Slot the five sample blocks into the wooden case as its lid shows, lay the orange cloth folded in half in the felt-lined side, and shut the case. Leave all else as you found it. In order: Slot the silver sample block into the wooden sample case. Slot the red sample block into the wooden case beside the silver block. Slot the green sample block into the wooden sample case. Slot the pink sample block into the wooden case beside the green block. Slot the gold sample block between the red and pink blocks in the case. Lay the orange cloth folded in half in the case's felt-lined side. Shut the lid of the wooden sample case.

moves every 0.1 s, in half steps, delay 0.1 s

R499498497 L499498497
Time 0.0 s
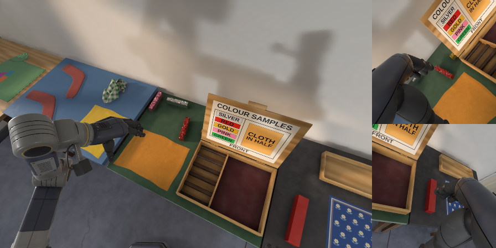C559 R531637227500600500572500569096t515488623i521606624m504606625r487607622l472604602e519647162 L443618304500600500428500431096t515512623i521394624m504394625r487393622l472396602e380630289

E507510
E525535
E546566
E562589
E565592
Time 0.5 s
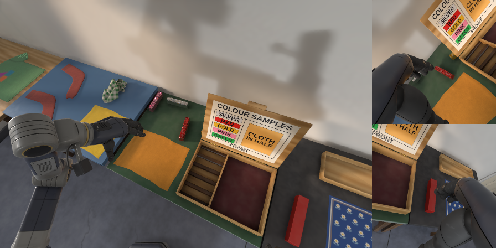C559 R531637227500600500572500569096t515488623i521606624m504606625r487607622l472604602e519647162 L443618304500600500428500431096t515512623i521394624m504394625r487393622l472396602e380630289

E553574
hold
hold
hold
R499500499
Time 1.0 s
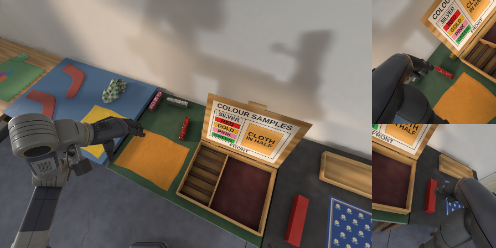C559 R531637227500600500572500569096t515488623i521606624m504606625r487607622l472604602e519647162 L443618304500600500428500431096t515512623i521394624m504394625r487393622l472396602e380630289

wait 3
R497496497 L497496497
R497484497e500488500 L497486497e500488500
R499468498e500470500 L499470498e503472500
R500456497e498458501 L499454498e503458500
R499448496e500452503 L499448496e504450499
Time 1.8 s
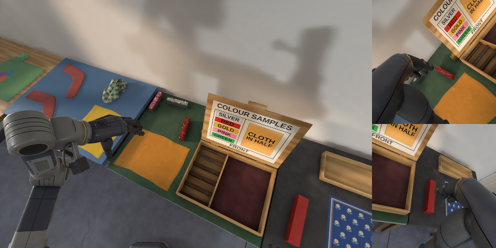C559 R531633227500600500572500569096t515488623i521606624m504606625r487607622l472604602e519643162 L443615305500600500428500431096t515512623i521394624m504394625r487393622l472396602e380626289

R497450497e500452503 L499450496e504452499
R499456498e498458501 L499456498e503458500
R499460498e500462500 L499460498e500460500
R499468498e500468497 L499468498e500468500
R500482497e500482497 L499480498e500482503
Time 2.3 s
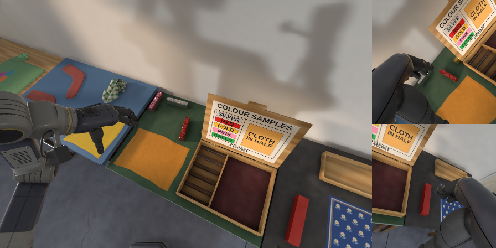C559 R531620227500600500572500569096t515488623i521606624m504606625r487607622l472604602e519631163 L443602304500600500428500431096t515512623i521394624m504394625r487393622l472396602e380613288

hold
hold
hold
hold
L499498496
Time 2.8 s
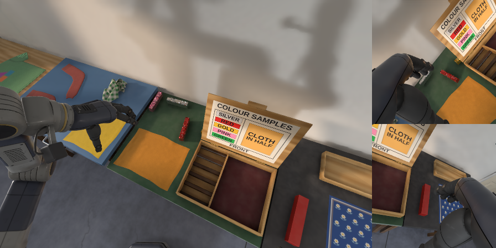C559 R531618227500600500572500569096t515488623i521606624m504606625r487607622l472604602e519628162 L443599305500600500428500431096t515512623i521394624m504394625r487393622l472396602e380611289

R497498497 B502500501
B508500505
B516501510
B524501514
B530502517
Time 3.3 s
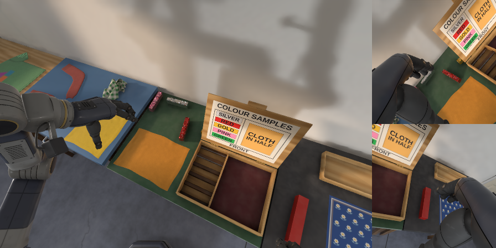C559 R533618232500600500571500570096t515488623i521606624m504606625r487607622l472604602e522628167 L443599308500600500429500429096t515512623i521394624m504394625r487393622l472396602e380611291

B536502521
B541503525
B546503528
L496498498 B549503529
B551503530
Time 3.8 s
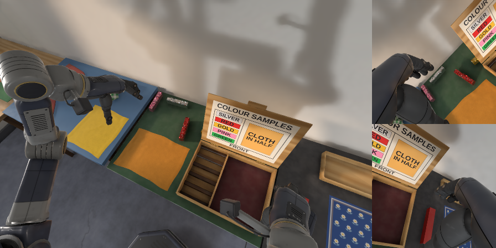C559 R542618265500600500563500578096t515488623i521606624m504606625r487607622l472604602e538628200 L445599332500600500437500422096t515512623i521394624m504394625r487393622l472396602e384611308

B552504531
B553504531
B552504531
B550503530
B547503528
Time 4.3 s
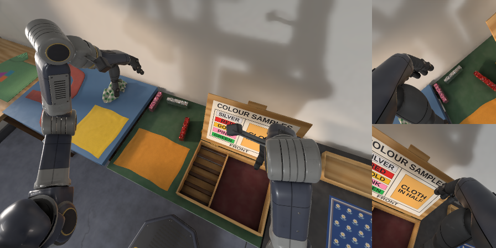C559 R547618301500600500554500584096t515488623i521606624m504606625r487607622l472604602e549628231 L444599356500600500446500416096t515512623i521394624m504394625r487393622l472396602e385611324

B543503526
B538502523
B533502519
B526502515
B519501512
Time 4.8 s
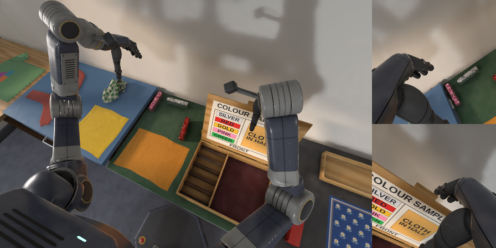C559 R548618330500600500547500588096t515488623i521606624m504606625r487607622l472604602e557628263 L440599376500600500453500412096t515512623i521394624m504394625r487393622l472396602e385611339

B512500508
hold
hold
hold
hold
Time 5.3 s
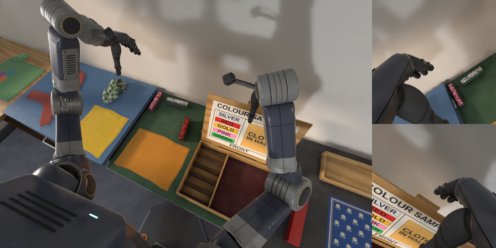C559 R548618335500600500545500589096t515488623i521606624m504606625r487607622l472604602e559628271 L439599379500600500455500411096t515512623i521394624m504394625r487393622l472396602e385611343

hold
hold
hold
hold
hold
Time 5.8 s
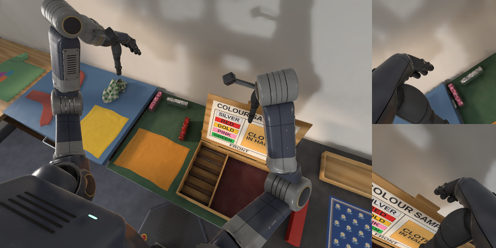C559 R548618336500600500545500589096t515488623i521606624m504606625r487607622l472604602e559628271 L439600380500600500455500411096t515512623i521394624m504394625r487393622l472396602e385611343

hold
Li501500500r500508501l500501501
Li502500500m501500500r500538496l502520507
Li502500500m502500500r502563471l505552498
Lr502554450l507562471
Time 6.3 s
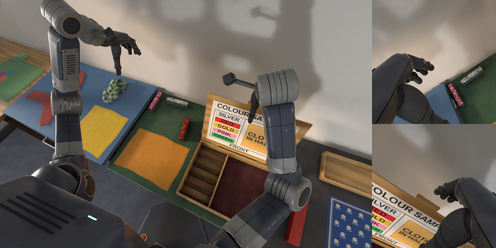C559 R548618335500600500545500589096t515488623i521606624m504606625r487607622l472604602e559628271 L439599379500600500455500411096t515512623i522395624m505394625r487419621l473408608e385611343

Lr502527451l505541452
Lr501505473l502514464
Ll500499485
Lr500499497l501500498
R505506485496500501500t500505501i500495501m500495500r500495500l500497502e511494485 L504514505t500498500i500504501m500501500l501500496e493506498
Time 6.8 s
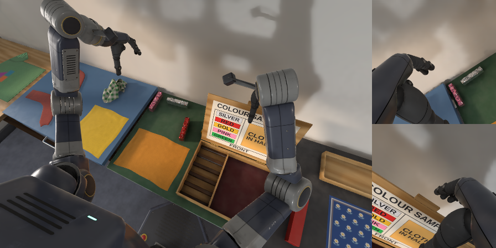C559 R548618335500600500545500589096t515488623i521606624m504606625r487607622l472604602e559628271 L439599379500600500455500411096t515512623i523394624m506394625r490460568l478461563e385611343

R512520461488500503500e534482454 L510542520500500496500t500492502i500507502m500504500r500500498e474522495
R519534439482502503500t500511501i500488501m500488500r500488500l500491504e542482432 L516568530500500494500t500496501i501507501m500505500r500500499e464528491
R526544425480502504500t500512500i500489500m500488500r500488500l501491504e543488423 L519584538500498494500t500494501m500505500e467542492
R530550419481500505500t500512500i500489500m500488500r500488500l501492503e542494410 L521594543501498491500t500495500i500508499m500511500r500500501e483558500
R535552420481498507500t500511500i500490500m500488500r500488500l500492503e538496399 L522596545501498491500i500503500m500510500
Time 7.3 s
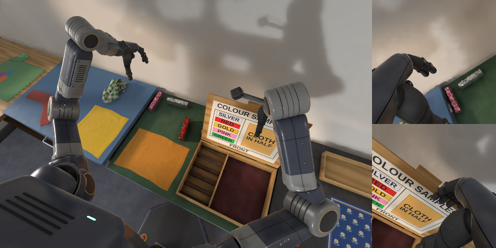C559 R553627321498599486546514588076t515501624i521591626m504593625r488593622l472595607e567625257 L443616387504600499456501410089t515505625i524403626m506399625r490460565l479461560e378617342

R539554424486498508500t500513500i500488500m500488500r500488500l500486502e529496398 L521594543500498494500t500489500i500510500m500512500
R543560429490498508500t500513500i500489500m500488500r500488500l500486501e520500393 L521596543500498494500t500489500i500505500m500510500
R546562432495496509500t500503500i500500499m500499500r500495500l500494500e512502388 L521598541500498494500t500489500i500510500m500512500
R548562436497494510500t501512498i500495499m500497499r500496500l500497500e503500387 L520596539500498496500t500489500i500511500m500512500
R551566439501494508500t500502500i500496500m500496500e493516402 L520598539500498496500t500490500i500511500m500505500
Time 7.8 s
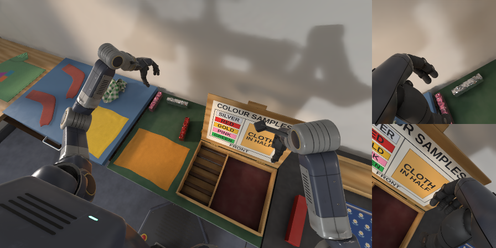C559 R565643301491597475541526587049t515516624i521580625m504580625r488578622l472580609e575625227 L450644400510599498457503410059t515491625i524415626m506418625r490460566l479461560e379635341

R555564444506494509500t500502500i500495500m500495500r500498500e486538415 L522596539500498496500t500492500i500504500m501505500
R558566445508492510500t500504500i500497500m500499500 L521598537499496496500t500497500i500504500
R558566445510490509500t501516497i500492499m500497499 L524598538t500501500i500502500m500501500
R559566447514490509500t500499500i500500501m500499500 L524598540499498498500t500495499i500506499m500503499r500500499l500499499
R560566446519488510500i500502501 L525596542499496498500t500498500i500501500m500501500r500500499
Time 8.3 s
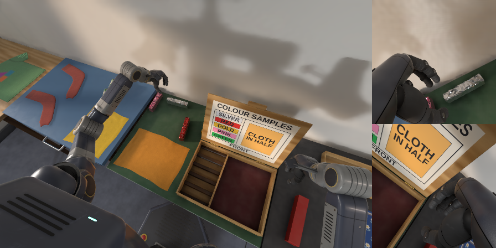C559 R582664285483597483531522592028t516529623i521571625m504574625r488576622l473578609e568641200 L457674413513599497459502409042t515483624i524426625m506425625r490460566l479461560e386650339

R560564444523486508500m500501501e459564456 L526594544497496499500t500496500i500502500m500503500l500500499e545516504
R560564444526486507500e458558465 L528592545497496499500t500501500i500498500m500499500r500500501l500500501e552506507
R554558451524486508500e467548481 L525582542m500499500r500500501l500500501
R543546462521486505500 L520566535500496500500
R526528474514490503500 L511540523
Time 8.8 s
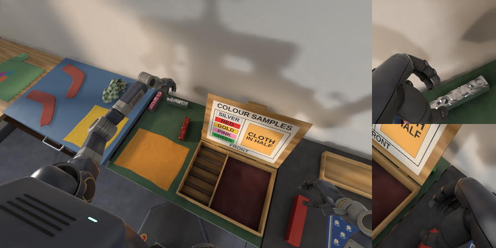C559 R597680273476597500518504598040t515519624i521574626m504575626r488576622l473578609e559654192 L464696423513599494462500408040t515481624i524425625m506425625r490460566l478461560e397653340

R508510488 L504514509
hold
hold
hold
hold
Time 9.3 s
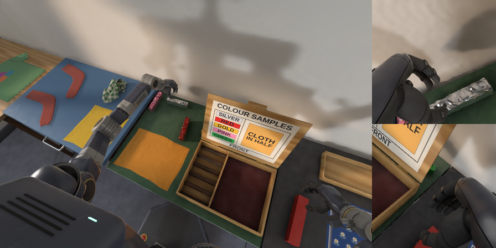C559 R599682271475597504515500599040t515519624i521574626m504575626r488576622l473578609e558657192 L465700425513599495463500407041t515481624i524425625m506425625r490460566l478461560e402653340

hold
L497496499
R496496500
hold
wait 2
L500522496499502498500
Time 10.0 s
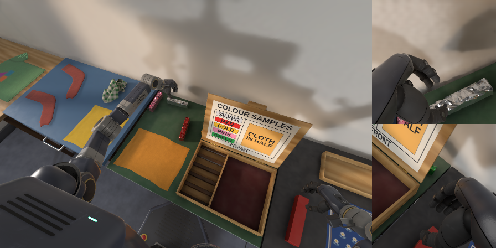C559 R599682271475597503515500599040t515519624i521574626m504575626r488576622l473578609e558657192 L465700425514599495463500407041t515481624i524425625m506425625r490460566l478461560e402653340

L503544497
L503550497t500495500i500502500m500502500r500500499l501500499
L505546496t500497500i500503500m500503500
L505540496t500495500i500504500m500505500
L502534495t500496500i500504500m500505500
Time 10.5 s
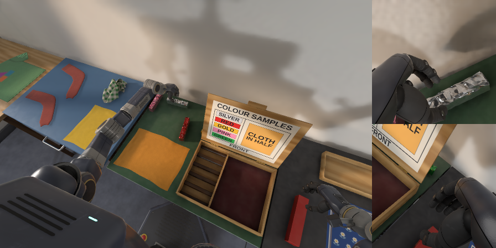C559 R599682271475597503515500599040t515519624i521574626m504575626r488576622l473578609e558657192 L466710425514599494462500407036t515478624i524427625m506427625r490460566l479461559e405656339

L500520496i500504500m500505500r500500501
L497504499500500500500t500497500i500504500m500505500
L497498499t500501500i500504500m500505500
Li500504500m500499500
Li500505500
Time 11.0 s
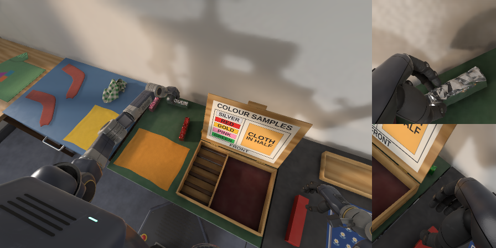C559 R599682271475597503515500599040t515519624i521574626m504575626r488576622l473578609e558657192 L467715425514599494462500407028t515476624i524432625m507433626r490460566l479461559e406657338

Lt500498500i499500500m500501500
Lt500492499i499502499m500505499r500500499
Lt501487497i499504498m499508498r500500497l500500497
Lt501485496i500507498m499508497
L497498497r500500497
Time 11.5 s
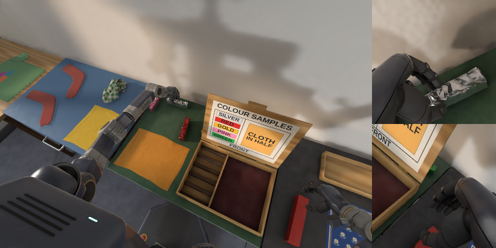C559 R599682271475597503515500599040t515519624i521574626m504575626r488576622l473578609e558657192 L467715425514599494462500408026t515475624i523434625m506434625r490460565l479461558e406658338

Lr500500497l501499498
Lt501487497l501499498
L497498499r500500497l500499498
hold
L497488497r500499497l500500498
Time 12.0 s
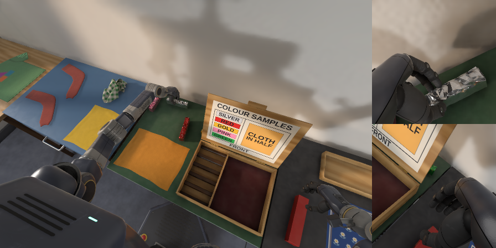C559 R599682271475597503515500599040t515519624i521574626m504575626r488576622l473578609e558657192 L467715424514599494462500407024t515474624i524435625m506435625r490460560l479459554e406658338

L497468493502502499500
L497450475503504497500r500499498l500499498e461502498
L496442448503504497500
L496444424505506496500m500507498r500499498l500499498
L500448412506506493500
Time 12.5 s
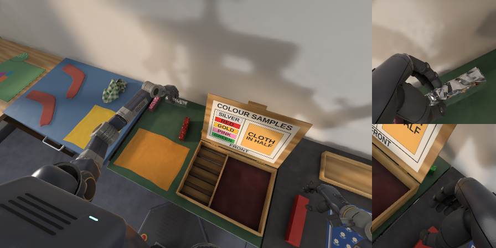C559 R599682271475597503515500599040t515519624i521574626m504575626r488576622l473578609e558657192 L466704417516599497460503409024t515474624i524435625m506435625r490459557l478459552e397659337

L504456406504506494500
L507462403505506496500r499498499e463530465
L509468402505506496500e470528467
L510470401503504497500e479528468
L515474402503504497500e487530468
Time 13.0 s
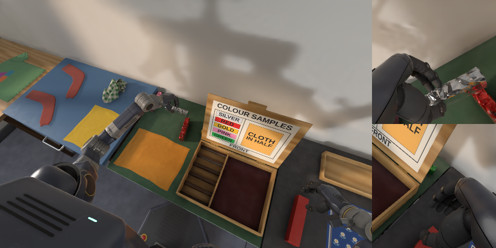C559 R599682271475597503515500599040t515519624i521574626m504575626r488576622l473578609e558657192 L469693391520598502456511411024t515474624i524435625m506435625r490457556l478458551e384669326

L519478400505504496500e494530468
L523484401505502496500e502528471
L529486400503502497500
L535492404504502499500
L540496407504502499500
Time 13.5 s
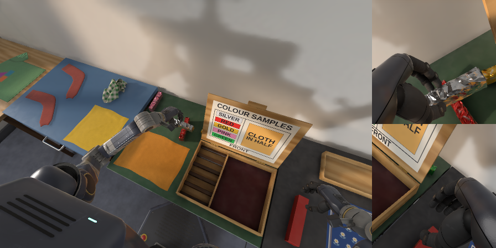C559 R599682271475597503515500599040t515519624i521574626m504575626r488576622l473578609e558657192 L476688364524597506454517413024t515474624i524435625m506435625r490457556l478458551e383677317

L548502410503500497500
L557506415506500498500e544514498
L565512425506500498500e552506507
L570516433504500499500e564504509
L579522443504498499500e573498512
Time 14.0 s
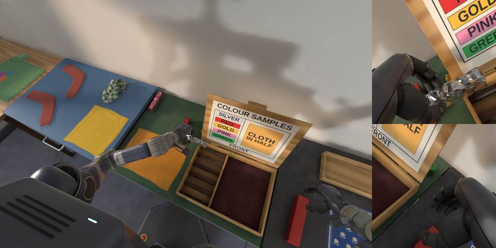C559 R599682271475597503515500599040t515519624i521574626m504575626r488576622l473578609e558657192 L492690342526596511455522414024t515474624i524435625m506435625r490457556l478458551e395682315

L584524452504498499500e578492512
L575520462504498499500e573490510
L560516472503498497500e559490507
L538510483
hold
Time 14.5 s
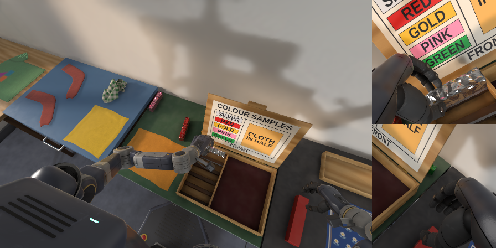C559 R599682271475597503515501599040t515519624i521574626m504575626r488576622l473578609e558657192 L513695331526595515457525414024t515474624i524435625m506435625r490457556l478458551e414681318

L500498500
R497498499
L497500499
hold
hold
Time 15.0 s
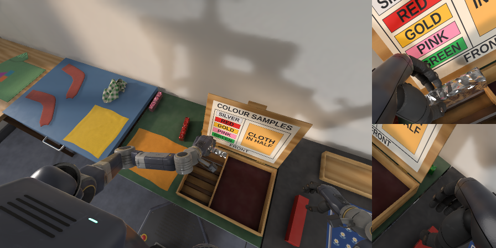C559 R599682271475597503515500599040t515519624i521574626m504575626r488576622l473578609e558657192 L514696331527595515457525414024t515474624i524435625m506435625r490457556l478458551e416680318

L496500501
hold
hold
hold
L497516499503498501500
L497530499
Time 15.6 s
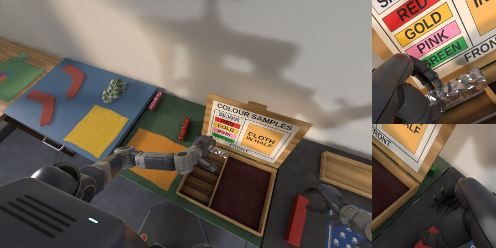C559 R599682271475597503515500599040t515519624i521574626m504575626r488576622l473578609e558657192 L514696331527595515457526414024t515474624i524435625m506435625r490457556l478458551e415681318

L496530500
L494528502500500500500
L494536500
L496542500e490508491
L497540499
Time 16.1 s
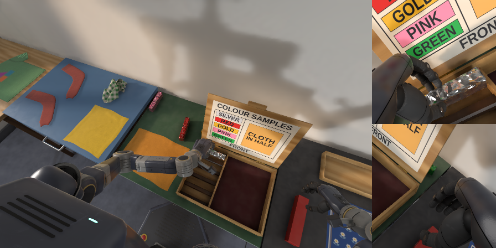C559 R599682271475597503515500599040t515519624i521574626m504575626r488576622l473578609e558657192 L513707332526595516457526413024t515474624i524435625m506435625r490457556l478458551e413684314

L498532501t500490498i499505499m500506498
L497520499t500497499i500502499m500502499
L497508497t500501500i500499500m500499500
L497502497t500502500i500498500m500498500
Lt500503500i500497500m500497500
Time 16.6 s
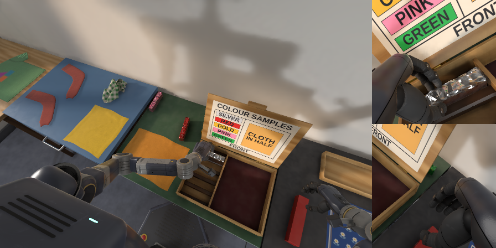C559 R599682271475597503515500599040t515519624i521574626m504575626r488576622l473578609e558657192 L513713332526595516457526413027t515476624i524433625m506433625r490457556l478458551e411685312

hold
Lt500501500
hold
Lt500499500
hold
L499496498
hold
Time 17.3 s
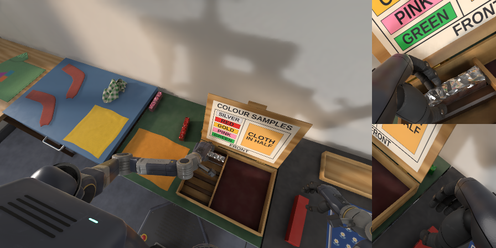C559 R599682271475597503515500599040t515519624i521574626m504575626r488576622l473578609e558657192 L513713331526595516457526413031t515477624i524431625m506431625r490457556l478458551e411685312

L498498501
hold
hold
hold
L497480499
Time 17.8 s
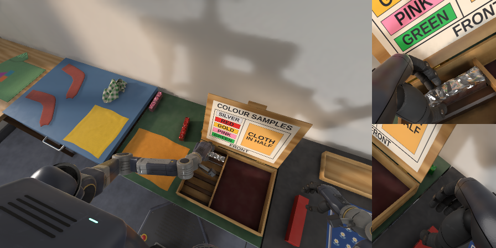C559 R599682271475597503515500599040t515519624i521574626m504575626r488576622l473578609e558657192 L513713331526595516457526413031t515477624i524431625m506431625r490457556l478458551e411685313

L495460498500502500500
L487450501500508504500i500499500m500498500r500501502l500501501
L477448507499514509500t500501500i500498500e492478529
L462454513498522512500m500498500r500502506l500501504e474478532
L449466518498528516500i500498500m500498500r500501504l501501503e457480528
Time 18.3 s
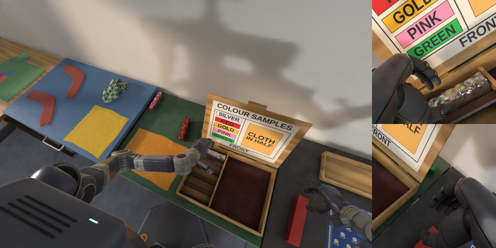C559 R599682271475597503515500599040t515519624i521574626m504575626r488576622l473578609e558657192 L511703332524596514451524416032t515477624i524430625m506429625r490458557l478459551e411682316

L447476523498532516500t500501500r500503504l501501506e449480524
L448480527499532513500t500502500i500498500r500502504e444476522
L450484531501532513500m500499500l500501504e444474522
L452488532501534513500m500499500l500500502e446470521
L456494535500534511500r500499501e449466522
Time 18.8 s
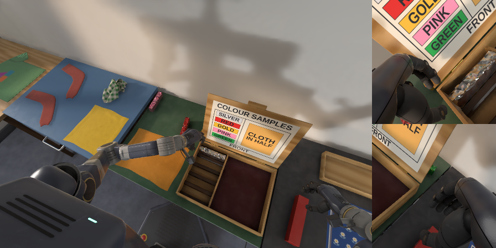C559 R599682271475597503515500599040t515519624i521574626m504575626r488576622l473578609e558657192 L497696339513599508426515434037t515479624i524427625m506427625r490461564l478461558e396676323

L459496538499534509500t500501500i500499500m500499500r500499501e452464521
L464496540499534509500m500499500r500499501
L469496542501534508500t500502501i500498501m500499500
L471500541502536506500m500499500
L476502542502536506500t500501500
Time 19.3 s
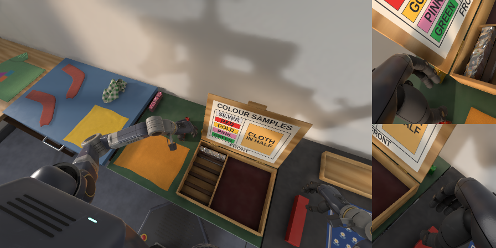C559 R599682271475597503515500599040t515519624i521574626m504575626r488576622l473578609e558657192 L486695349506600505408507462040t515480624i524426625m507426625r490460565l478461559e384667328

L480504542504534505500
L483506543503534503500
L486506542503534503500
L490508540506536504500
L492510540506536504500e519478521
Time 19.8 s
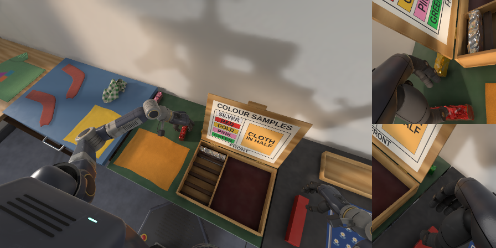C559 R599682271475597503515500599040t515519624i521574626m504575626r488576622l473578609e558657192 L481697361503600506400504494041t515481624i524425626m507425625r490460566l478461559e382660332

L491510538505534502500
L492508535507532502500
L494508528507528502500
L495504515504516500500
hold
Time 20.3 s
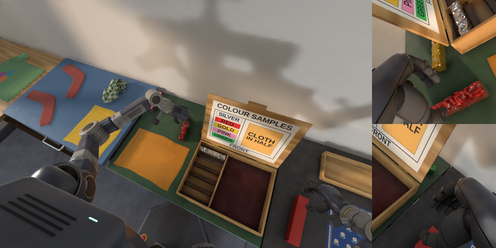C559 R599682271475597503515500599040t515519624i521574626m504575626r488576622l473578609e558657192 L480700372503599511403500526041t515481624i524425626m507425625r490460566l478461559e388656337

hold
L497500499500500500500
hold
hold
L498522501
L498544501501502502500t500499500i499502499m500501500
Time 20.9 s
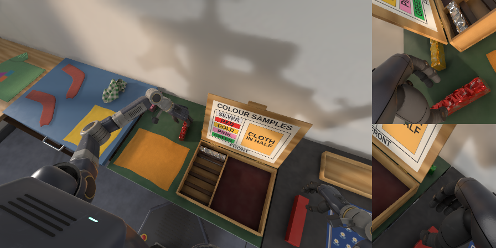C559 R599682271475597503515500599040t515519624i521574626m504575626r488576622l473578609e558657192 L480700372504599511404500528041t515481624i524425626m507425625r490460566l478461559e388656337

L499550503
L500544504t500496500i500506500m500505500e509512494
L499540503t500495500i500504500m500505500e509510494
L501534502i500504500m500505500e509510494
L498520501t500496500i500505500m500506500
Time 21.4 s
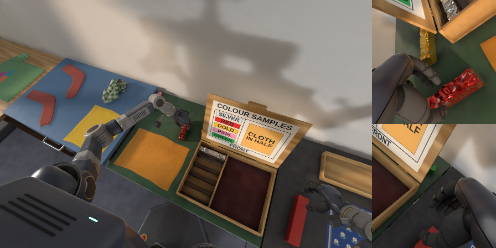C559 R599682271475597503515500599040t515519624i521574626m504575626r488576622l473578609e558657192 L480712374503599512404499529034t515478624i524430626m507429626r490460566l478461559e391660335

Lt500496500i500505500m500506500
Lt500496500i500505500m500506500
Lt500497499i500501499m500502499
Lt501491498i499503499m500503498r500500498l501500499
Lt501485496i499505498m499505497r500500497l501500497
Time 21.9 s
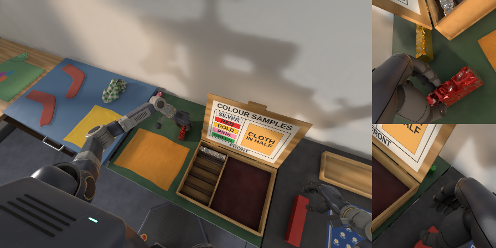C559 R599682271475597503515500599040t515519624i521574626m504575626r488576622l473578609e558657192 L480715374503599512404499529027t515476624i524434625m507434626r490460566l478461559e391661335

L499496498m499506497
L498476494501494497500i499507498m499507497r500500497
L497456488503488497500t501487497r500500497l501500498
L497450475504480494500m500507498l501500498
L495452461505472491500r500500497l500500498
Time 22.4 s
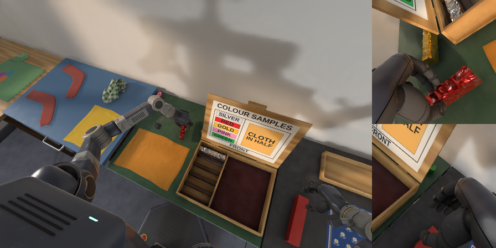C559 R599682271475597503515500599040t515519624i521574626m504575626r488576622l473578609e558657192 L480709372504599513403501522025t515474624i523434625m506435625r490460561l479460555e389661334

L498456451505466491500
L502460445503466492500r500499497l500500498e467508481
L507462441503466490500e478510483
L510466442501464491500
L514470443500464494500r500499499l500499499
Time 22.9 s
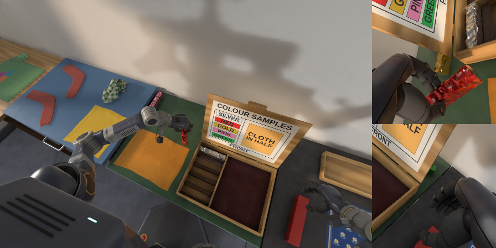C559 R599682271475597503515500599040t515519624i521574626m504575626r488576622l473578609e558657192 L481697358507598519401509491024t515474624i523434625m506435625r490460557l479460553e379663328

L520474443500466494500
L527478444500466494500
L531482447500464494500t500487497r499499499l500499499
L536488449498462494500
L538494450499464496500
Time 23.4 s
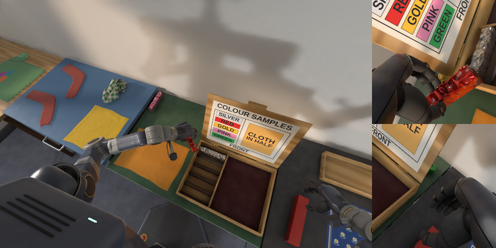C559 R599682271475597503515500599040t515519624i521574626m504575626r488576622l473578609e558657192 L489691343506598521410514458024t515474624i523434625m506435625r490458556l478459552e387671325

L541500452497464499500
L542504453497464497500e588504504
L543506455497464497500
L543508457496466500500
L543510457496466501500
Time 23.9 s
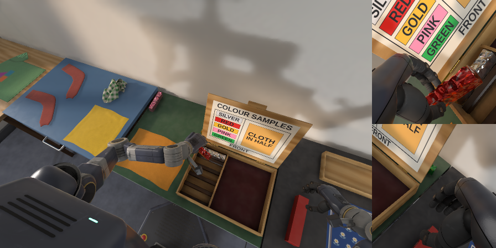C559 R599682271475597503515501599040t515519624i521574626m504575626r488576622l473578609e558657192 L501692330501598519430514430024t515474624i523434625m506435625r490458556l478459551e410675325

L541512458496466501500
L538512461496468501500
L532510466496472501500
L516504481498484501500
L502500493
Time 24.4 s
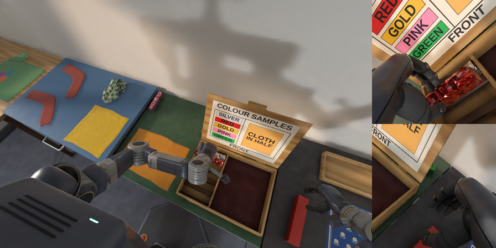C559 R599682271475597503515500599040t515519624i521574626m504575626r488576622l473578609e558657192 L512696320494599515454510412024t515474624i523434625m506435625r490458556l478459551e433673320

hold
hold
L497518499498500501500
L497534497e490508497
L495534498
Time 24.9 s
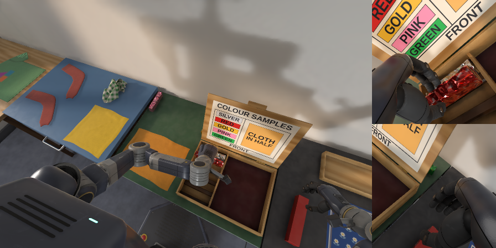C559 R599682271475597503515500599040t515519624i521574626m504575626r488576622l473578609e558657192 L512699320493599514454509412024t515474624i523434625m506435625r490458556l478459551e434674319

L494528500
L494534500
L496542500
L499540498
L499532498t500490498i500505499m500505498r500499500
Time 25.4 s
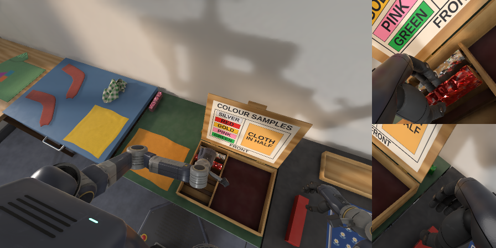C559 R599682271475597503515500599040t515519624i521574626m504575626r488576622l473578609e558657192 L511709320493599514454509412024t515474624i523434625m506435625r490458556l478459551e430677317

L497520499t500497500i500502500m500502500
L498508501t500501500i500499500m500499500r500501500
L497502499t500502500i500497500m500498500r500501500
Lt500502500i500497500m500497500
hold
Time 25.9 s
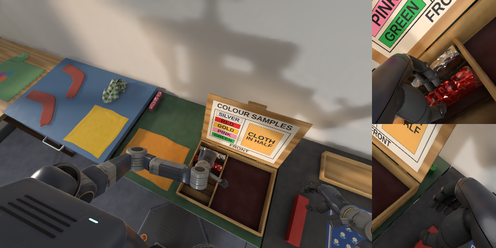C559 R599682271475597503515500599040t515519624i521574626m504575626r488576622l473578609e558657192 L511713320493599514454509412029t514476624i523432625m506433626r490459556l478459551e429679316

hold
hold
Li500499500m500498500r500500503l500500502
Rt500496501i500505501m500502500r500499499 Lt501500500r500501503l500501503
Rt500487502i501515502m500510501r500486494l501493499 Li500499500
Rt500477500i502521500m501521501r501472479l504477491 Li500499500r500501506l501503504
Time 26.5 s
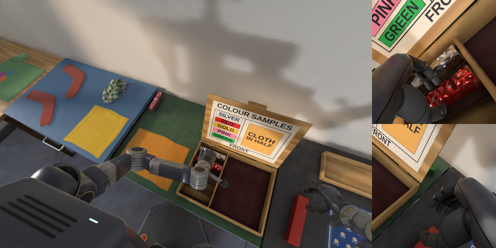C559 R599682271475597503515500599045t515517625i521577627m504576626r488575621l473578609e558657192 L511713320494599514454509412032t515477624i523430625m506429626r490459559l478459553e429679315

Rt500477499i503525497m502526500r502467455l507462470 Ll501502503
Rt500481497i502517497m502521499r502480457l505470456 Ll501501503
Rr501493472l502487464 Lr500500502
Rl500499480 Lr500500502l501500502
hold
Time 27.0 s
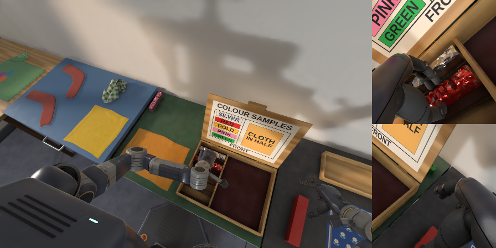C559 R599682271475597503515500599096t515489623i524606624m506606626r490539571l479539563e558657192 L511713320494599514454509412033t515477624i523429625m506429626r490460565l479461558e429679315

Rt500499500r500500498l500501497
Rr500500498l500500498 Ll500499501
Rr500500498
Rr500500498 L498496501499500498500
L496478501497502493500
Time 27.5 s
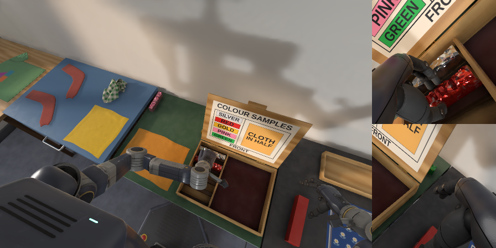C559 R599682271475597503515500599096t515487623i524606624m506606626r490539568l478539560e558657192 L511713320494599514454509412033t515477624i523429625m506429626r490460566l479461559e429679315

L496458501495502487500e487494511
Rr500501499 L501436504495502483500e492488518
L507416508496502480500t500499500m500501499e501484519
Rr500501499 L516404513500504483500i500501500e515476522
L521400515505504485500i500499500m500501500e527466524
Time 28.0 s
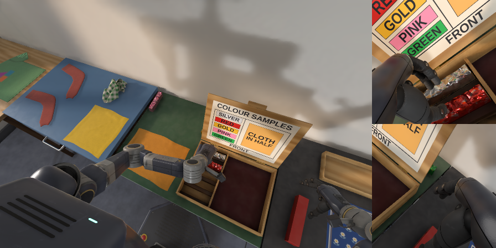C559 R599682271475597503515500599096t515488623i524606624m506606626r490540567l478539559e558657192 L513697321508599510454513412032t515477624i523429625m506430625r490460566l479461560e427677319

L522396513505504485500t500495499i500502500m500502500r500500499l500500499e531460524
L520394512503504486500t500499500m500501500r500499500l500501500e533458524
L515396511503504486500t500496500m500501500e532456522
L514394507503504486500t500501500r500500501l500500501e532452522
L514394507504504488500
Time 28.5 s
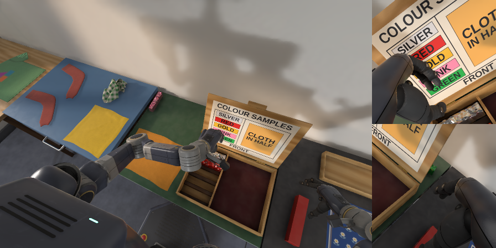C559 R599682271475597503515500599096t515488623i524606624m506606626r490540566l478539559e558657192 L520668325522597513453523415027t515473624i523431625m506431625r490459566l478461560e435666325

L514394507504504488500
L519398514502506488500
L529404525502506488500e527442515
L543416537500506489500
L554428550500504489500
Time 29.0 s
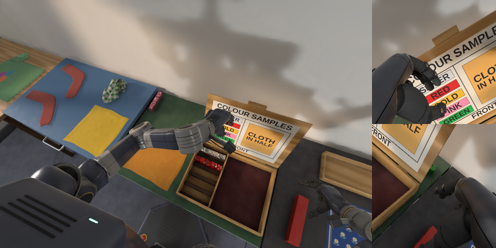C559 R599682271475597503515500599096t515488623i524606624m506606626r490540566l478539559e558657192 L527640330533593514452530418028t515475624i523431625m506431625r490460566l478461560e443652330

L565440556500504489500
L570452558500506489500
L571462560500506489500
L568470557500506489500e521464494
L553484546499504492500e515472494
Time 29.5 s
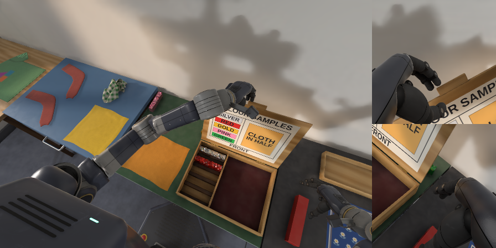C559 R599682271475597503515500599096t515488623i524606624m506606626r490540566l478539559e558657192 L547626346541590511450533420028t515475624i523431625m506431625r490460566l478461560e451639330

L533500528500502494500
L515518511
L502534499
L496544491
L491550488
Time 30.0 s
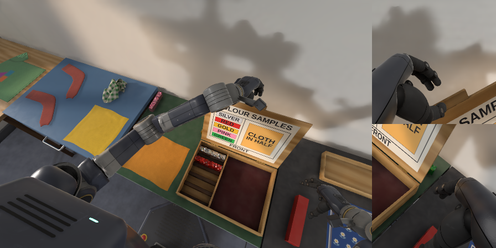C559 R599682271475597503515500599096t515488623i524606624m506606626r490540566l478539559e558657192 L554629351544589510449534421028t515475624i523431625m506431625r490460566l478461560e453637329

L490540485501502497500
L485524478502504495500
L475506458504508488500
L464494437508514482500t500501500i500499500m500499500e464546506
L452492418511516479500e458552504
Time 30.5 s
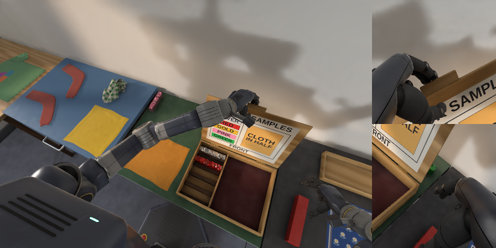C559 R599682271475597503515501599096t515488623i524606624m506606626r490540566l478539559e558657192 L550637343551585510448540424029t515475624i523431625m506431625r490460566l478461560e448649328

L448496407511518479500t500502500e458558493
L448502402512520480500m500499500e460560486
L448508402512520480500i500499500m500499500e460560481
L449518404510520483500m500499500e458560476
L451526408511520485500t500501500m500499500e455560468
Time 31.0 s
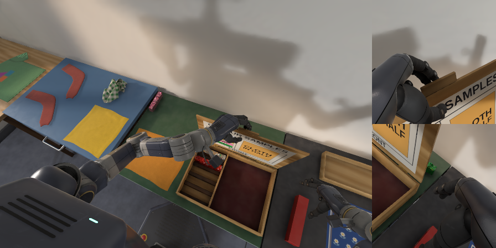C559 R599682271475597503515500599096t515488623i524606624m506606626r490540566l478539559e558657192 L537637317569572509446558439032t515477624i523429625m506430625r490460566l478461560e436665326

L453534409514520486500e450562462
L454540411515520488500t500501500i500499500m500499500e444562456
L455548413513520489500m500499500e434562447
L459556417513520490500m500499500
L462562425514520492500m500499500
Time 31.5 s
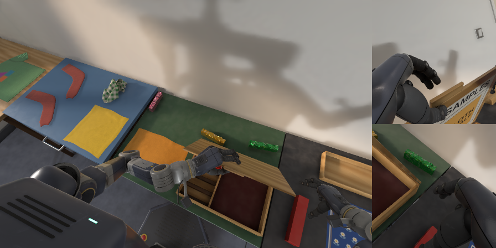C559 R599682271475597503515500599096t515488623i524606624m506606626r490540566l478539559e558657192 L525647292578562503445572458036t515479624i523428625m506428625r490460566l478461560e421682314

R496498501t500502501i500498501m500498500 L464564430515520494500t500500501i500499500m500499500e410546419
R492502518502500493500t500505501i500495501m500495499 L469562439515518494500e419526442
R485508538505500485500 L476560449513516495500t500499500e436500491
R479512556505502479500t500507501i500491500m500492500 L478566455512516497500m500499500e448482531
R474518577502504473500t500513500i500488500m500488500 L476582456514518499500e449478533
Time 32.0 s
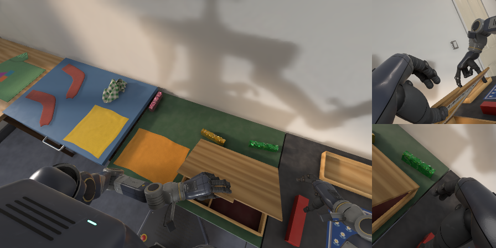C559 R597684279485599506516497599091t515493624i524599626m506600625r490540566l478539559e557660194 L517666273582557497444580479038t515481625i524427625m506427625r490460566l478461560e396691300

R468522594503504469500t500509502i500498501m500496501r500500499 L476594456517520500500i500499500m500499500e450484515
R464524600503504469500t500502500i500499500m500498500 L478600461519520499500e458488504
R464526600502506471500t500506500i500492500m500492500 L482602466518520502500i500499500m500499500e477486518
R465526602500506472500i500492499m500489500 L486588475516518502500t500500499e500482539
R466526604496508474500t500508499i500491499m500488500 L492562484512512502500e511484539
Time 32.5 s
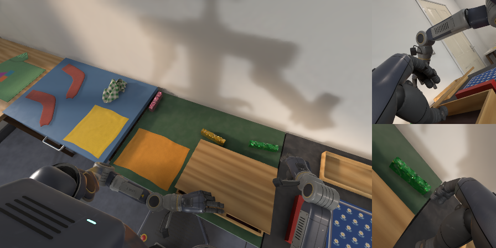C559 R590691303510599507518492598070t515504625i524588626m506589625r490540566l478539559e558664202 L513689263582557492443582501039t515480625i524426625m506426625r490460566l478461560e387688302

R468526605494508474500t500509500i500490500m500488500 L495530493506506500500e508490520
R468524603491508478500t500510500i500489500m500495500r500500501 Lt500499500
R470524602488510481500t500509500i500495500m500495500
R471524600488510481500t500502500i500497500
R476518585488508485500t500500499i500498500 Lt500498500
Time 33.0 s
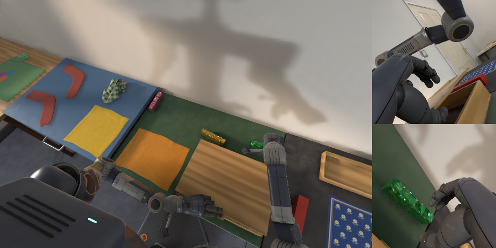C559 R581699335532595496525496597043t515518625i524576625m506576626r490540566l478539559e563662234 L512695261582557491443582507041t515482624i524426625m506426625r490460566l478461560e388686308

R483512560489508489500t500505499i500495499m500496499r500500498l501501499
R490504530t499500500i500499500m500499500r500500499l501500500
Rt500504500i500499500m500498500 Lt499497500
Rt500499500i500502500m500501500r500500501l500500501
hold
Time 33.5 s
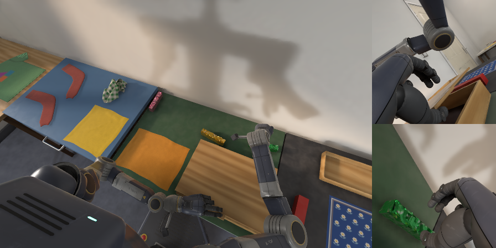C559 R579700343536593490528500596039t515520624i524573625m506574625r490540566l479539559e561660245 L512695261582557491443582507040t515481624i524426625m506426625r490460566l478461560e388686307

R500500500t500499500
hold
R506512498500498500500 Lt501498501
R516534498
R522548496500498500500t500503500m500499500e496508495
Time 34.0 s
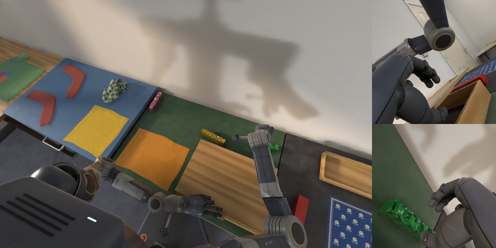C559 R580703343536593490527500596041t515519624i524575625m506574625r490540566l479539560e561660245 L512695262582557491443582507040t515481625i524426625m506426625r490460566l478461560e388686308

R522548496t500507499i500497500m500497499r500500498l500500498
R519544495500498500500t500505500i500496500m500495500r500500499l501500500 Lt500497499
R513540495r500500501 Lt500496499
R509526494t500502501i500496501m500496501r500500501l500500501
Rt500497500i500496500m500496500
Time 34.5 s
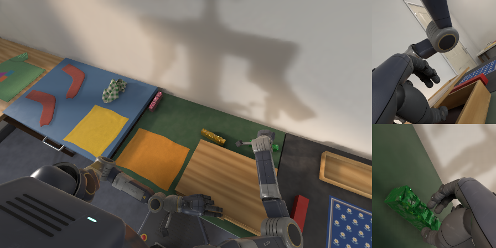C559 R586715342536593490526500597031t515524624i524571625m506570625r490540566l479539559e559663243 L512695262582557491443582507039t515480625i524426625m506426625r490460566l478461560e388686308

Rt500497500i500495500m500495500
Ri500494500m501500500 Lt500498500
Rm500502500
Ri500495500 Lt500499500
Rt500505499i500498499m500496499
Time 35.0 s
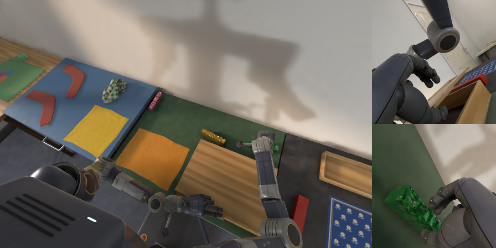C559 R586716342536593490526500597030t515521624i524564626m506568625r490540566l478539560e559664243 L512695262582557491443582507039t515480625i524426625m506426625r490460566l478461560e388686308

Rt501511498i499497498m500493498r500500497l501500498
Rt501517497i499495498m500491498
R500486496499500503500t501514497i499493498r500500497l501500497
R503464492500500504500i499492498r500500497l501500497
R516450474498500512500m500493498r500500497
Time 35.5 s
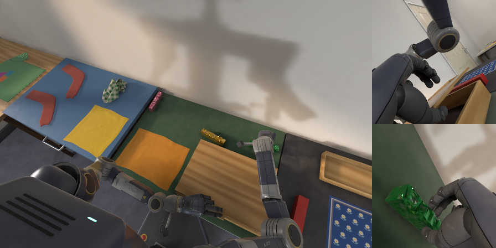C559 R587712341534593490526501597025t515525624i524564625m506564625r490540563l479539556e560663242 L512695262582557491443582507039t515480625i524426625m506426625r490460566l478461560e388686308

R533448448496502523500r500500497l500500498
R547450430499502530500t501513497r500500497l500500498e527476453 Lt501499499
R552456419500500532500e522478446
R552460413501500530500r500501497l500501498e514484447 L500480504496496501500
R549462412502500527500e509488451 L503448512490490502500t501500500i500501500m500501500
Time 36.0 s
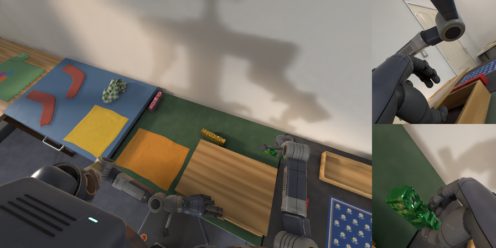C559 R597701325512599489526508596024t515524624i524564625m507564625r490540559l479539554e565658232 L513695262582557491443582506040t515481624i524426625m506426625r490460566l478461560e388686307

R546466409503498525500e507490452 L506420521485484500500t500497500i500502500m500502500r500500499l501500499
R543466408505498524500r500501499l500501499 L509406529483482500500t500492499i500504499m500504499r500500497l501500497
R539468407506498521500 L515402537482480503500t500488499i500505499m500505499
R532470408507496519500 L520404544482480503500r500500497l501500497
R524474413507496517500r499501499l500501499 L520414550484480502500t500496500r500500497l501500497e557512492
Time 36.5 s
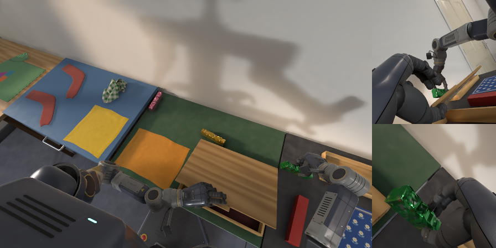C559 R609692300490599494522509597024t515524624i524564625m507564625r490542557l478541552e566656218 L516671270582557496443580484029t516475623i524431625m506430625r490460564l479461557e392689304

R516478421508496514500 L522422556484480504500t499506501i500497501m500497501r500500502l500500502e568502510
R511482429509496512500 L525426563485480506500m500497501r500499503l500500502e579486531
R505488436508496510500 L531428572485480506500t498506501e586468550
R498490445507498506500 L535432578485480506500t498501500i500499500r500500502l500500502e586454560
R494492453504498505500 L537436582486478508500i500501500e580444561
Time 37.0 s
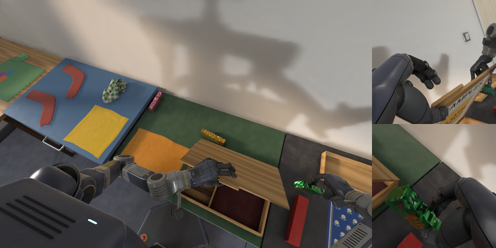C559 R613688280479598501517503598024t515524624i524564625m507564625r490542556l478542551e564656207 L524651287578562501443573462038t515481625i524428625m506428625r490459565l479461558e412686310

R485492463501498504500 L538442586487478510500t500494499i500502499m500502499l500500501e571438554
R470496478496498501500 L540450590487480510500t500489498i500504499m500504499r500500498l500500498e561438545
R455498490492500497500 L540460592487480511500t501486498i500505499m500505499r500500497l501500497e552438540
R445498498489502494500 L543468593488480513500t501486497i499505499m500505498r500500497e547438533
R437498503487502494500 L544476595489480515500t500495499i500502500m500501500r500500497l501499497e543438526
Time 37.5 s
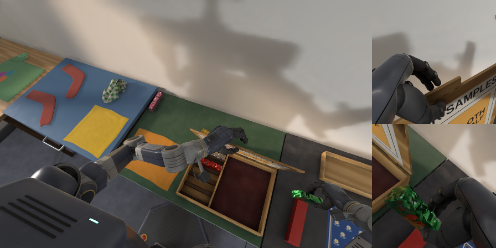C559 R605687273479598499517505598024t515524624i524564625m507564625r490542556l478542551e560660200 L536638312570571507445560442024t516471623i524433624m506433624r490460564l479461557e431669325

R425498512484502493500 L546484594490480517500t499507501i500497501m500497501r500500502l500500502e542440520
R412500517481504490500 L546492594490480519500t498511503m500497502r500500502l500500502e542442514
R406500522481504490500e491508493 L542498589490482519500e542444507
R400500525485502489500e496506500 L538502580490484519500t500501500i500500501r500500502l500500502e538448502
R396500526484502487500e499508509 L530506565492486518500t500498500e536452499
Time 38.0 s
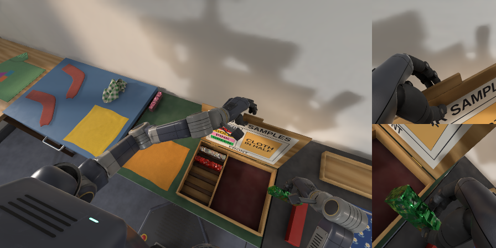C559 R583688276487598484521519596024t515524624i524564625m507564625r490542556l478542551e556663196 L548636338554583509447543427032t514478625i523431625m506431625r490460565l479461558e442653330

R394502525486502486500e504506520 L522504549497488514500i500501500e529460497
R394502525489502487500e508504527 L516498535499492509500t500499500
R394502525490502487500i499494498m499493497r500501500e515504537 L510484524500496504500
R395504522492504486500e517504549 L505462517499498503500
R394506520492504486500e519504559 L498448518499496503500
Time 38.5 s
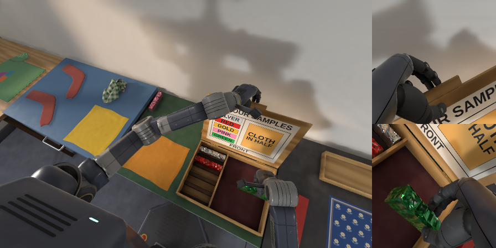C559 R555689283500596473526526593024t515524624i524564625m506563625r490543556l478542551e557665201 L553634350545589509449534421028t515475625i523432625m506431625r490460566l479461560e450642330

R393506519495502487500e519502574 L487444522498492501500
R392506515497502486500e529480585 L466452528494488502500
R391508513500504485500e539456603 L437468542488480507500
R392510509502504484500e531446628 L417480552486472508500i500499500
R391514502502504484500e509450653 L408492556485468510500
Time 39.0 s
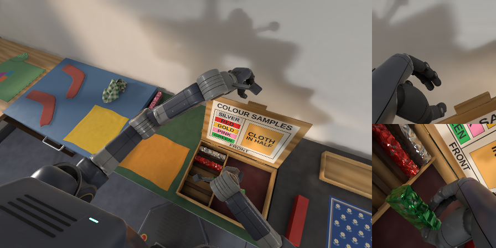C559 R526691287514594470533524591024t515524624i524564625m506563625r490543556l478542551e564661223 L544623359540591508458526413028t515475624i523432625m506431625r490460566l479461560e450632332

R396516498504506483500e479460665 L410500555487470510500t500501500m500499500
R401516494507506484500e453454669 L417510552488472509500
R407516494507506486500e431428669 L420518549489472511500i500499500
R422514494506506489500e419424644 L418526549489470511500t500501500
R440512496505504491500e420442603 L417536552491468510500t500501500i500499500m500499500
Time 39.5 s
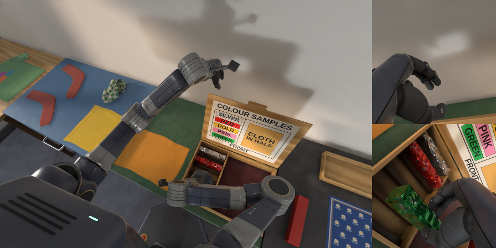C559 R500696286527593474540513591024t515524624i524564625m506563625r490543556l478542551e555646269 L520626373529595507483512402030t515476624i523431625m506430625r490460566l479461560e442631337

R466506496503502497500e453472549 L420544553491468510500
R488500498e489490511 L423550550494468511500t500501500i500499500
L426554547494468511500
L428558546496468510500
L426560547497468510500
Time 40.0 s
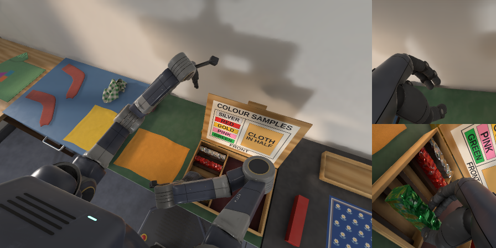C559 R494697286529593476542511590024t515524624i524564625m506563625r490543556l478542551e544638283 L498639388518598507514504401033t515477624i523429626m507429625r490460566l479461560e432637341

L425564545497468510500
L426564542497468510500
L429566539499468509500
L431566538501468508500e471526498
L429568539503466507500e471524498
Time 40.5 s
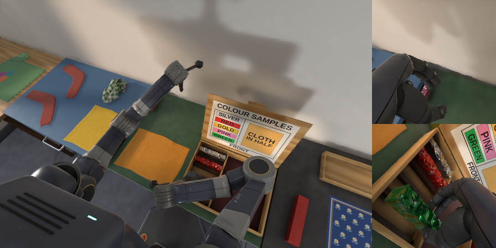C559 R494697286529593476541511590024t515524624i524564625m506563625r490543556l478542551e544638283 L477658400508599508543504410033t515477624i523429626m507429625r490460566l479461560e424645341

L429568537502466506500e477524496
L428568535504468505500
L428568535504468505500
L427568533506466504500
L427568533507466502500
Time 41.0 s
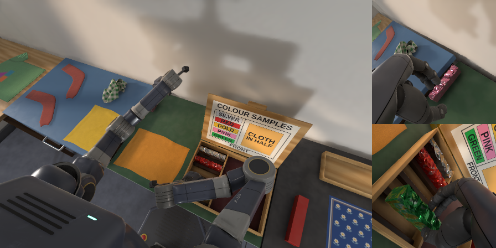C559 R494697286529593476541511590024t515524624i524564625m506563625r490543556l478542551e544638283 L457678411499599512569509428033t515477624i523429626m507429625r490460566l479461560e417653340

L426568531506466500500
L426568529506466500500
L429564528508466499500
L440554524506472500500
L457538517506480498500
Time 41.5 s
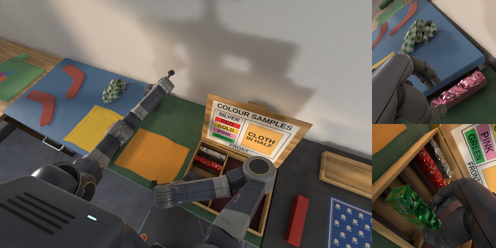C559 R494697286529593476541511590024t515524624i524564625m506563625r490543556l478542551e544638283 L437697420495598517588513455033t515477624i523429626m507429625r490460566l479461560e414658338

L479516506504490499500
hold
L501498497
L501498497
hold
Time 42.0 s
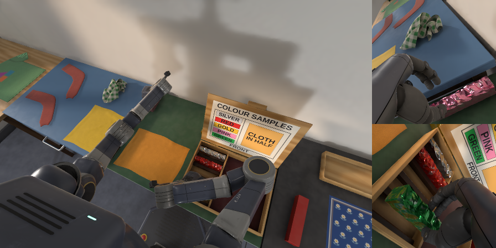C559 R494697286529593476541511590024t515524624i524564625m506563625r490543556l478542551e544638283 L432701422494598518591513461033t515477624i523429626m507429625r490460566l479461560e415658338

hold
R500500496t500513497i499495499m500493497 L500496496
L502496495
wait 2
R499500498
hold
R501510497e496492501
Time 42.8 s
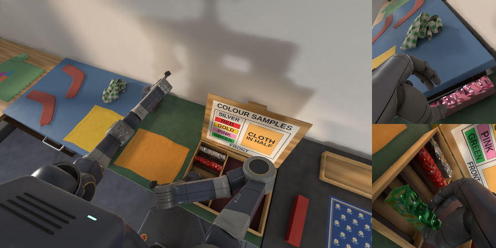C559 R494697286529593476541511590024t515524624i523564625m506563625r490543556l478542551e544639283 L433700422494598518591513461033t515477624i523429626m507429625r490460566l479461560e415658337

R503526497502500499500e494484507
R501530497e491482510
R498528501e489484511
R496532501e485488512
R497540499e487498510 Le500492504
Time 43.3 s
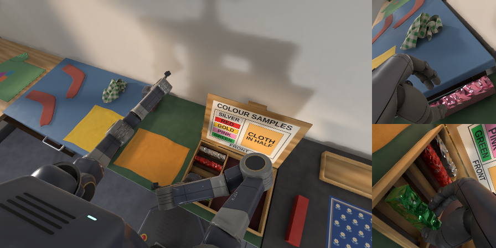C559 R494704286529593476542510590024t515524624i523564625m506563625r490543556l478542551e542635285 L433700422494598518591513461033t515477624i523429626m507429625r490460566l479461560e415658338

R501540497e490510502
R501536497e496512500
R501526497500500500500t500506499i500498500m500497499e497510499
R501514497t500499500i500501500m500501500e499508498
Rt500498500i500502500m500502500
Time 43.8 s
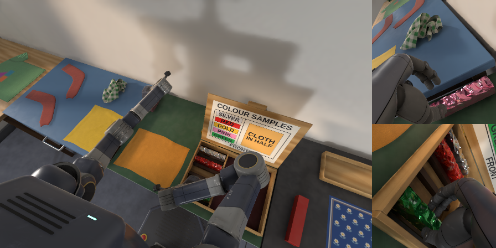C559 R494714286530592476542510590025t515524624i524564625m507564625r490543556l478542551e540637286 L433700422494598518591513461033t515477624i523429626m507429625r490460566l479461560e414657338

Rt500497500i500503500m500503500
Ri500503500m500503500
hold
hold
L499512503
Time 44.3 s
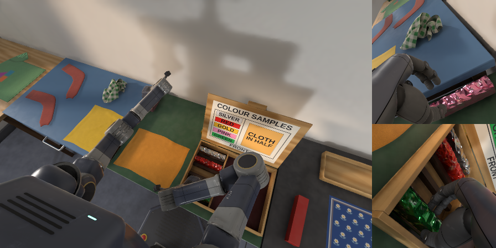C559 R494714286530592476542510590032t515520624i524568626m507567625r490543556l478542551e540638286 L433700422494598518591513461033t515477624i523429626m507429625r490460566l479461560e414657338

L497534510
Rt500499500 L496544510
L496544510t500499500i500501500m500501500
L497540508t500494500i500505500m500505500
L498534505502498499500
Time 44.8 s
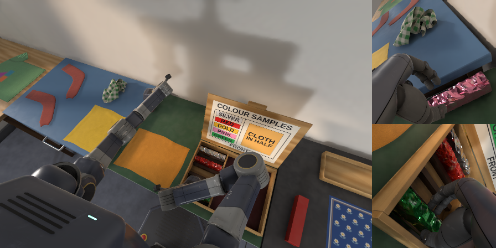C559 R494714286530592476542510590033t515520624i524568625m507568625r490543556l478542551e540638286 L432710425494598518591513461033t515477624i523429625m507429625r490460566l479461560e418656338

L498522501t500495500i500505500m500505500
L499510496t501497499i500501499m500501499
Lt501492498i500504499m500503498r500500498l500500499
L499502496t502486496i499506498m499506497r500500497l500500497
Lt501485496i499508498m499507498l501500497
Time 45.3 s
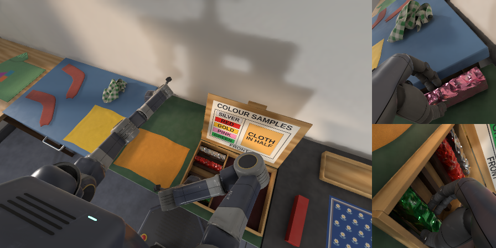C559 R494714286530592476542510590032t515520624i524568625m507568625r490543556l478542551e540638286 L432715426494598519592513462026t515474624i524433625m507433625r490460565l479461559e422655338

Lr500500497
Lr500500497l501499497
R501490497503500507500 L499488492500502500500
R503474497510502520500 L503470486500506500500r500500497l500500498
R503462497512502525500 L511460472499512498500r500500497l500500498
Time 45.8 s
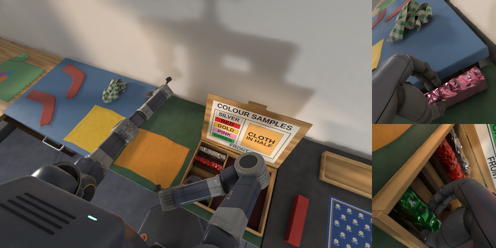C559 R494713286527593476541511590033t515520624i524568625m507568625r490543556l478542551e541637285 L432714426494598519591513461025t514473624i524433625m506433625r491460561l479460555e421656337

R505462496510502526500 L520466453499518498500
R510466498509504522500t500502500i500503500m500503500r500500503l500499501e556466452 L526474440499522498500r500499498l500499498
R533460506498504516500t500503500r500500504l501498505e565444436 L534478428499528496500
R558452516487502511500t500502500i500503500m500504500r500499503l500498504e575422408 L540480415498532494500e453548463
R580452518485500510500i500502500r500498506l501499506e574416383 L543482408500534494500r499499499l500499499e459544460
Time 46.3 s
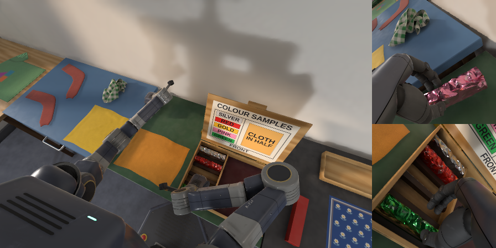C559 R497703286506598482542514590034t515521624i524570625m507570625r490543559l478541552e558627272 L439706413500598519583510445025t514473624i524433625m506433625r491459558l479459552e407668331

R592454515485500510500t500499500i500502500m500502500 L547482406500536494500
R598458509487500510500r500500503l501500504 L547484406499536496500
R601462505490500508500t500498500i500502500m500502500r500500502 L547484406499534496500r500499499
R601466499493500509500e518490370 L547484406500534496500
R601468494497498510500t500498500m500502500e511520369 L546484409501534497500e487522468
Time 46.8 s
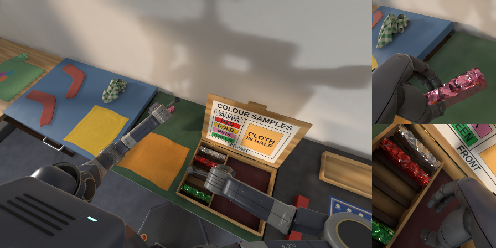C559 R522691290497595469540529587037t515521624i524573626m507573625r490541564l479539559e572608237 L452702387511598517561507421025t514473624i524433625m506433625r490459557l478458551e399680319

R603470487502496510500i500501500r500499501 L546486409501534497500e492518473
R602474481504496509500 L546484409501534497500e496516474
R603476477506496509500 L546484409501534497500e502514478
R601478473510494509500 L546484409502534499500e504512483
R600482469512492508500 L546486409502532499500e507510486
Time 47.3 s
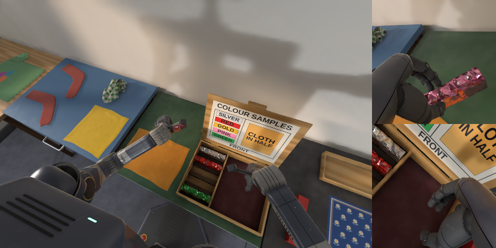C559 R551683287488595470535532588040t515519624i524575626m507575625r490540566l479539560e571610205 L466697362518597514532507406025t514473624i524433625m506433625r490458556l478458551e397686311

R599486467516492509500 L546486409502532499500e512506491
R599490463521492509500 L546486409502532499500e516504496
R598496459523490508500 L546486409502532499500e522502502
R598502459524488508500 L545488407503532501500e527500504
R596506460526486507500 L543490408503532501500e533498506
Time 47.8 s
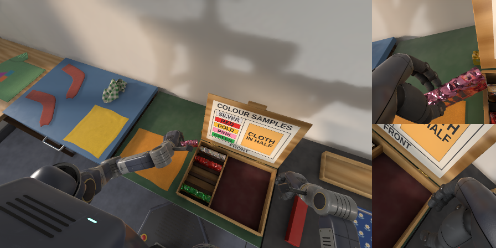C559 R579680278481597486525519595040t515519624i524575626m507575625r490540566l479540560e564622185 L479693336522597510501510401025t514473624i524433625m506433625r490458556l478458551e401687309

R581508466526488507500 L543496408503532501500e535496508
R562508471521490505500 L540500407501532504500
R535504484513494501500 L538506405501532504500
R509500494 L534514407501530504500
R497498499 L527518421501526504500
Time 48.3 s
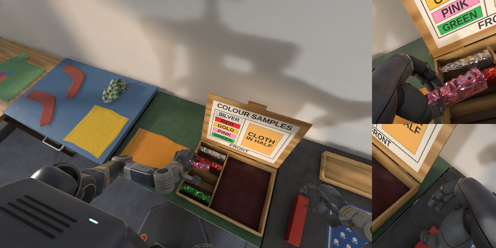C559 R599682271475597504516500599040t515519624i524575626m507575625r490540566l479540560e561636183 L492693310522597506471512405025t514473624i524433625m506433625r490458556l478458551e411687310

L519518439501520502500e523496499
L511510463500512500500e513496501
hold
hold
L496500501500500500500
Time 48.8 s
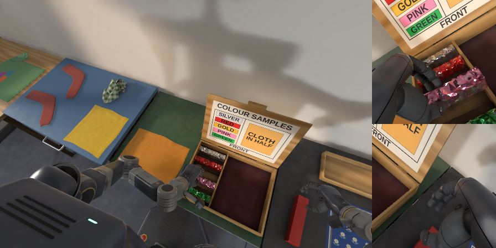C559 R599682271476597504516500599040t515519624i524575626m507575625r490540566l479540560e561636183 L497697296520598504456513411025t514473624i524433625m506433625r490458556l478458551e417686309

hold
hold
hold
R496496500 L496500501
hold
hold
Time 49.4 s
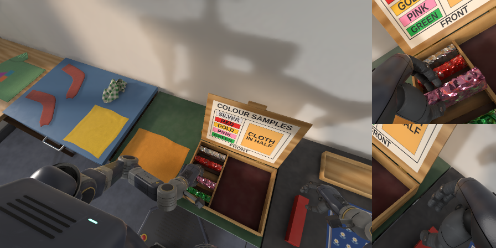C559 R599682271476597504515500599040t515519624i524575626m507575625r490540566l479540560e561636183 L497697297520598504456513411025t514473624i524433625m506433625r490458556l478458551e416686309

hold
L498514501
L497528503499502498500
L495530504
L493526503
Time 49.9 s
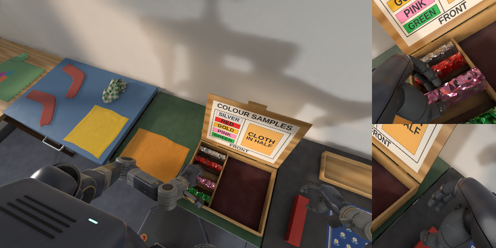C559 R599682271476597504516500599040t515519624i524575626m507575625r490540566l479540560e561636183 L497701297521598503455513411025t514473624i524433625m506433625r490458556l478458551e413687308

L494534500
L497542499e481504495
L499542498e487502499
L497534499t501489498i499506499m500505499r500499499
L497520499t500496500i500502500m500502500r500499500
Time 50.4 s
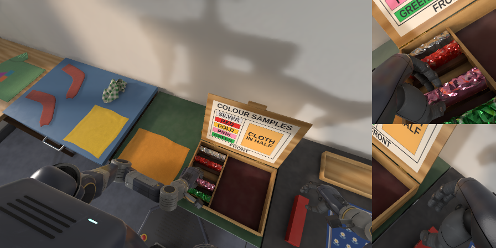C559 R599682271476597504516500599040t515519624i524575626m507575625r490540566l479540560e561636183 L497712297521598503455513411025t514473624i524433625m506433625r490458556l478458551e407689306

L497508499t500501500i500499500m500499500r500501500
L497502499t500502500i500498500m500498500r500501500
Lt500503500i500497500m500497500
Lt500502500
hold
L497496499m500499500r500501504l500501503
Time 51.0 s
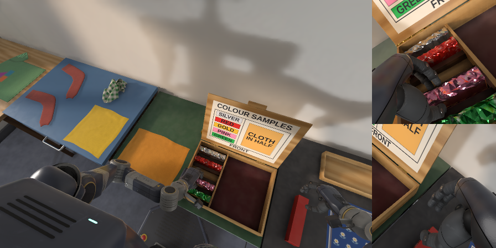C559 R599682271476597504516500599040t515519624i524575626m507575625r490540566l479540560e561636183 L497714297521598503455513411031t514476625i524430626m506430626r490458556l478458551e406689306

L497480499l500501504
L500458500503500501500r500501503
L503434507504500499500t501500500r500502503l500500503
L508418516502502495500i500501500m500501500r500502503e540482525
L517408528503504492500r500500502e548472539
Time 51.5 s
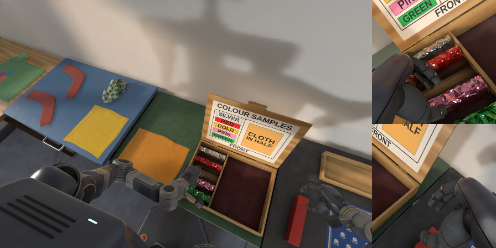C559 R599682271476597504516500599040t515519624i524575626m507575625r490540566l479540560e561636183 L497705298521598505455514412032t514477625i524430626m506429626r490460561l478459555e410689306

R498498501 L525404535505504491500t500499500r500500502l500500502e551466542
L527404537503504492500e553460541
L527404537503504492500t500498500i500501500m500501500r500499503l501502503e553454541
L528404534503504492500t500499500e552450540
L530404533503504492500t500498500i500501500e551446536
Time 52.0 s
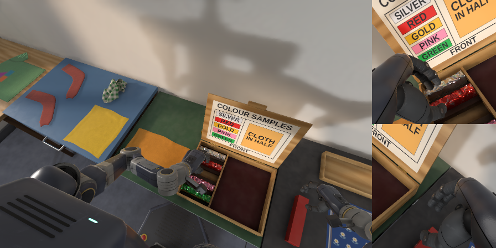C559 R599682271476597504516500599040t515519624i524575626m507575625r490540566l479540560e561636183 L504679308528596507453520414030t515476625i524431626m506430626r490461564l478460559e424679318

L535404534505504491500t500499500e549444532
L537406535505504491500e548442528
L542408535503504492500t500501500e544440525
L546412535502504493500e542438520
L552418540503504492500e538442515
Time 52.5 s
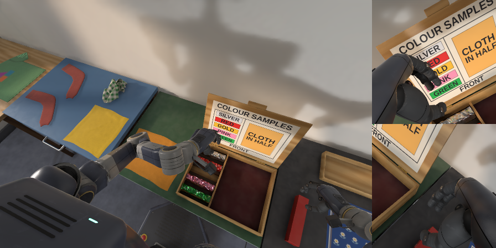C559 R599682271476597504516500599040t515519624i524575626m507575625r490540566l479540560e561636183 L515652317535593509451526417028t515474625i524432626m506431626r490460566l479461560e437663327

L559426546503504492500e533444513
L566436552503504492500
L568444557
L567452562502502495500
L569458565503502492500
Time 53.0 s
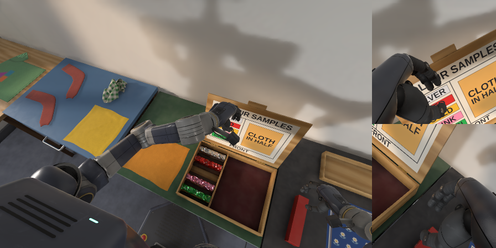C559 R599682271476597504516500599040t515519624i524575626m507575625r490540566l479540560e561636183 L533633331539592509450530419029t515475625i524432626m506431626r490460566l479461560e447647330

L568466568503504492500
L563472567e518458497
L549484554502502495500
L532498537
L514516518
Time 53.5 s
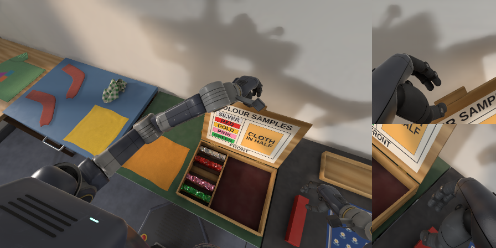C559 R599682271476597504516500599040t515519624i524575626m507575625r490540566l479540560e561636183 L552624348543590509448533421029t515475625i524432626m506431626r490460566l479461560e453636329

L501532502
L495546493
L491550488501500497500
L488540485
L485526478502502495500
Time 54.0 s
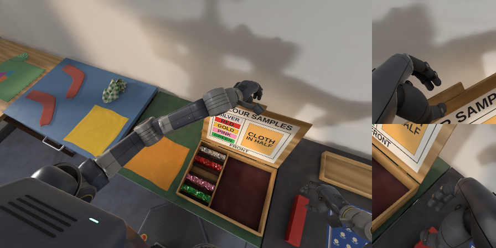C559 R599682271476597504516500599040t515519624i524575626m507575625r490540566l479540560e561636183 L553633350544589510449534421029t515475625i524432626m506431626r490460566l479461560e452642328

L476508460506508489500
L465496439508514482500t500501500i500499500m500499500e465544505
L455492419509516479500e458552502
L448496407509518479500e458558493
L447502403511520479500e460562486
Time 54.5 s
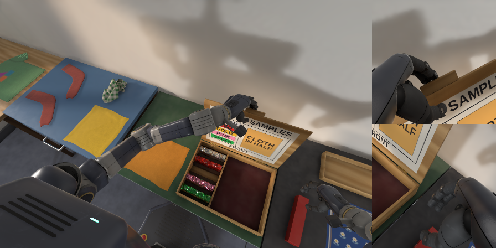C559 R599682271475597504516500599040t515519624i524575626m507575625r490540566l479540560e561636183 L547636336556582511447545428031t515476625i524430626m506430626r490460566l479461560e443654328

L448510402512520480500t500501500i500499500m500499500e460562479
L451518403512520482500e458560476
L452524405513520484500t500501500m500499500e456558470
L451534408512520487500t500501500e451562463
L452540411513520489500t500501500i500499500m500499500e443562454
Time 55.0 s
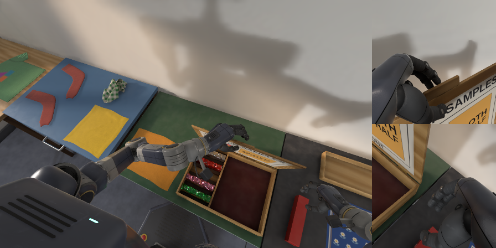C559 R599682271476597504516500599040t515519624i524575626m507575625r490540566l479540560e561636183 L533639306573568507445564447033t515478625i524429626m506429626r490460566l479461560e428676320

L455548414515520490500e433564445
L457556418515520490500t500501500m500499500e422562434
L462562425514520492500e415558426
L465562432513518495500i500499500m500499500e412546419
L470558441513518495500t500499499e418528434
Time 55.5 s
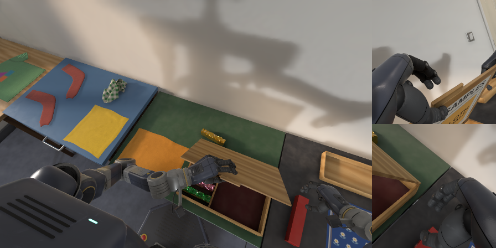C559 R599682271476597504516500599040t515519624i524575626m507575625r490540566l479540560e561636183 L523652286579561502444575465037t515480625i524428626m506428626r490460566l479461560e411689305

L476554451513516495500e434504481
R496500501 L479560457511514496500m500499499e449486529
R479504519502504493500 L477574458512516497500i500499500m500499500e451478539
R457508538504508483500 L476590456517520500500e449482522
R438512555506514476500 L477598458519522499500m500499500e457486511
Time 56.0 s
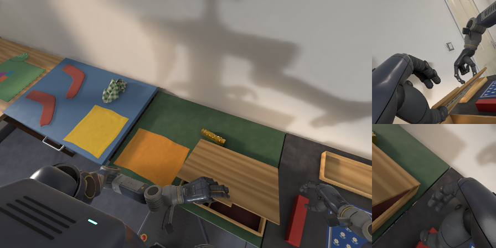C559 R597683273478597505517499599040t515519624i524575626m507575625r490540566l479540560e560636183 L517669271583556497444581482039t515481624i524427626m506427625r490460566l479461560e393691300

R425516566507516474500 L479602463518520502500t500499500e475484523
R423514571508516476500 L485590472516518502500e496480538
R427514570508516477500e515498522 L491568482513514501500e510480541
R425516572507514480500e521528541 L494542490507508502500t500499500
R424514573505514481500e523558564 L496516495503504501500
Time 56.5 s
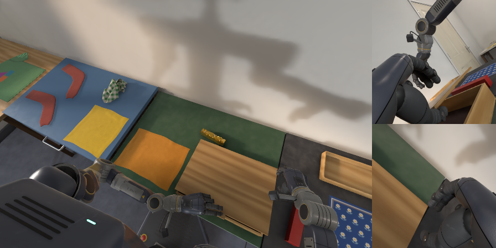C559 R579687291501599512529488595040t515519624i524575626m507575625r490540566l479540560e561634183 L512693262582557492443582505039t515481624i524426626m506426625r490460566l479461560e388686307

R422510576503516481500e524574583
R425508577502516484500
R428508578501516487500
R428510578497514488500
R425512577496514491500e505530642
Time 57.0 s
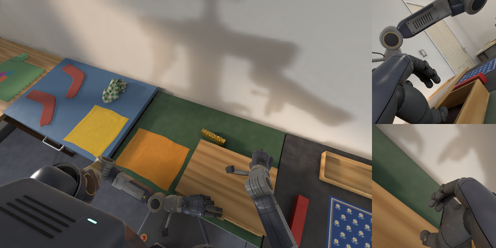C559 R559691312518598513539481590040t515519624i524575626m507575625r490540566l479540560e566652207 L512695261581558491443582507040t515481624i524426626m506426625r490460566l479461560e388686308

R426510579494514491500e494516647 Lt500499501
R428510580493512494500e480510646
R428512580492510497500e466504638
R429514582488508498500e455496632 Lt500497500
R429514582487508501500e443490623
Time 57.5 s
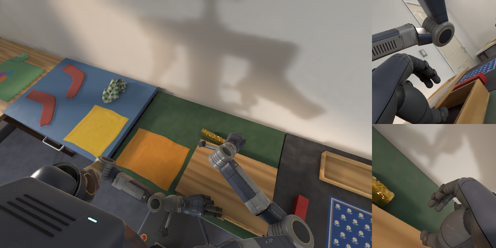C559 R540695334525597505549483586040t515519624i524575626m507575625r490540566l479540560e562657247 L512695261581558491443582507041t515482625i524426626m506426625r490460566l479461560e388686308

R429514582488508503500e435486614
R431516581486506503500e427482604 Lt500497499
R438514572486504503500e429480586 Lt500497499
R451512556487502505500
R471506535493502505500
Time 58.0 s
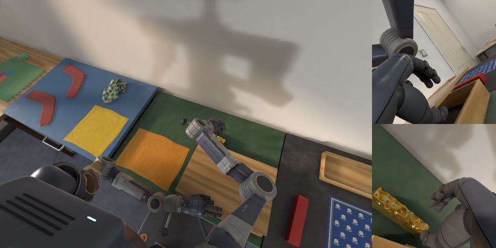C559 R521699356522597489555496583040t515519624i524575626m507575625r490540566l479540560e544653277 L512695262581558491443582507039t515481624i524426626m506426625r490460566l479461560e388685308

R488500513
hold
R501498497
hold
hold
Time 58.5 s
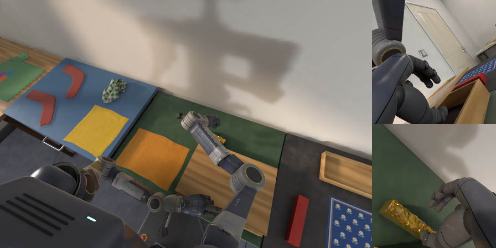C559 R517700361520597486556500583040t515519624i524575626m507575625r490540566l479540560e538652282 L512695262581558491443582507039t515480624i524426626m506426625r490460566l479461560e388685308

R501500497
R503500497
hold
hold
R499502498
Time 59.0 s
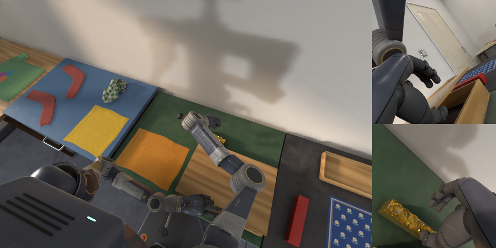C559 R517700360520597486556500583040t515519624i524575626m507575625r490540566l479540560e539652281 L512695262581558491443582507039t515480624i524426626m506426625r490460566l479461560e388685308

R505522496
R510542494500498500500i500499500 Lt501499500
R512546493t500505500i500497500m500498500r500500499l500500499
R510542492t500503500i500496500m500497500r501500500l500499500
R508540493t500504500i500494500m500496500r500500501 L499498498t500499500
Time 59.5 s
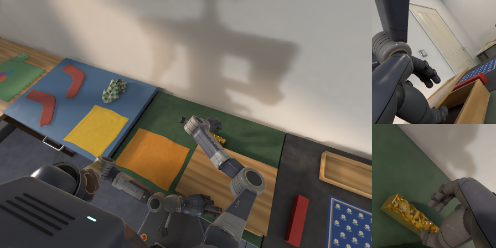C559 R519709360520597486555500583037t515521624i524573626m507574625r490540566l479539559e539655279 L512695262581558491443582507039t515481624i524426626m506426625r490460566l479461560e388685308

R508532493t500504500i500494500m500496500r500500501e500508496
R504518494i500494500m500496500
Rt500503500i500494499m500496500
Rt500498500i500500499m500496500 Lt500498500
Rm500496500
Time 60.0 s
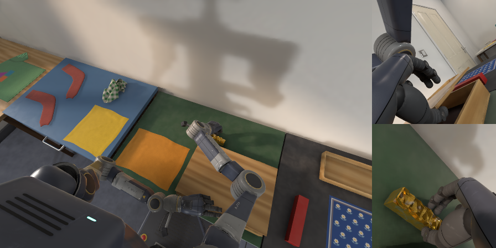C559 R521715359520597486556500583028t515524624i524566626m507568625r490540567l479539560e539658278 L512695262581558491443582507040t515481624i524426626m506426625r490460566l479461560e388685308

Rt500499500i500501500m500496500
Rt500504500i500499500m499500500r500500499
Rt501510499i499496500m500498499r500500498l500501498
Rt501515497i499494499m500495498r500500497l501500497
R501496497i499493498m500493497r500500497l501501497
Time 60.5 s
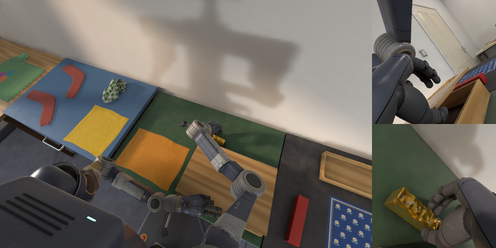C559 R521715359520597486555500583026t515525624i524566625m506566625r490540565l478539559e539658278 L512695262581558491443582507040t515481624i524426626m506426625r490460566l479461560e388685308

R505478496t501514496i499492498m499491497r500500497l501501497 Lt500497500
R514456492499500503500i499492498r500500497
R538446481498500505500r500500497l500500498
R564448466495498509500m500493498r500500497l500500498
R580452458496496510500e563484447
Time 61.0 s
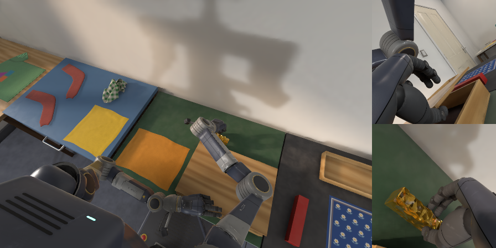C559 R526706356518597485555503583024t515526624i523565625m506565625r490540561l479540555e544656275 L512695262581558491443582507039t515480625i524426626m506426625r490460566l479461560e388685308

R584456452496496512500r500501497l500501498
R585462447498496512500
R584464445498496512500
R585468443498494512500t500514497r499501499l500501499e542494427
R584470441500494511500e537492425
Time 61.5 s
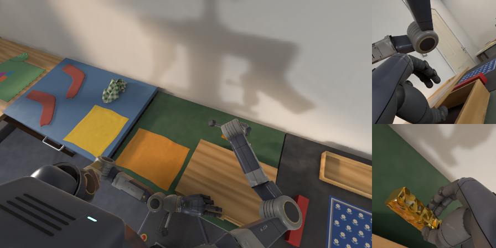C559 R550695342507598483551511586024t515526624i523565625m506565625r490541557l479541552e559654257 L512695262581558491443582507039t515480625i524426626m506426625r490460566l479461560e388685308

R583472437502494510500e529498422
R580476436503494512500r500501499l500500499e521500423
R579480432504492511500e515502423
R577482429504492511500e508504424 Lt500498499
R575484427504492511500e504504428
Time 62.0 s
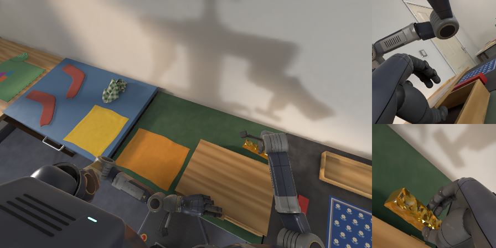C559 R573689325498599486543514589024t514526624i523565625m506565625r490542556l478542551e567654235 L512695262581558491443582507039t515481625i524426626m506426625r490460566l479461560e388685308

R574486426506492510500 L500494500499498498500
R572488422508490510500 L503468507493494498500t500498500
R570490421509490512500 L506436515487488499500t500499500i500502499
R566494418509488512500 L510412524485482500500t500498500i500500499m500501500
R564498417509488512500e491500454 L513402533483480500500t500499500i500501500m501500500
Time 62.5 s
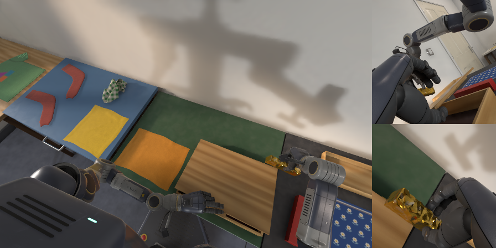C559 R593686304488599492533511594024t514526624i523565625m506565625r490542556l478542551e566656216 L513685264582556493443582498040t515481624i524428625m506426625r490460566l479461560e388687306

R559500421510488509500e493498460 L516402541482480503500t501495500i500503500m500502500r500500499l500500499
R553500423510488509500e492498469 L519406548482480503500t501491499i499505500m500504499r500500497l500500497
R542500427510488509500 L521416552484480504500t501487498i499506499m499506499l501500497e560510494
R533500436509490507500 L523424558484480504500t500502500i500498500m500500501r500500501l500500501e574496518
R521500444506492504500 L528428566484480504500t499502501m500498501l500500502e584480544
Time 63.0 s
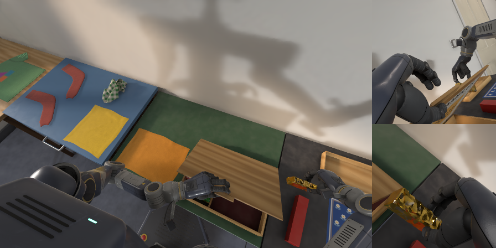C559 R608687283479598500522504598024t514526624i523565625m506565625r490542556l478542551e563657205 L519661277581559499443578474028t516474623i523433625m506431624r491460563l479461557e400690304

R512498454505492502500 L532428576485480506500i501497501m500498501e589462557
R501500465 L534432581486480508500t499499501e584448559
R490500474 L538436584486478508500t499499500i500501500m500501500e576438556
R473498487499502498500 L539446588487478510500t499497500e567436551
R460498497498504494500 L540454592487478511500i500501500e558436544
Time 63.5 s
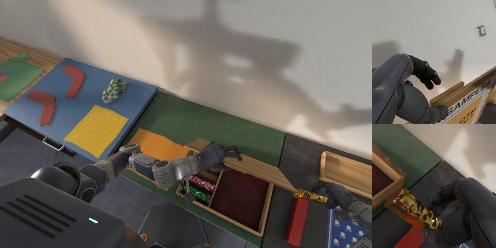C559 R610687273478597503518501598024t514526624i523565625m506565625r490542556l478542551e561657200 L529643299576565505444568452036t515480625i524429625m506429626r491460566l479461560e423678319

R447498508497504493500 L543462593485480512500t499496499m500501500e550438534
R438498516494506491500 L544470595486480514500i500501500e545438527
R424500526493510488500 L545480596490480517500t500497500m500501500e541440522
R417500535492510486500 L546488596490480519500t500499500e542440518
R410500540492510486500 L543494593490480519500t500496499i500503499m500503499l500500499e541442512
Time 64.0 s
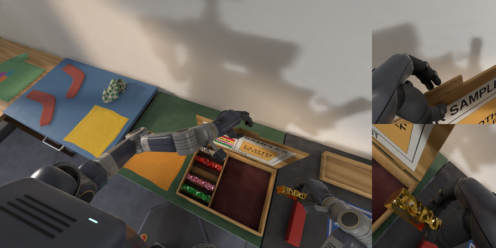C559 R593687277487599499525504597024t514526624i523565625m506565625r490542556l478542551e554664195 L542636326563577509446552434031t515476625i524430625m506430626r491460566l479461560e436660329

R403500543494510485500 L541500587490482519500t500499500i500501500m500501500l500499500e539446506
R400502542496508484500 L535504572492486518500e537450501
R400504540496508484500 L527504556493488516500l500500501e533458496
R397504539497508486500 L518500540496490512500e526464496
R396504537497508486500 L513494527498494507500
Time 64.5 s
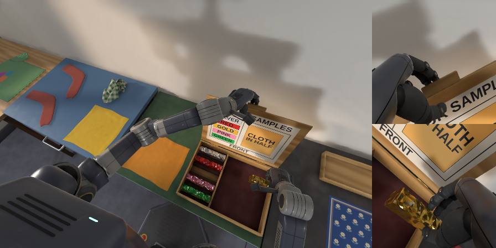C559 R567689288502600495534504594024t514526624i523565625m506565625r490542556l478542551e549671196 L551636346547588509448536422029t515475625i524431625m506431625r491460566l478461560e447646330

R396506535497508486500 L508472520501496504500
R397508532499506487500 L505450517
R396510530501506487500 L496448512500502500500
R397510528501506487500e504516580 L484460504500506500500t500501500i500499500m500499500
R397512528502506488500e499514591 L456482498499514503500
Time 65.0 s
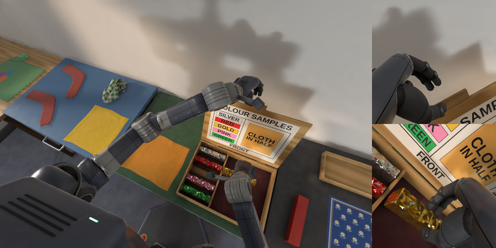C559 R539691297515599493540500592024t514526624i523565625m506565625r490542556l478542551e550677211 L553627351545589509448534421029t515475625i524431625m506431625r491460566l478461560e451636330

R397514528502504488500e485518598 L428502487497524503500t500502500i500498500m500498500
R395514529504504490500e473518601 L407516483498532505500t500505500i500495500m500495500
R398514530504504490500e462516599 L396522481498536505500t500502500i500498500m500498500
R413512526505502491500e460512583 L394526477498536505500t500507500i500493500m500493500
R433510520506502493500e464506562 L396530477500536504500t500502500i500499500m500499500
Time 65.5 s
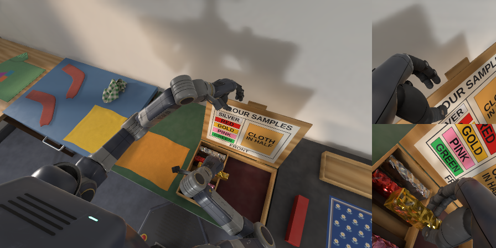C559 R512695305525597496544493590024t514526624i523565625m506565625r490542556l478542551e544681238 L531629347542591496428530437036t515479625i524427625m506427626r491460566l478461560e437645337

R459506510t502514496r500501500 L398536476500536506500t500508500i500493500m500493500
L398538476500534506500t500501500i500499500m500499500
L400540475502534506500t500507500i500493500m500492500e425548491
L402542474502532506500t500501500i500499500m500499500
L404546476502532506500t500507500i500493500m500493500
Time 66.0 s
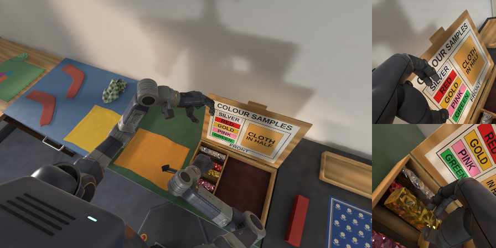C559 R505696307526596498544490589024t515526624i523565625m506565625r490543556l478542551e539682246 L503640340535593485411528464051t515486625i524420626m506420626r491460566l478461560e416660336

L404548475504532505500t500502500i500499500m500499500
L406552475504530505500t500506500i500494500m500494500
R499498498 L408554474505528507500
L410558473507528506500
L412560473507528506500
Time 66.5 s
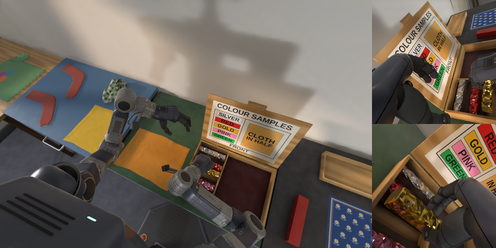C559 R505696308526596498544490589024t515526624i523565625m506565625r490543556l478542551e539682246 L474656333525595482403525494064t515492625i524414626m506413626r491460566l478461560e397676323

L414562474507526508500e441532448
L414566474507526508500e422518449
L416568473507524508500e420514444
L421570473509524507500e427510436
L425574474509522507500e434506431
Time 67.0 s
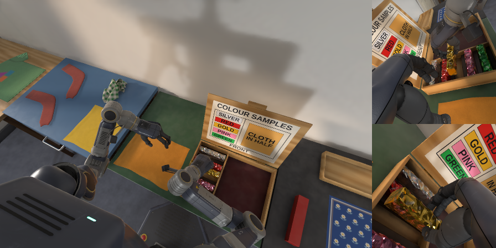C559 R505696308526596498544490589024t515526624i523565625m506565625r490543556l478542551e539682246 L451674326516598485403518519065t515493625i524413626m506413626r491460566l478461560e378683306

L430576474510520509500e437502428
L431578473512520508500e440496429
L434582474512520508500e440488429
L441586476513518510500e439476434
L445588476513516510500e445470438
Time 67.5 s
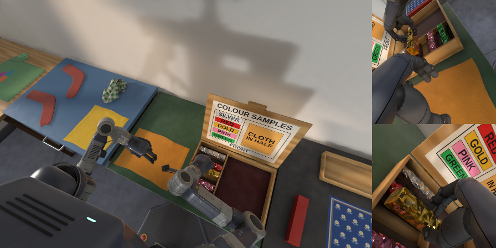C559 R505696308526596498544490589024t515526624i523565625m506565625r490543556l478542551e539682246 L432697320506600493408508538065t515493625i524413626m506413626r491460566l478461560e361681285

L457578478510514509500e450466455
L472562483509512507500e453460480
L486538491e468470495
L497512497503502501500
L501500497
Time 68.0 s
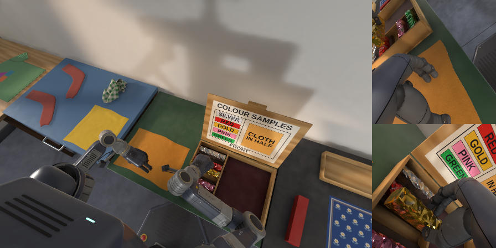C559 R505696308526596498544490589024t515526624i523565625m506565625r490543556l478542551e539682246 L425712317501600500411501546065t515493625i524413626m506413626r491460566l478461560e352674278

hold
hold
R501512497
R503528497500498500500
R501532497
R498530501502498499500
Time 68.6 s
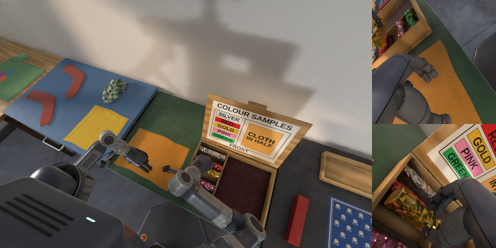C559 R505699308527596498544490589024t515526624i523565625m506565625r490543556l478542551e539683244 L425712317501600500411501546065t515493625i524413626m506413626r491460566l478461560e352674278

R498534501t500514497m500493497
R499542498500500500500
R501542497
R501534497t501512498i500495499m499494498e506498489
R501522497t500505499i500498499m500497499e507496495
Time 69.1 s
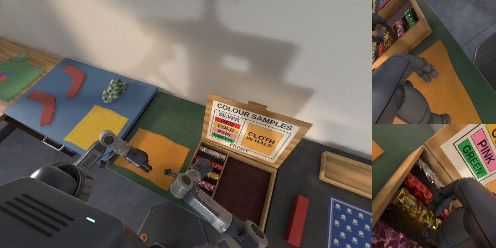C559 R505710308527596498543490590024t514525624i523565625m507565625r490543556l478542551e540684238 L425712317501600500411501546065t515493625i524413626m506413626r491460566l478461560e352674278

R499510498t500499500i500501500m500501500
R499504498t500498500i500502500m500502500
Rt500497500i500503500m500503500
Ri500503500m500503500
hold
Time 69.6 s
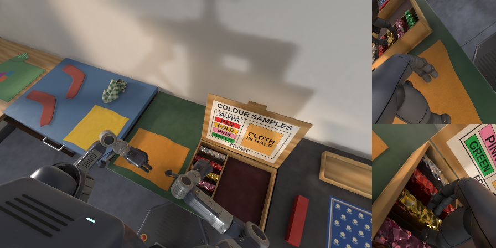C559 R505713308527596498543489590029t514523624i524567625m506567625r490543556l478542551e540684238 L425712317501600500411501546065t515493625i524413626m506413626r491460566l478461560e352674278

R501498497
Rt501498500
L499498498
R501486497504498509500t500499500 L500496500
R503468497511498522500 L500492500499500503500
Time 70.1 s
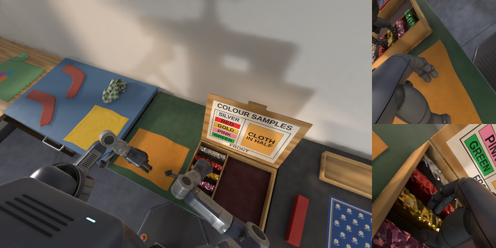C559 R505713308526597499543490590034t515521624i524569625m506570625r490543556l478542551e541684236 L425711317501600500411501546065t515493625i524413626m506413626r491460566l478461560e352674278

R502460495514496529500t500501500i500501500m500501500r500500501l500500501 L502488499
R499458498514494529500i500502500m500502500r500498503l500499504 L502488499501502504500
R478456511504488516500i500502500r500497504l500499503 L502490499
R454458525494480500500t500499500i500503500m500503500r500497504l501498505e484500569 L500490500501502502500
R433464537489472494500t500496500i500505500m500505500r500499506l501500503e480492602 L499494503
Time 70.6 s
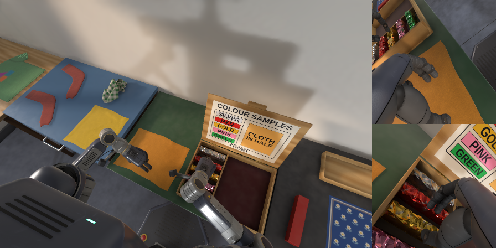C559 R501702310506600507538492592035t515521624i524571625m506571625r490541560l478541554e542683237 L426709317498600500412498547065t515493625i524413626m506413626r491460566l478461560e351673282

R427468544489468494500t500498500i500502500m500502500l500500503e479480609 L499500503
R426472542490466496500t501494500i500506500m500506500l500500502e480472602 L500504500500498500500
R430474541490466497500t501498500i500502500m500502500r500500502e481466589 L501506497499498498500
R434478541492466501500t500492500i500508500m500508500e482466574 L501506497
R437482542494466502500t500498500i500502500m500501500l501500501 L500506500
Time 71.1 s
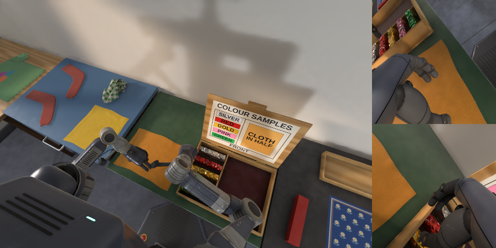C559 R483695320510599499510500599046t515517624i524577625m507577625r490540565l478540558e538677260 L425709318498600500411499546065t515493625i524413626m506413626r491460566l478461560e352673282

R442488544494464502500t500492500i500508500m500508500 L501508502502498499500
R447494545494464502500t500498500i500501500m500501500 L500508500
R452500543497466503500t500494500i500506500m500507500l500499501 L499510498
R456506541498466505500t500496500m500504500 L501514497499500498500
R458514540498464505500e491482521 L501514497
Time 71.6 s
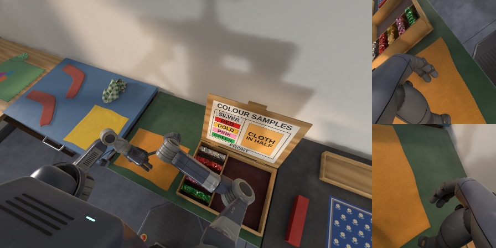C559 R467692333510599496477507597058t515510624i524583625m507584626r490540566l479540559e532669274 L425712318499600500411499545065t515493625i524413626m506413626r491460566l478461560e352674280

R462518539498464507500e490484519 L501512497e494492500
R465522536500466506500e489490515 L501514497e488486507
R466524535500466506500 L501514497e488486507
R470528533500464506500 L501512497e490488506
R473530530502464506500 L501510497e490488506
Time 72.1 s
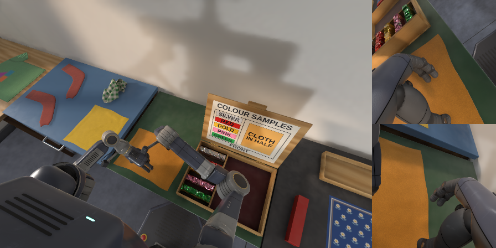C559 R455697344506600496445507583065t515507625i524587625m507587625r490540566l479539560e528665280 L426716318500600499411500545065t515493625i524413626m506413626r491460566l478461560e350672280

R474532527502466506500 L501510497e490488506
R476534527502466506500 L501510497e490488508
R477534524502466506500 L499510498e490488508
R480534521504466505500 L499510498e490488508
R487542516504472505500 Le493492505
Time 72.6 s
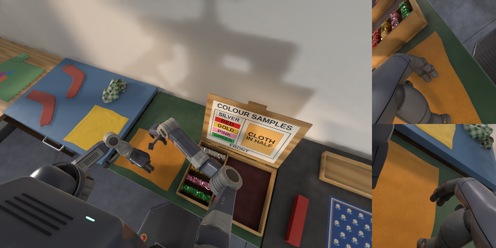C559 R447706352503600497420504560065t515507625i524587625m507587625r490540566l479539560e521663284 L425719318500600500411500546065t515493625i524413626m506413626r491460566l478461560e348668282

R493550509504478505500
R497550503503488503500
R499546498
R501532497
hold
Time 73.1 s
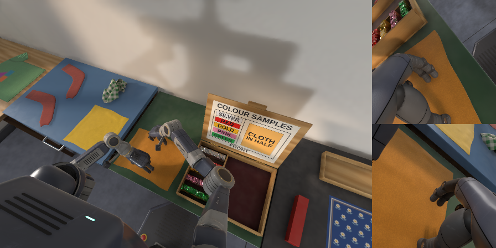C559 R444719355500600500411500546065t515507625i524587625m507587625r490540566l479539560e516665284 L426720318500600500411500545065t515493625i524413626m506413626r491460566l478461560e347667283

R501500497500498500500
hold
hold
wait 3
L503500497
hold
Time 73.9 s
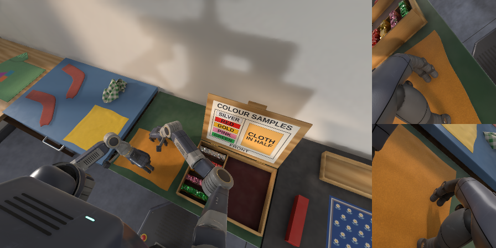C559 R444720355500600500411500545065t515507625i524587625m507587625r490540566l479539560e515666284 L426720318500600500411500545065t515493625i524413626m506413626r491460566l478461560e347667283

L503498497
hold
hold
R499508498 L500508494502498499500e495494498
R499516498502502499500 L500516489e492492497
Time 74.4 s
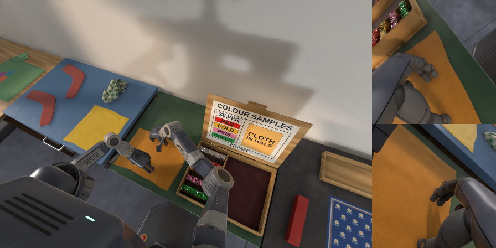C559 R444720355500600500411500545065t515507625i524587625m507587625r490540566l479539560e515666284 L426720318500600500411500545065t515493625i524413626m506413626r491460566l478461560e347667283

R500510496 Le496496500
R502506495500500500500 L500506496t501500500
Li500499500
Rt501500500 Li500498500
Lm501498501
Rt501509500i500491500m500492500 Lt501492500i500508500m501508500
Rt501513500i500488500m500488500 Lt501488500i500512500m501512500
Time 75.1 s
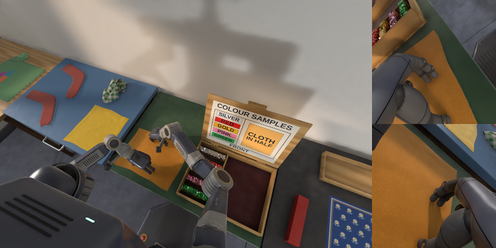C559 R444722355500600501411499546066t514506624i524587625m507587625r490540566l479539560e515667283 L426722317501600500410501545065t514494625i523414626m506414625r491460566l478461560e346666283

Ri500488500m500488500
Rt501500500i500488500m500488500 Lt501489500i500512500m500512500
Rt500497500i500488500m500488500 Lt501489500i500512500m500512500
Ri500487500m500488500 Lt501489500i500500499m500512500
R503508497t500505500i499497499m500499499 Lt501489500m500505500
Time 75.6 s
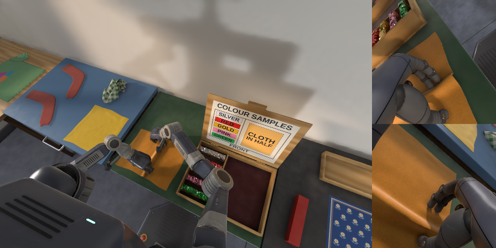C559 R444721355500600501411499546047t515509624i524571626m507571625r490540566l479539560e515667283 L427721317501600500411501545042t514484625i524424626m507430625r491460566l478461560e346666283

Rt501518499i499493498m499497498r500501498l500501498 Lt501488500m500506500
Rt502529495i498489496m499493496r500500497l501500497 Lt501487499
Rt502531494i498488496m499489496r500500497l501501497 Lt502489497i500507500m499506498l501500499
Rt502526494i499490497m500490497r500500497l501501497 Lt503478494i499514499m499510496r500500497l501500497
Ri499492499m500492499r500500497 Lt503473490i499517497m499512494
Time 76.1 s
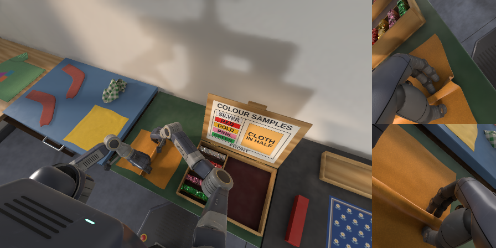C559 R444722355500600500411500546013t516531622i522558622m506559622r490540563l479539557e515667283 L426721317500600501410499545029t514475625i524424625m506440625r491460566l479461560e346666283

Rt501507498i500493499m500494499r500500497l500500498 Lt502481493m500509496l501500497
Rt500508498i499492499m500493499r500500497l500500498 Li499510498m500506498r500500497l501500497
Rt501510497i499491498m500493498l500500498 Lt500492497m500507498
Ri499491498m500492498r500501497l500501498 Lt500491497i499505499r499500497l500500498
Rt500509497i499492498m499493498l500501498 Li500505499m499509497r499500497l500500498
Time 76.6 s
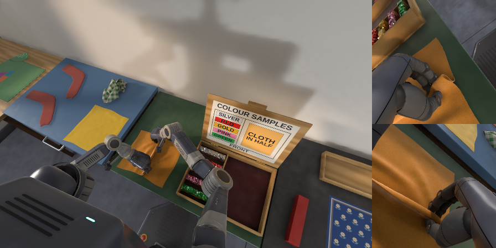C559 R444722355499600501411499546000t517538621i522553623m506553622r490540559l479540553e515667283 L426722317501600500411500545000t518456619i523439623m506447623r491460561l480461555e346666283

Rt500505499i499494499m499495499 Lt500492498i500504500l500500498
Rt499503500i500495500m500496500r499501499l500501499 Lt499495499i500502500m499507498r500499498l500499498
Rt500505499i500495499 Lt499497499i500501500m500506498r500499498
Rt500507499i499495499m500495499r500501499 Lt499496499l500499499
R502492495t500507499i499496499r500502499 L500490500t499497499i500501500m500506498r500499499l500499499e494490507
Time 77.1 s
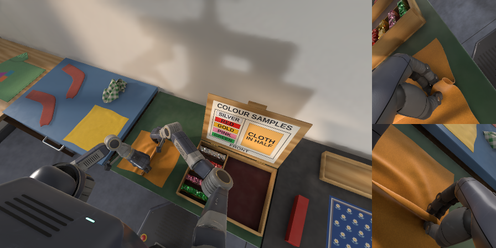C559 R444722355499600501411499546001t516535623i523550624m506551624r490541557l478542551e515667283 L426722317501600500411500545000t517456621i523440623m506448624r490460558l479460552e346666283

R500468494t499505499m500497499 L502468499e485470521
R500446494t500509497i499494498m500495498 L506448500500498500500r500498499l500499499e482464526
R503440492t500510497i499494498 L508442499e490474523
R510432494t500511497m499495498 L512434497e494482524
R517420493m499495498 L516422498e497482531
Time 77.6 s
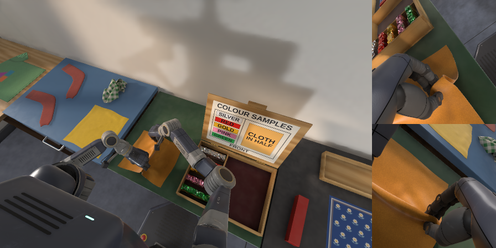C559 R444711354500600501411500546000t516534624i523549625m507549624r490543556l478542551e519663285 L427711317500600500410500544000t518457621i523441623m506449625r490458556l478459551e343659289

R521412494i498494498 L520414496e498478539
R523408493500498500500 L522410496t498496499e501474547
R523408493t500512497m500495498 L521408494e505470552
R523410493 L521410494e506466554
R519424493t501513496i499494498m499495498 L519424495i500501500e508468548
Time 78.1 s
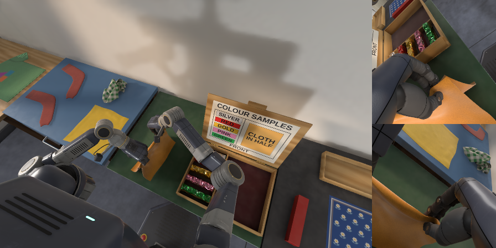C559 R450689353500600501411499545000t516533624i523548625m506548624r490543556l478542551e524656287 L432689317500600500410500544000t518457621i523441623m506449625r490458556l478458551e343653299

R513446495498498501500i498493497m499494497 L516446496e506476536
R509468494t501514496i498493497 L509468496m499506498
R505486496 L503486497500498500500
hold
Lt498495498i500501500m500506497
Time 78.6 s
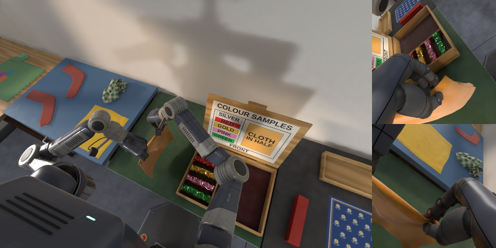C559 R453676352499600500410499544000t516533625i523546624m507548625r490543556l478542551e526650289 L435676317500600500410500544000t518457622i523442624m506450625r490458556l478458551e344647307

Rm499494498
hold
Rt501516495i499494498 Li500501500
Rm499494497
Ri498495498
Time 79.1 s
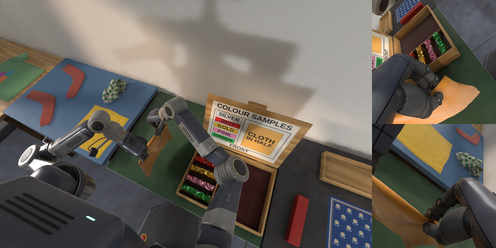C559 R453676352499600500410500544000t516532625i523546624m507547625r490543556l478542551e526650289 L435676317500600500410500543000t518457622i523442624m506450625r490458556l478458551e344647307

hold
hold
hold
hold
hold
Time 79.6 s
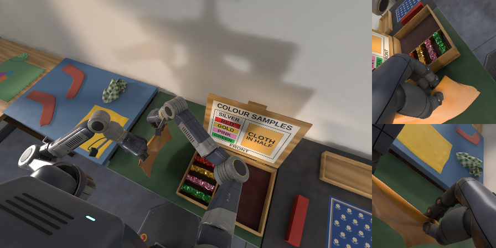C559 R453676352499600500410500544000t516533625i523547625m507547625r490543556l478542551e526650289 L435676317500600500410500543000t518457622i523442624m506450625r490458556l478458551e344647307

hold
hold
hold
hold
hold
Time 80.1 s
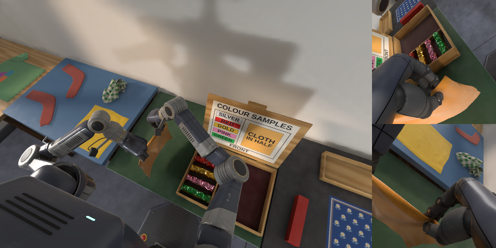C559 R453676352499600500410500544000t516533625i523547625m507547625r490543556l478542551e526651289 L435676317500600500410500543000t518457622i523442624m506450625r490458556l478458551e344647307

R527496487 L529496486
R559492475 L559494475
R583490465e558512462 L583490465e556486581
R595492458e564512455 L595490458e575480593
R601492456 L601492456499502498500e590480591
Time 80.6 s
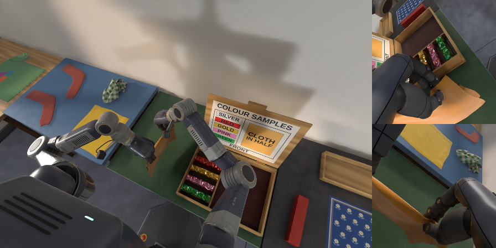C559 R464674348499600500410499544000t516533625i523547625m507547625r490543556l478542551e534653284 L446675312500600500410500543000t518457622i523442624m506450625r490458556l478458551e352646318

R598494455499500498500 L598494455
R598500455 L598498455
R597506453 L597504453
R597512453 L597512453e621488545
R596516454 L597518453e621492529
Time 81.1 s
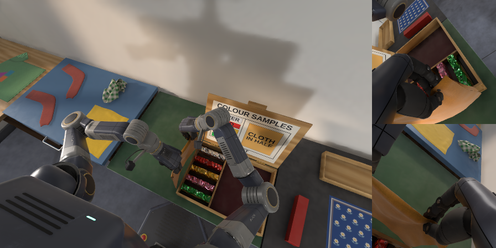C559 R492674336500600501410500544000t516533625i523547625m507547625r490543556l478542551e549659267 L474674301500600500410500544000t518457622i523442624m506450625r490458556l478458551e382641340

R595522452 L595522452e618500516
R592528451 L593528452e613506503
R589530452 L591532453e608510492
R587532455 L589534454e603514483
R584536458 L584538456e592516477
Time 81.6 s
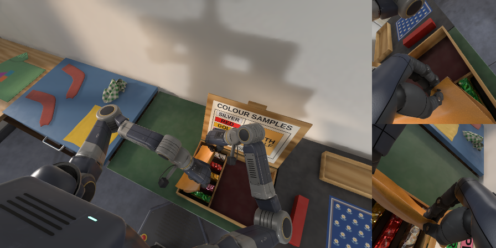C559 R518681323500600501410499544000t516533625i523547625m507547625r490543556l478542551e556666248 L501681288500600500410500544000t518457622i523442624m506450625r490458556l478458551e415640344

R579538460 L579540460e580516473
R575540462 L573542462e573518467
R571544461 L571546463e569522462
R571546463 L570548464e566520459
R570546464 L568548465e562516456
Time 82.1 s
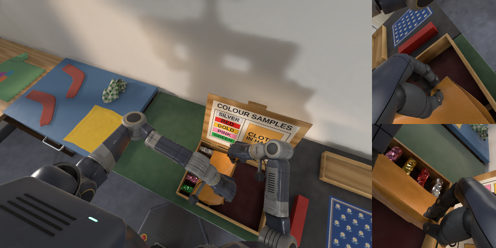C559 R541693312500600500410499544000t516533625i523547625m507547625r490543556l478542551e557670234 L523692276500600500410500544000t518457622i523442624m506450625r490458556l478458551e438644336

R562542467 L563544469e554516457
R557536471 L557542471e548514457
R554534474 L554540472
R552536475 L550538474
R549534476 L546536475
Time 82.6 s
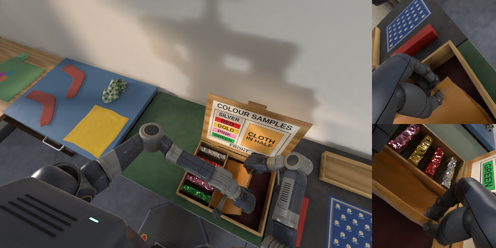C559 R559705304500600500410500544000t516533625i523547625m507547625r490543556l478542551e557671227 L542704267500600500410500544000t518457622i523442624m506450625r490458556l478458551e454648324

R543530479e509490494 L541534479
R535528484 L532532483
R525524488 L521528487
R511514496t500511497i500499499m499500498r500499502l501499501 L510516494t498499500i500499500m500501498r500500502l500501501
R502502499t500502499i501510502m500510500r500499504l500499503 Lt497507502i500496501m500492500r500501503l501501503
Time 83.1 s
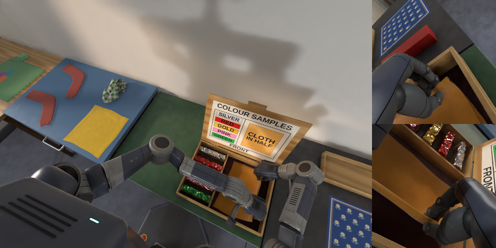C559 R571714299500600500410500544000t516533625i523547625m507547625r490543556l478542551e558670226 L553714261500600500410500544000t518457622i523442624m506450625r490458556l478458551e463651312

Rt499496500i501517502m500515501r500497507l501497506 L496500500t497513502i501494501m500486500r500502508l501502507
Rt499495500i500518501m500516501r500498508l501498507 Lt497514502m500486500r500501505l500501505
Rr500499505l500499505 Lt499509501m500492501
Ri500505499m500504500r500500502l500500502 Lr500500502l500500502
Rr500500501l500500501 Lt500501500i500499500
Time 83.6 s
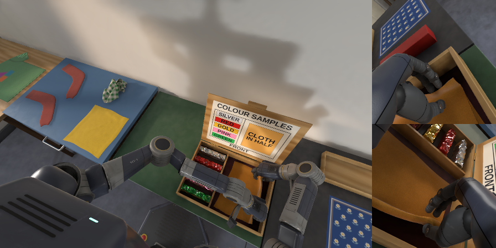C559 R571714299500600500410500544020t515529624i524564626m506564625r490540565l479539559e558670226 L553714261501600500410501544020t515471624i524436625m507435625r490459563l478460557e462651312

Rr500500501
Lr500500502l501500501
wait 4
R494498500 L496498500
L494498500
hold
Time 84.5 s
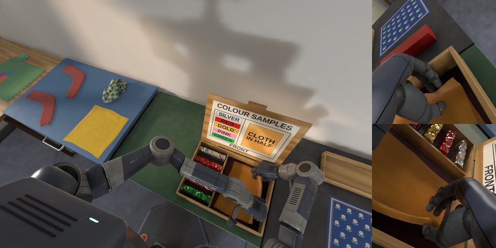C559 R571714299500600500410500544021t515529624i524565626m507565626r490540566l479539560e558670226 L553714261501600500410501544022t515472624i524435625m507435626r490459566l479461559e462651312

hold
hold
R497480499t500498500i500502500m500502500 L498480501498500501500t500502500i500497500m500498499
R499462498t500496500i500504500m500504500 L498460501t500504500i500496500m500496499
R501448497 L500444500500498500500m500497500e508468510
R503440497501500502500m500503500 L502434499e507460512
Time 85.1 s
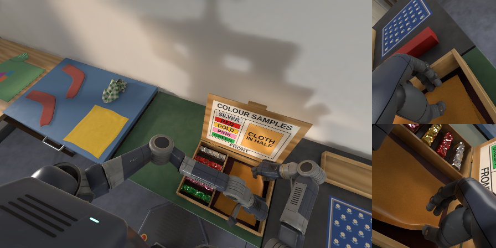C559 R571710299500600500410500544025t515527624i524567626m507567626r490540566l479539560e558669226 L553710262500600499410501544025t515473624i524433625m507433625r490459566l479461559e462650313

R506440493500508504500 L501424513500492496500
R509446490498520505500 L498420529500482489500
R513458484496528506500 L495418547498474484500
R518470480496532506500 L490420558497470482500
R522478479497534508500e500498474 L487420565497470482500e463474547
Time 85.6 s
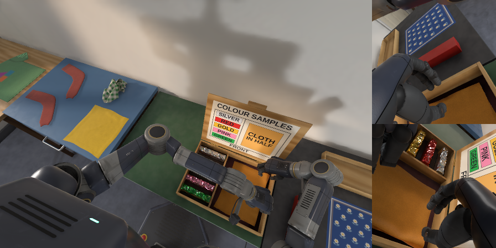C559 R574696297496600499417497556029t515525624i524569626m507570626r490540566l479539560e561666224 L553689268508600499406508532029t515475624i524431625m507431625r490459566l479461559e459641321

R525482475497534508500 L486420568495470483500t500499500i500499500e461474543
R526482473497534508500 L485422566494468485500i500500501e463480536
R524482473497534508500 L482422568494468485500e463484532
R525484475496534506500 L480422568494468485500i500501500e462484530
R525484475496534506500 L478424569494468485500e463482527
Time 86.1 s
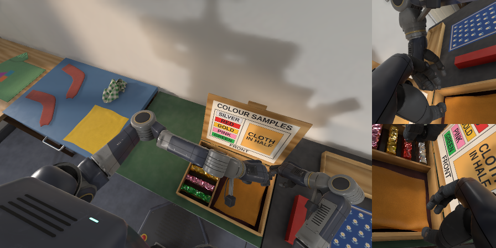C559 R581690289487599498443494582029t515525624i524569626m507570626r490540566l479539560e560666215 L550665289526597500403526498028t515474624i524431626m507431625r490459566l479461559e446634334

R526484473496534506500 L479426571492468486500t500501500
R525486471496534506500 L481426572491468488500
R525486471496534506500 L484428575491468488500
R525486471496532506500 L490432577491468488500e483480511
R525486471496534506500 L496438583490466491500e487476510
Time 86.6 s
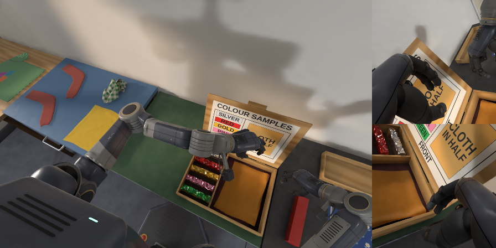C559 R588687283481598499470495595029t515525624i524569626m507570626r490540566l479539560e558667210 L546646307537593502412536470029t515475624i524432625m507431625r490459566l479461559e439631339

R525486471495534504500 L502444587490466491500e497478503
R526486468495534504500 L509448589490466491500e501476502
R525486466497534503500e494500479 L516452590488466492500
R522488470497530503500 L521456591489466494500
R518490474497526503500 L524460587490466496500
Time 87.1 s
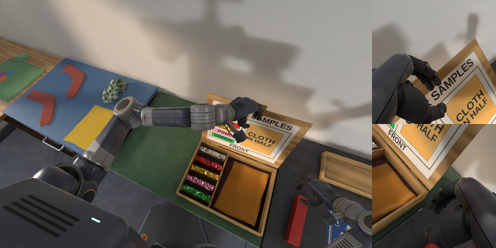C559 R596683274477597502503498600029t515525624i524569626m507570626r490540566l479539560e556668204 L548631332543590505430537439029t515475624i524432625m507431625r490459566l479461559e438624340

R509496484499516503500 L521474575492472497500
R502496495 L517486560494478496500
L510500537497484497500
L501514514497492499500
L496532500500496500500
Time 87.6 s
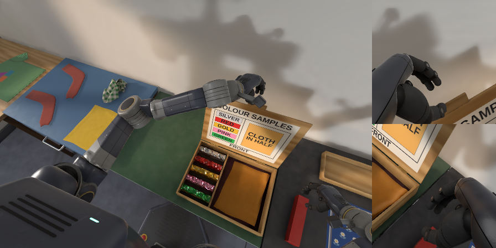C559 R599682271475597504515499599029t515525624i524569626m507570626r490540566l479539560e555668202 L554625351545589509448534422029t515475624i524432625m507431625r490459566l479461559e445620336

L491546493
L491550488e491524506
L491544488
L494524491
hold
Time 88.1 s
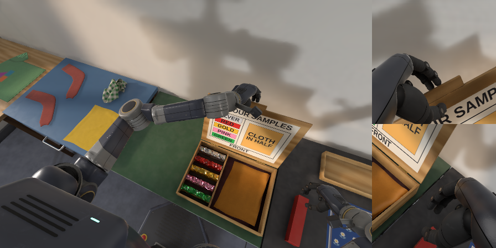C559 R599682271475597504515499599029t515525624i524569626m507570626r490540566l479539560e555668202 L553637350544589510449534421029t515475624i524432625m507431625r490459566l479461559e442626337

hold
hold
L482494471503506490500
L466488442506512483500i500499500m500499500
L454488421509514479500e457530517
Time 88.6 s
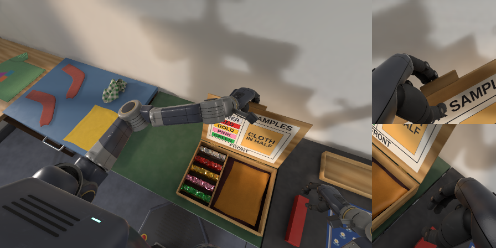C559 R599682271475597504515499599029t515525624i524569626m507570626r490540566l479539560e555668202 L550637343551586510448539424029t515475624i524431625m507431625r490459566l479461559e438630339

L449492408510516477500t500501500i500499500e459536512
L449498404511518479500e462540508
L449506404512520480500m500499500e467540504
L452512405512520482500t500501500e472542500
L452520407513520484500t500501500i500499500m500499500e475542497
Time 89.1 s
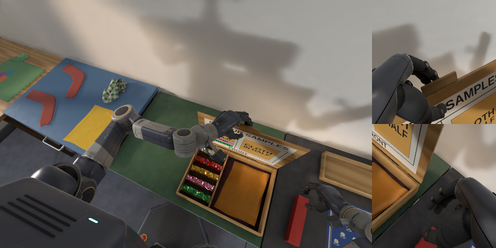C559 R599682271475597504515499599029t515525624i524569626m507570626r490540566l479539560e555668202 L539636320567574509446556437031t515476624i524430625m507430625r490459566l479461559e429638342

L452528407511520485500e479548491
L453534409512520487500t500502500m500499500e480552488
L455542414515518488500t500501500e481550486
L458550416515520490500t500501500i500499500m500499500e478550483
L459556419513520490500e476550482
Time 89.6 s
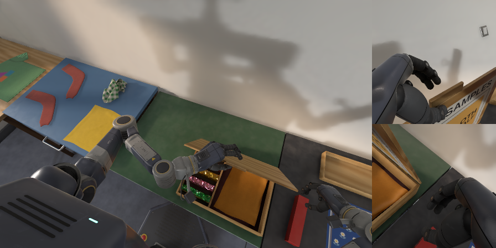C559 R599682271475597504515499599029t515525624i524569626m507570626r490540566l479539560e555668202 L527645295577563504445570455035t515479624i524429625m507429625r490459566l479461559e423651339

L462562425514520492500i500499500m500499500e473546481
L465568428515520494500e471540481
L467574433515520494500i500499500m500499500e472534483
L469580439517520495500e473526487
L474584446517520495500t501500500i500499500m500499500e479518491
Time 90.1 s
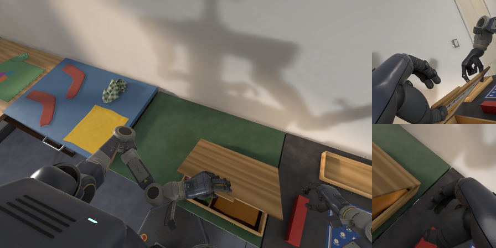C559 R599682271475597504515499599029t515525624i524569626m507570626r490540566l479539560e555668202 L518664274582558498444579476038t515480624i524427625m507428626r490459566l479461559e416664333

L477590453516520498500e487508494
L480594461517520500500i500499500m500499500e495504498
L486588469517518500500e504502499
L489578477515516500500m500499500e510500498
L491566482513514501500t499499500
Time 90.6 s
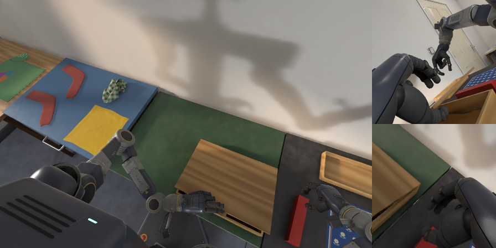C559 R599682271475597504515499599029t515525624i524569626m507570626r490540566l479539560e555668202 L513689263582557493443582500040t516481624i524426625m507426626r490459566l479461559e413667331

L495556487511512500500
L497542493509510501500
L497530497507506502500i500499500
L497522499504504500500
L499520498504504500500
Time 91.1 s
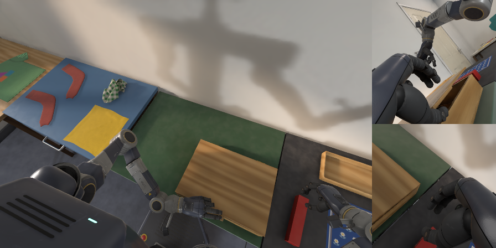C559 R599682271475597504515499599029t515525624i524569626m507570626r490540566l479539560e555668202 L512702260581558490443581512041t515482625i524426625m507426626r490459566l479461559e416667331

L499516498504504500500
L497512499t499498500
L497508499502502499500
L497506499
L497506499503500501500
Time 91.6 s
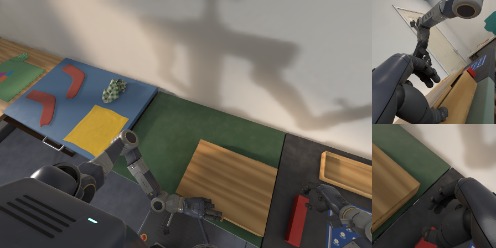C559 R599682271475597504515499599029t515525624i524569626m507570626r490540566l479539560e555668202 L512706260581558490444581516041t515482625i524425625m507426626r490459566l479461559e417667331

L499508498t500497500
L499506498500502500500t500497499
L496506500500502500500
L485506500
L473504498t500499500m500499500
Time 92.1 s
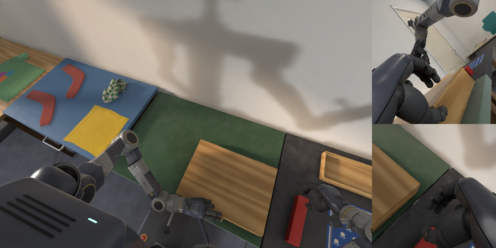C559 R599682271475597504515499599029t515525624i524569626m507570626r490540566l479539560e555668202 L511708260580559489443581517039t515479624i524425625m507426626r490459566l479461559e417668331

L461498498503500501500t500502501
L452492499504500505500t500503501i500499500m499498500
L449472507508500514500t500503500
L449448518510500524500t500503500i500498500m500498500e471440541
L451430528510500530500e474416549
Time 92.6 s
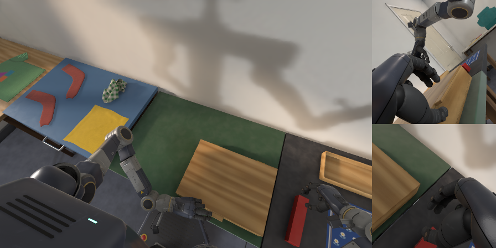C559 R599682271475597504515499599029t515525624i524569626m507570626r490540566l479539560e555668202 L500704261576565492437575520043t515482624i524424626m506424626r490459566l479461559e412664334

L455422537507498534500t500503500i500497500m500498500e483394550
L459418544503496535500e492368546
L466420546501496534500m500498500e492352533
L474434538498496529500e488362518
L481454527497496520500
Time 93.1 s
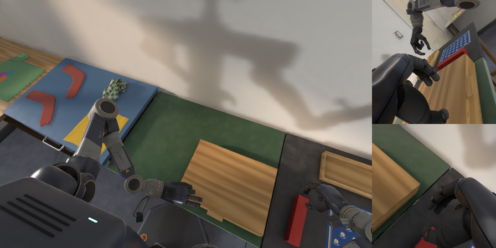C559 R599682271475597504515499599029t515525624i524569626m507570626r490540566l479539560e555668202 L489683273552586497417551521049t515485624i524421625m506421626r490459566l479461559e407632346

L488476513498498512500
hold
hold
hold
hold
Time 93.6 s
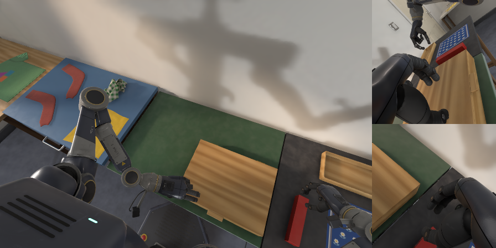C559 R599682271475597504515499599029t515525624i524569626m507570626r490540566l479539560e555668202 L487679275545589496413545520049t515485624i524421625m506421626r490459566l479461559e406616347

hold
hold
hold
hold
hold
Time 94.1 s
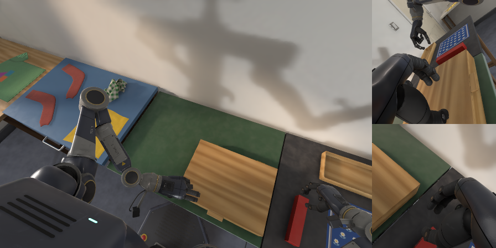C559 R599682271475597504515499599029t515525624i524569626m507570626r490540566l479539560e555668202 L487679275545589496413545520049t515485624i524421625m506421626r490459566l479461559e406616347

hold
hold
hold
hold
hold
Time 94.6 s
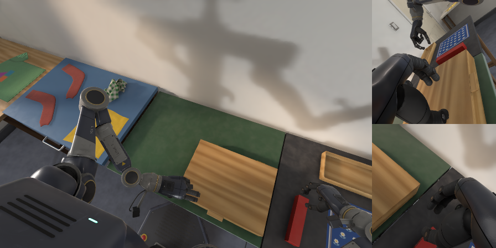C559 R599682271475597504515499599029t515525624i524569626m507570626r490540566l479539560e555668202 L487679275545589496413545520049t515485624i524421625m506421626r490459566l479461559e406616347

done
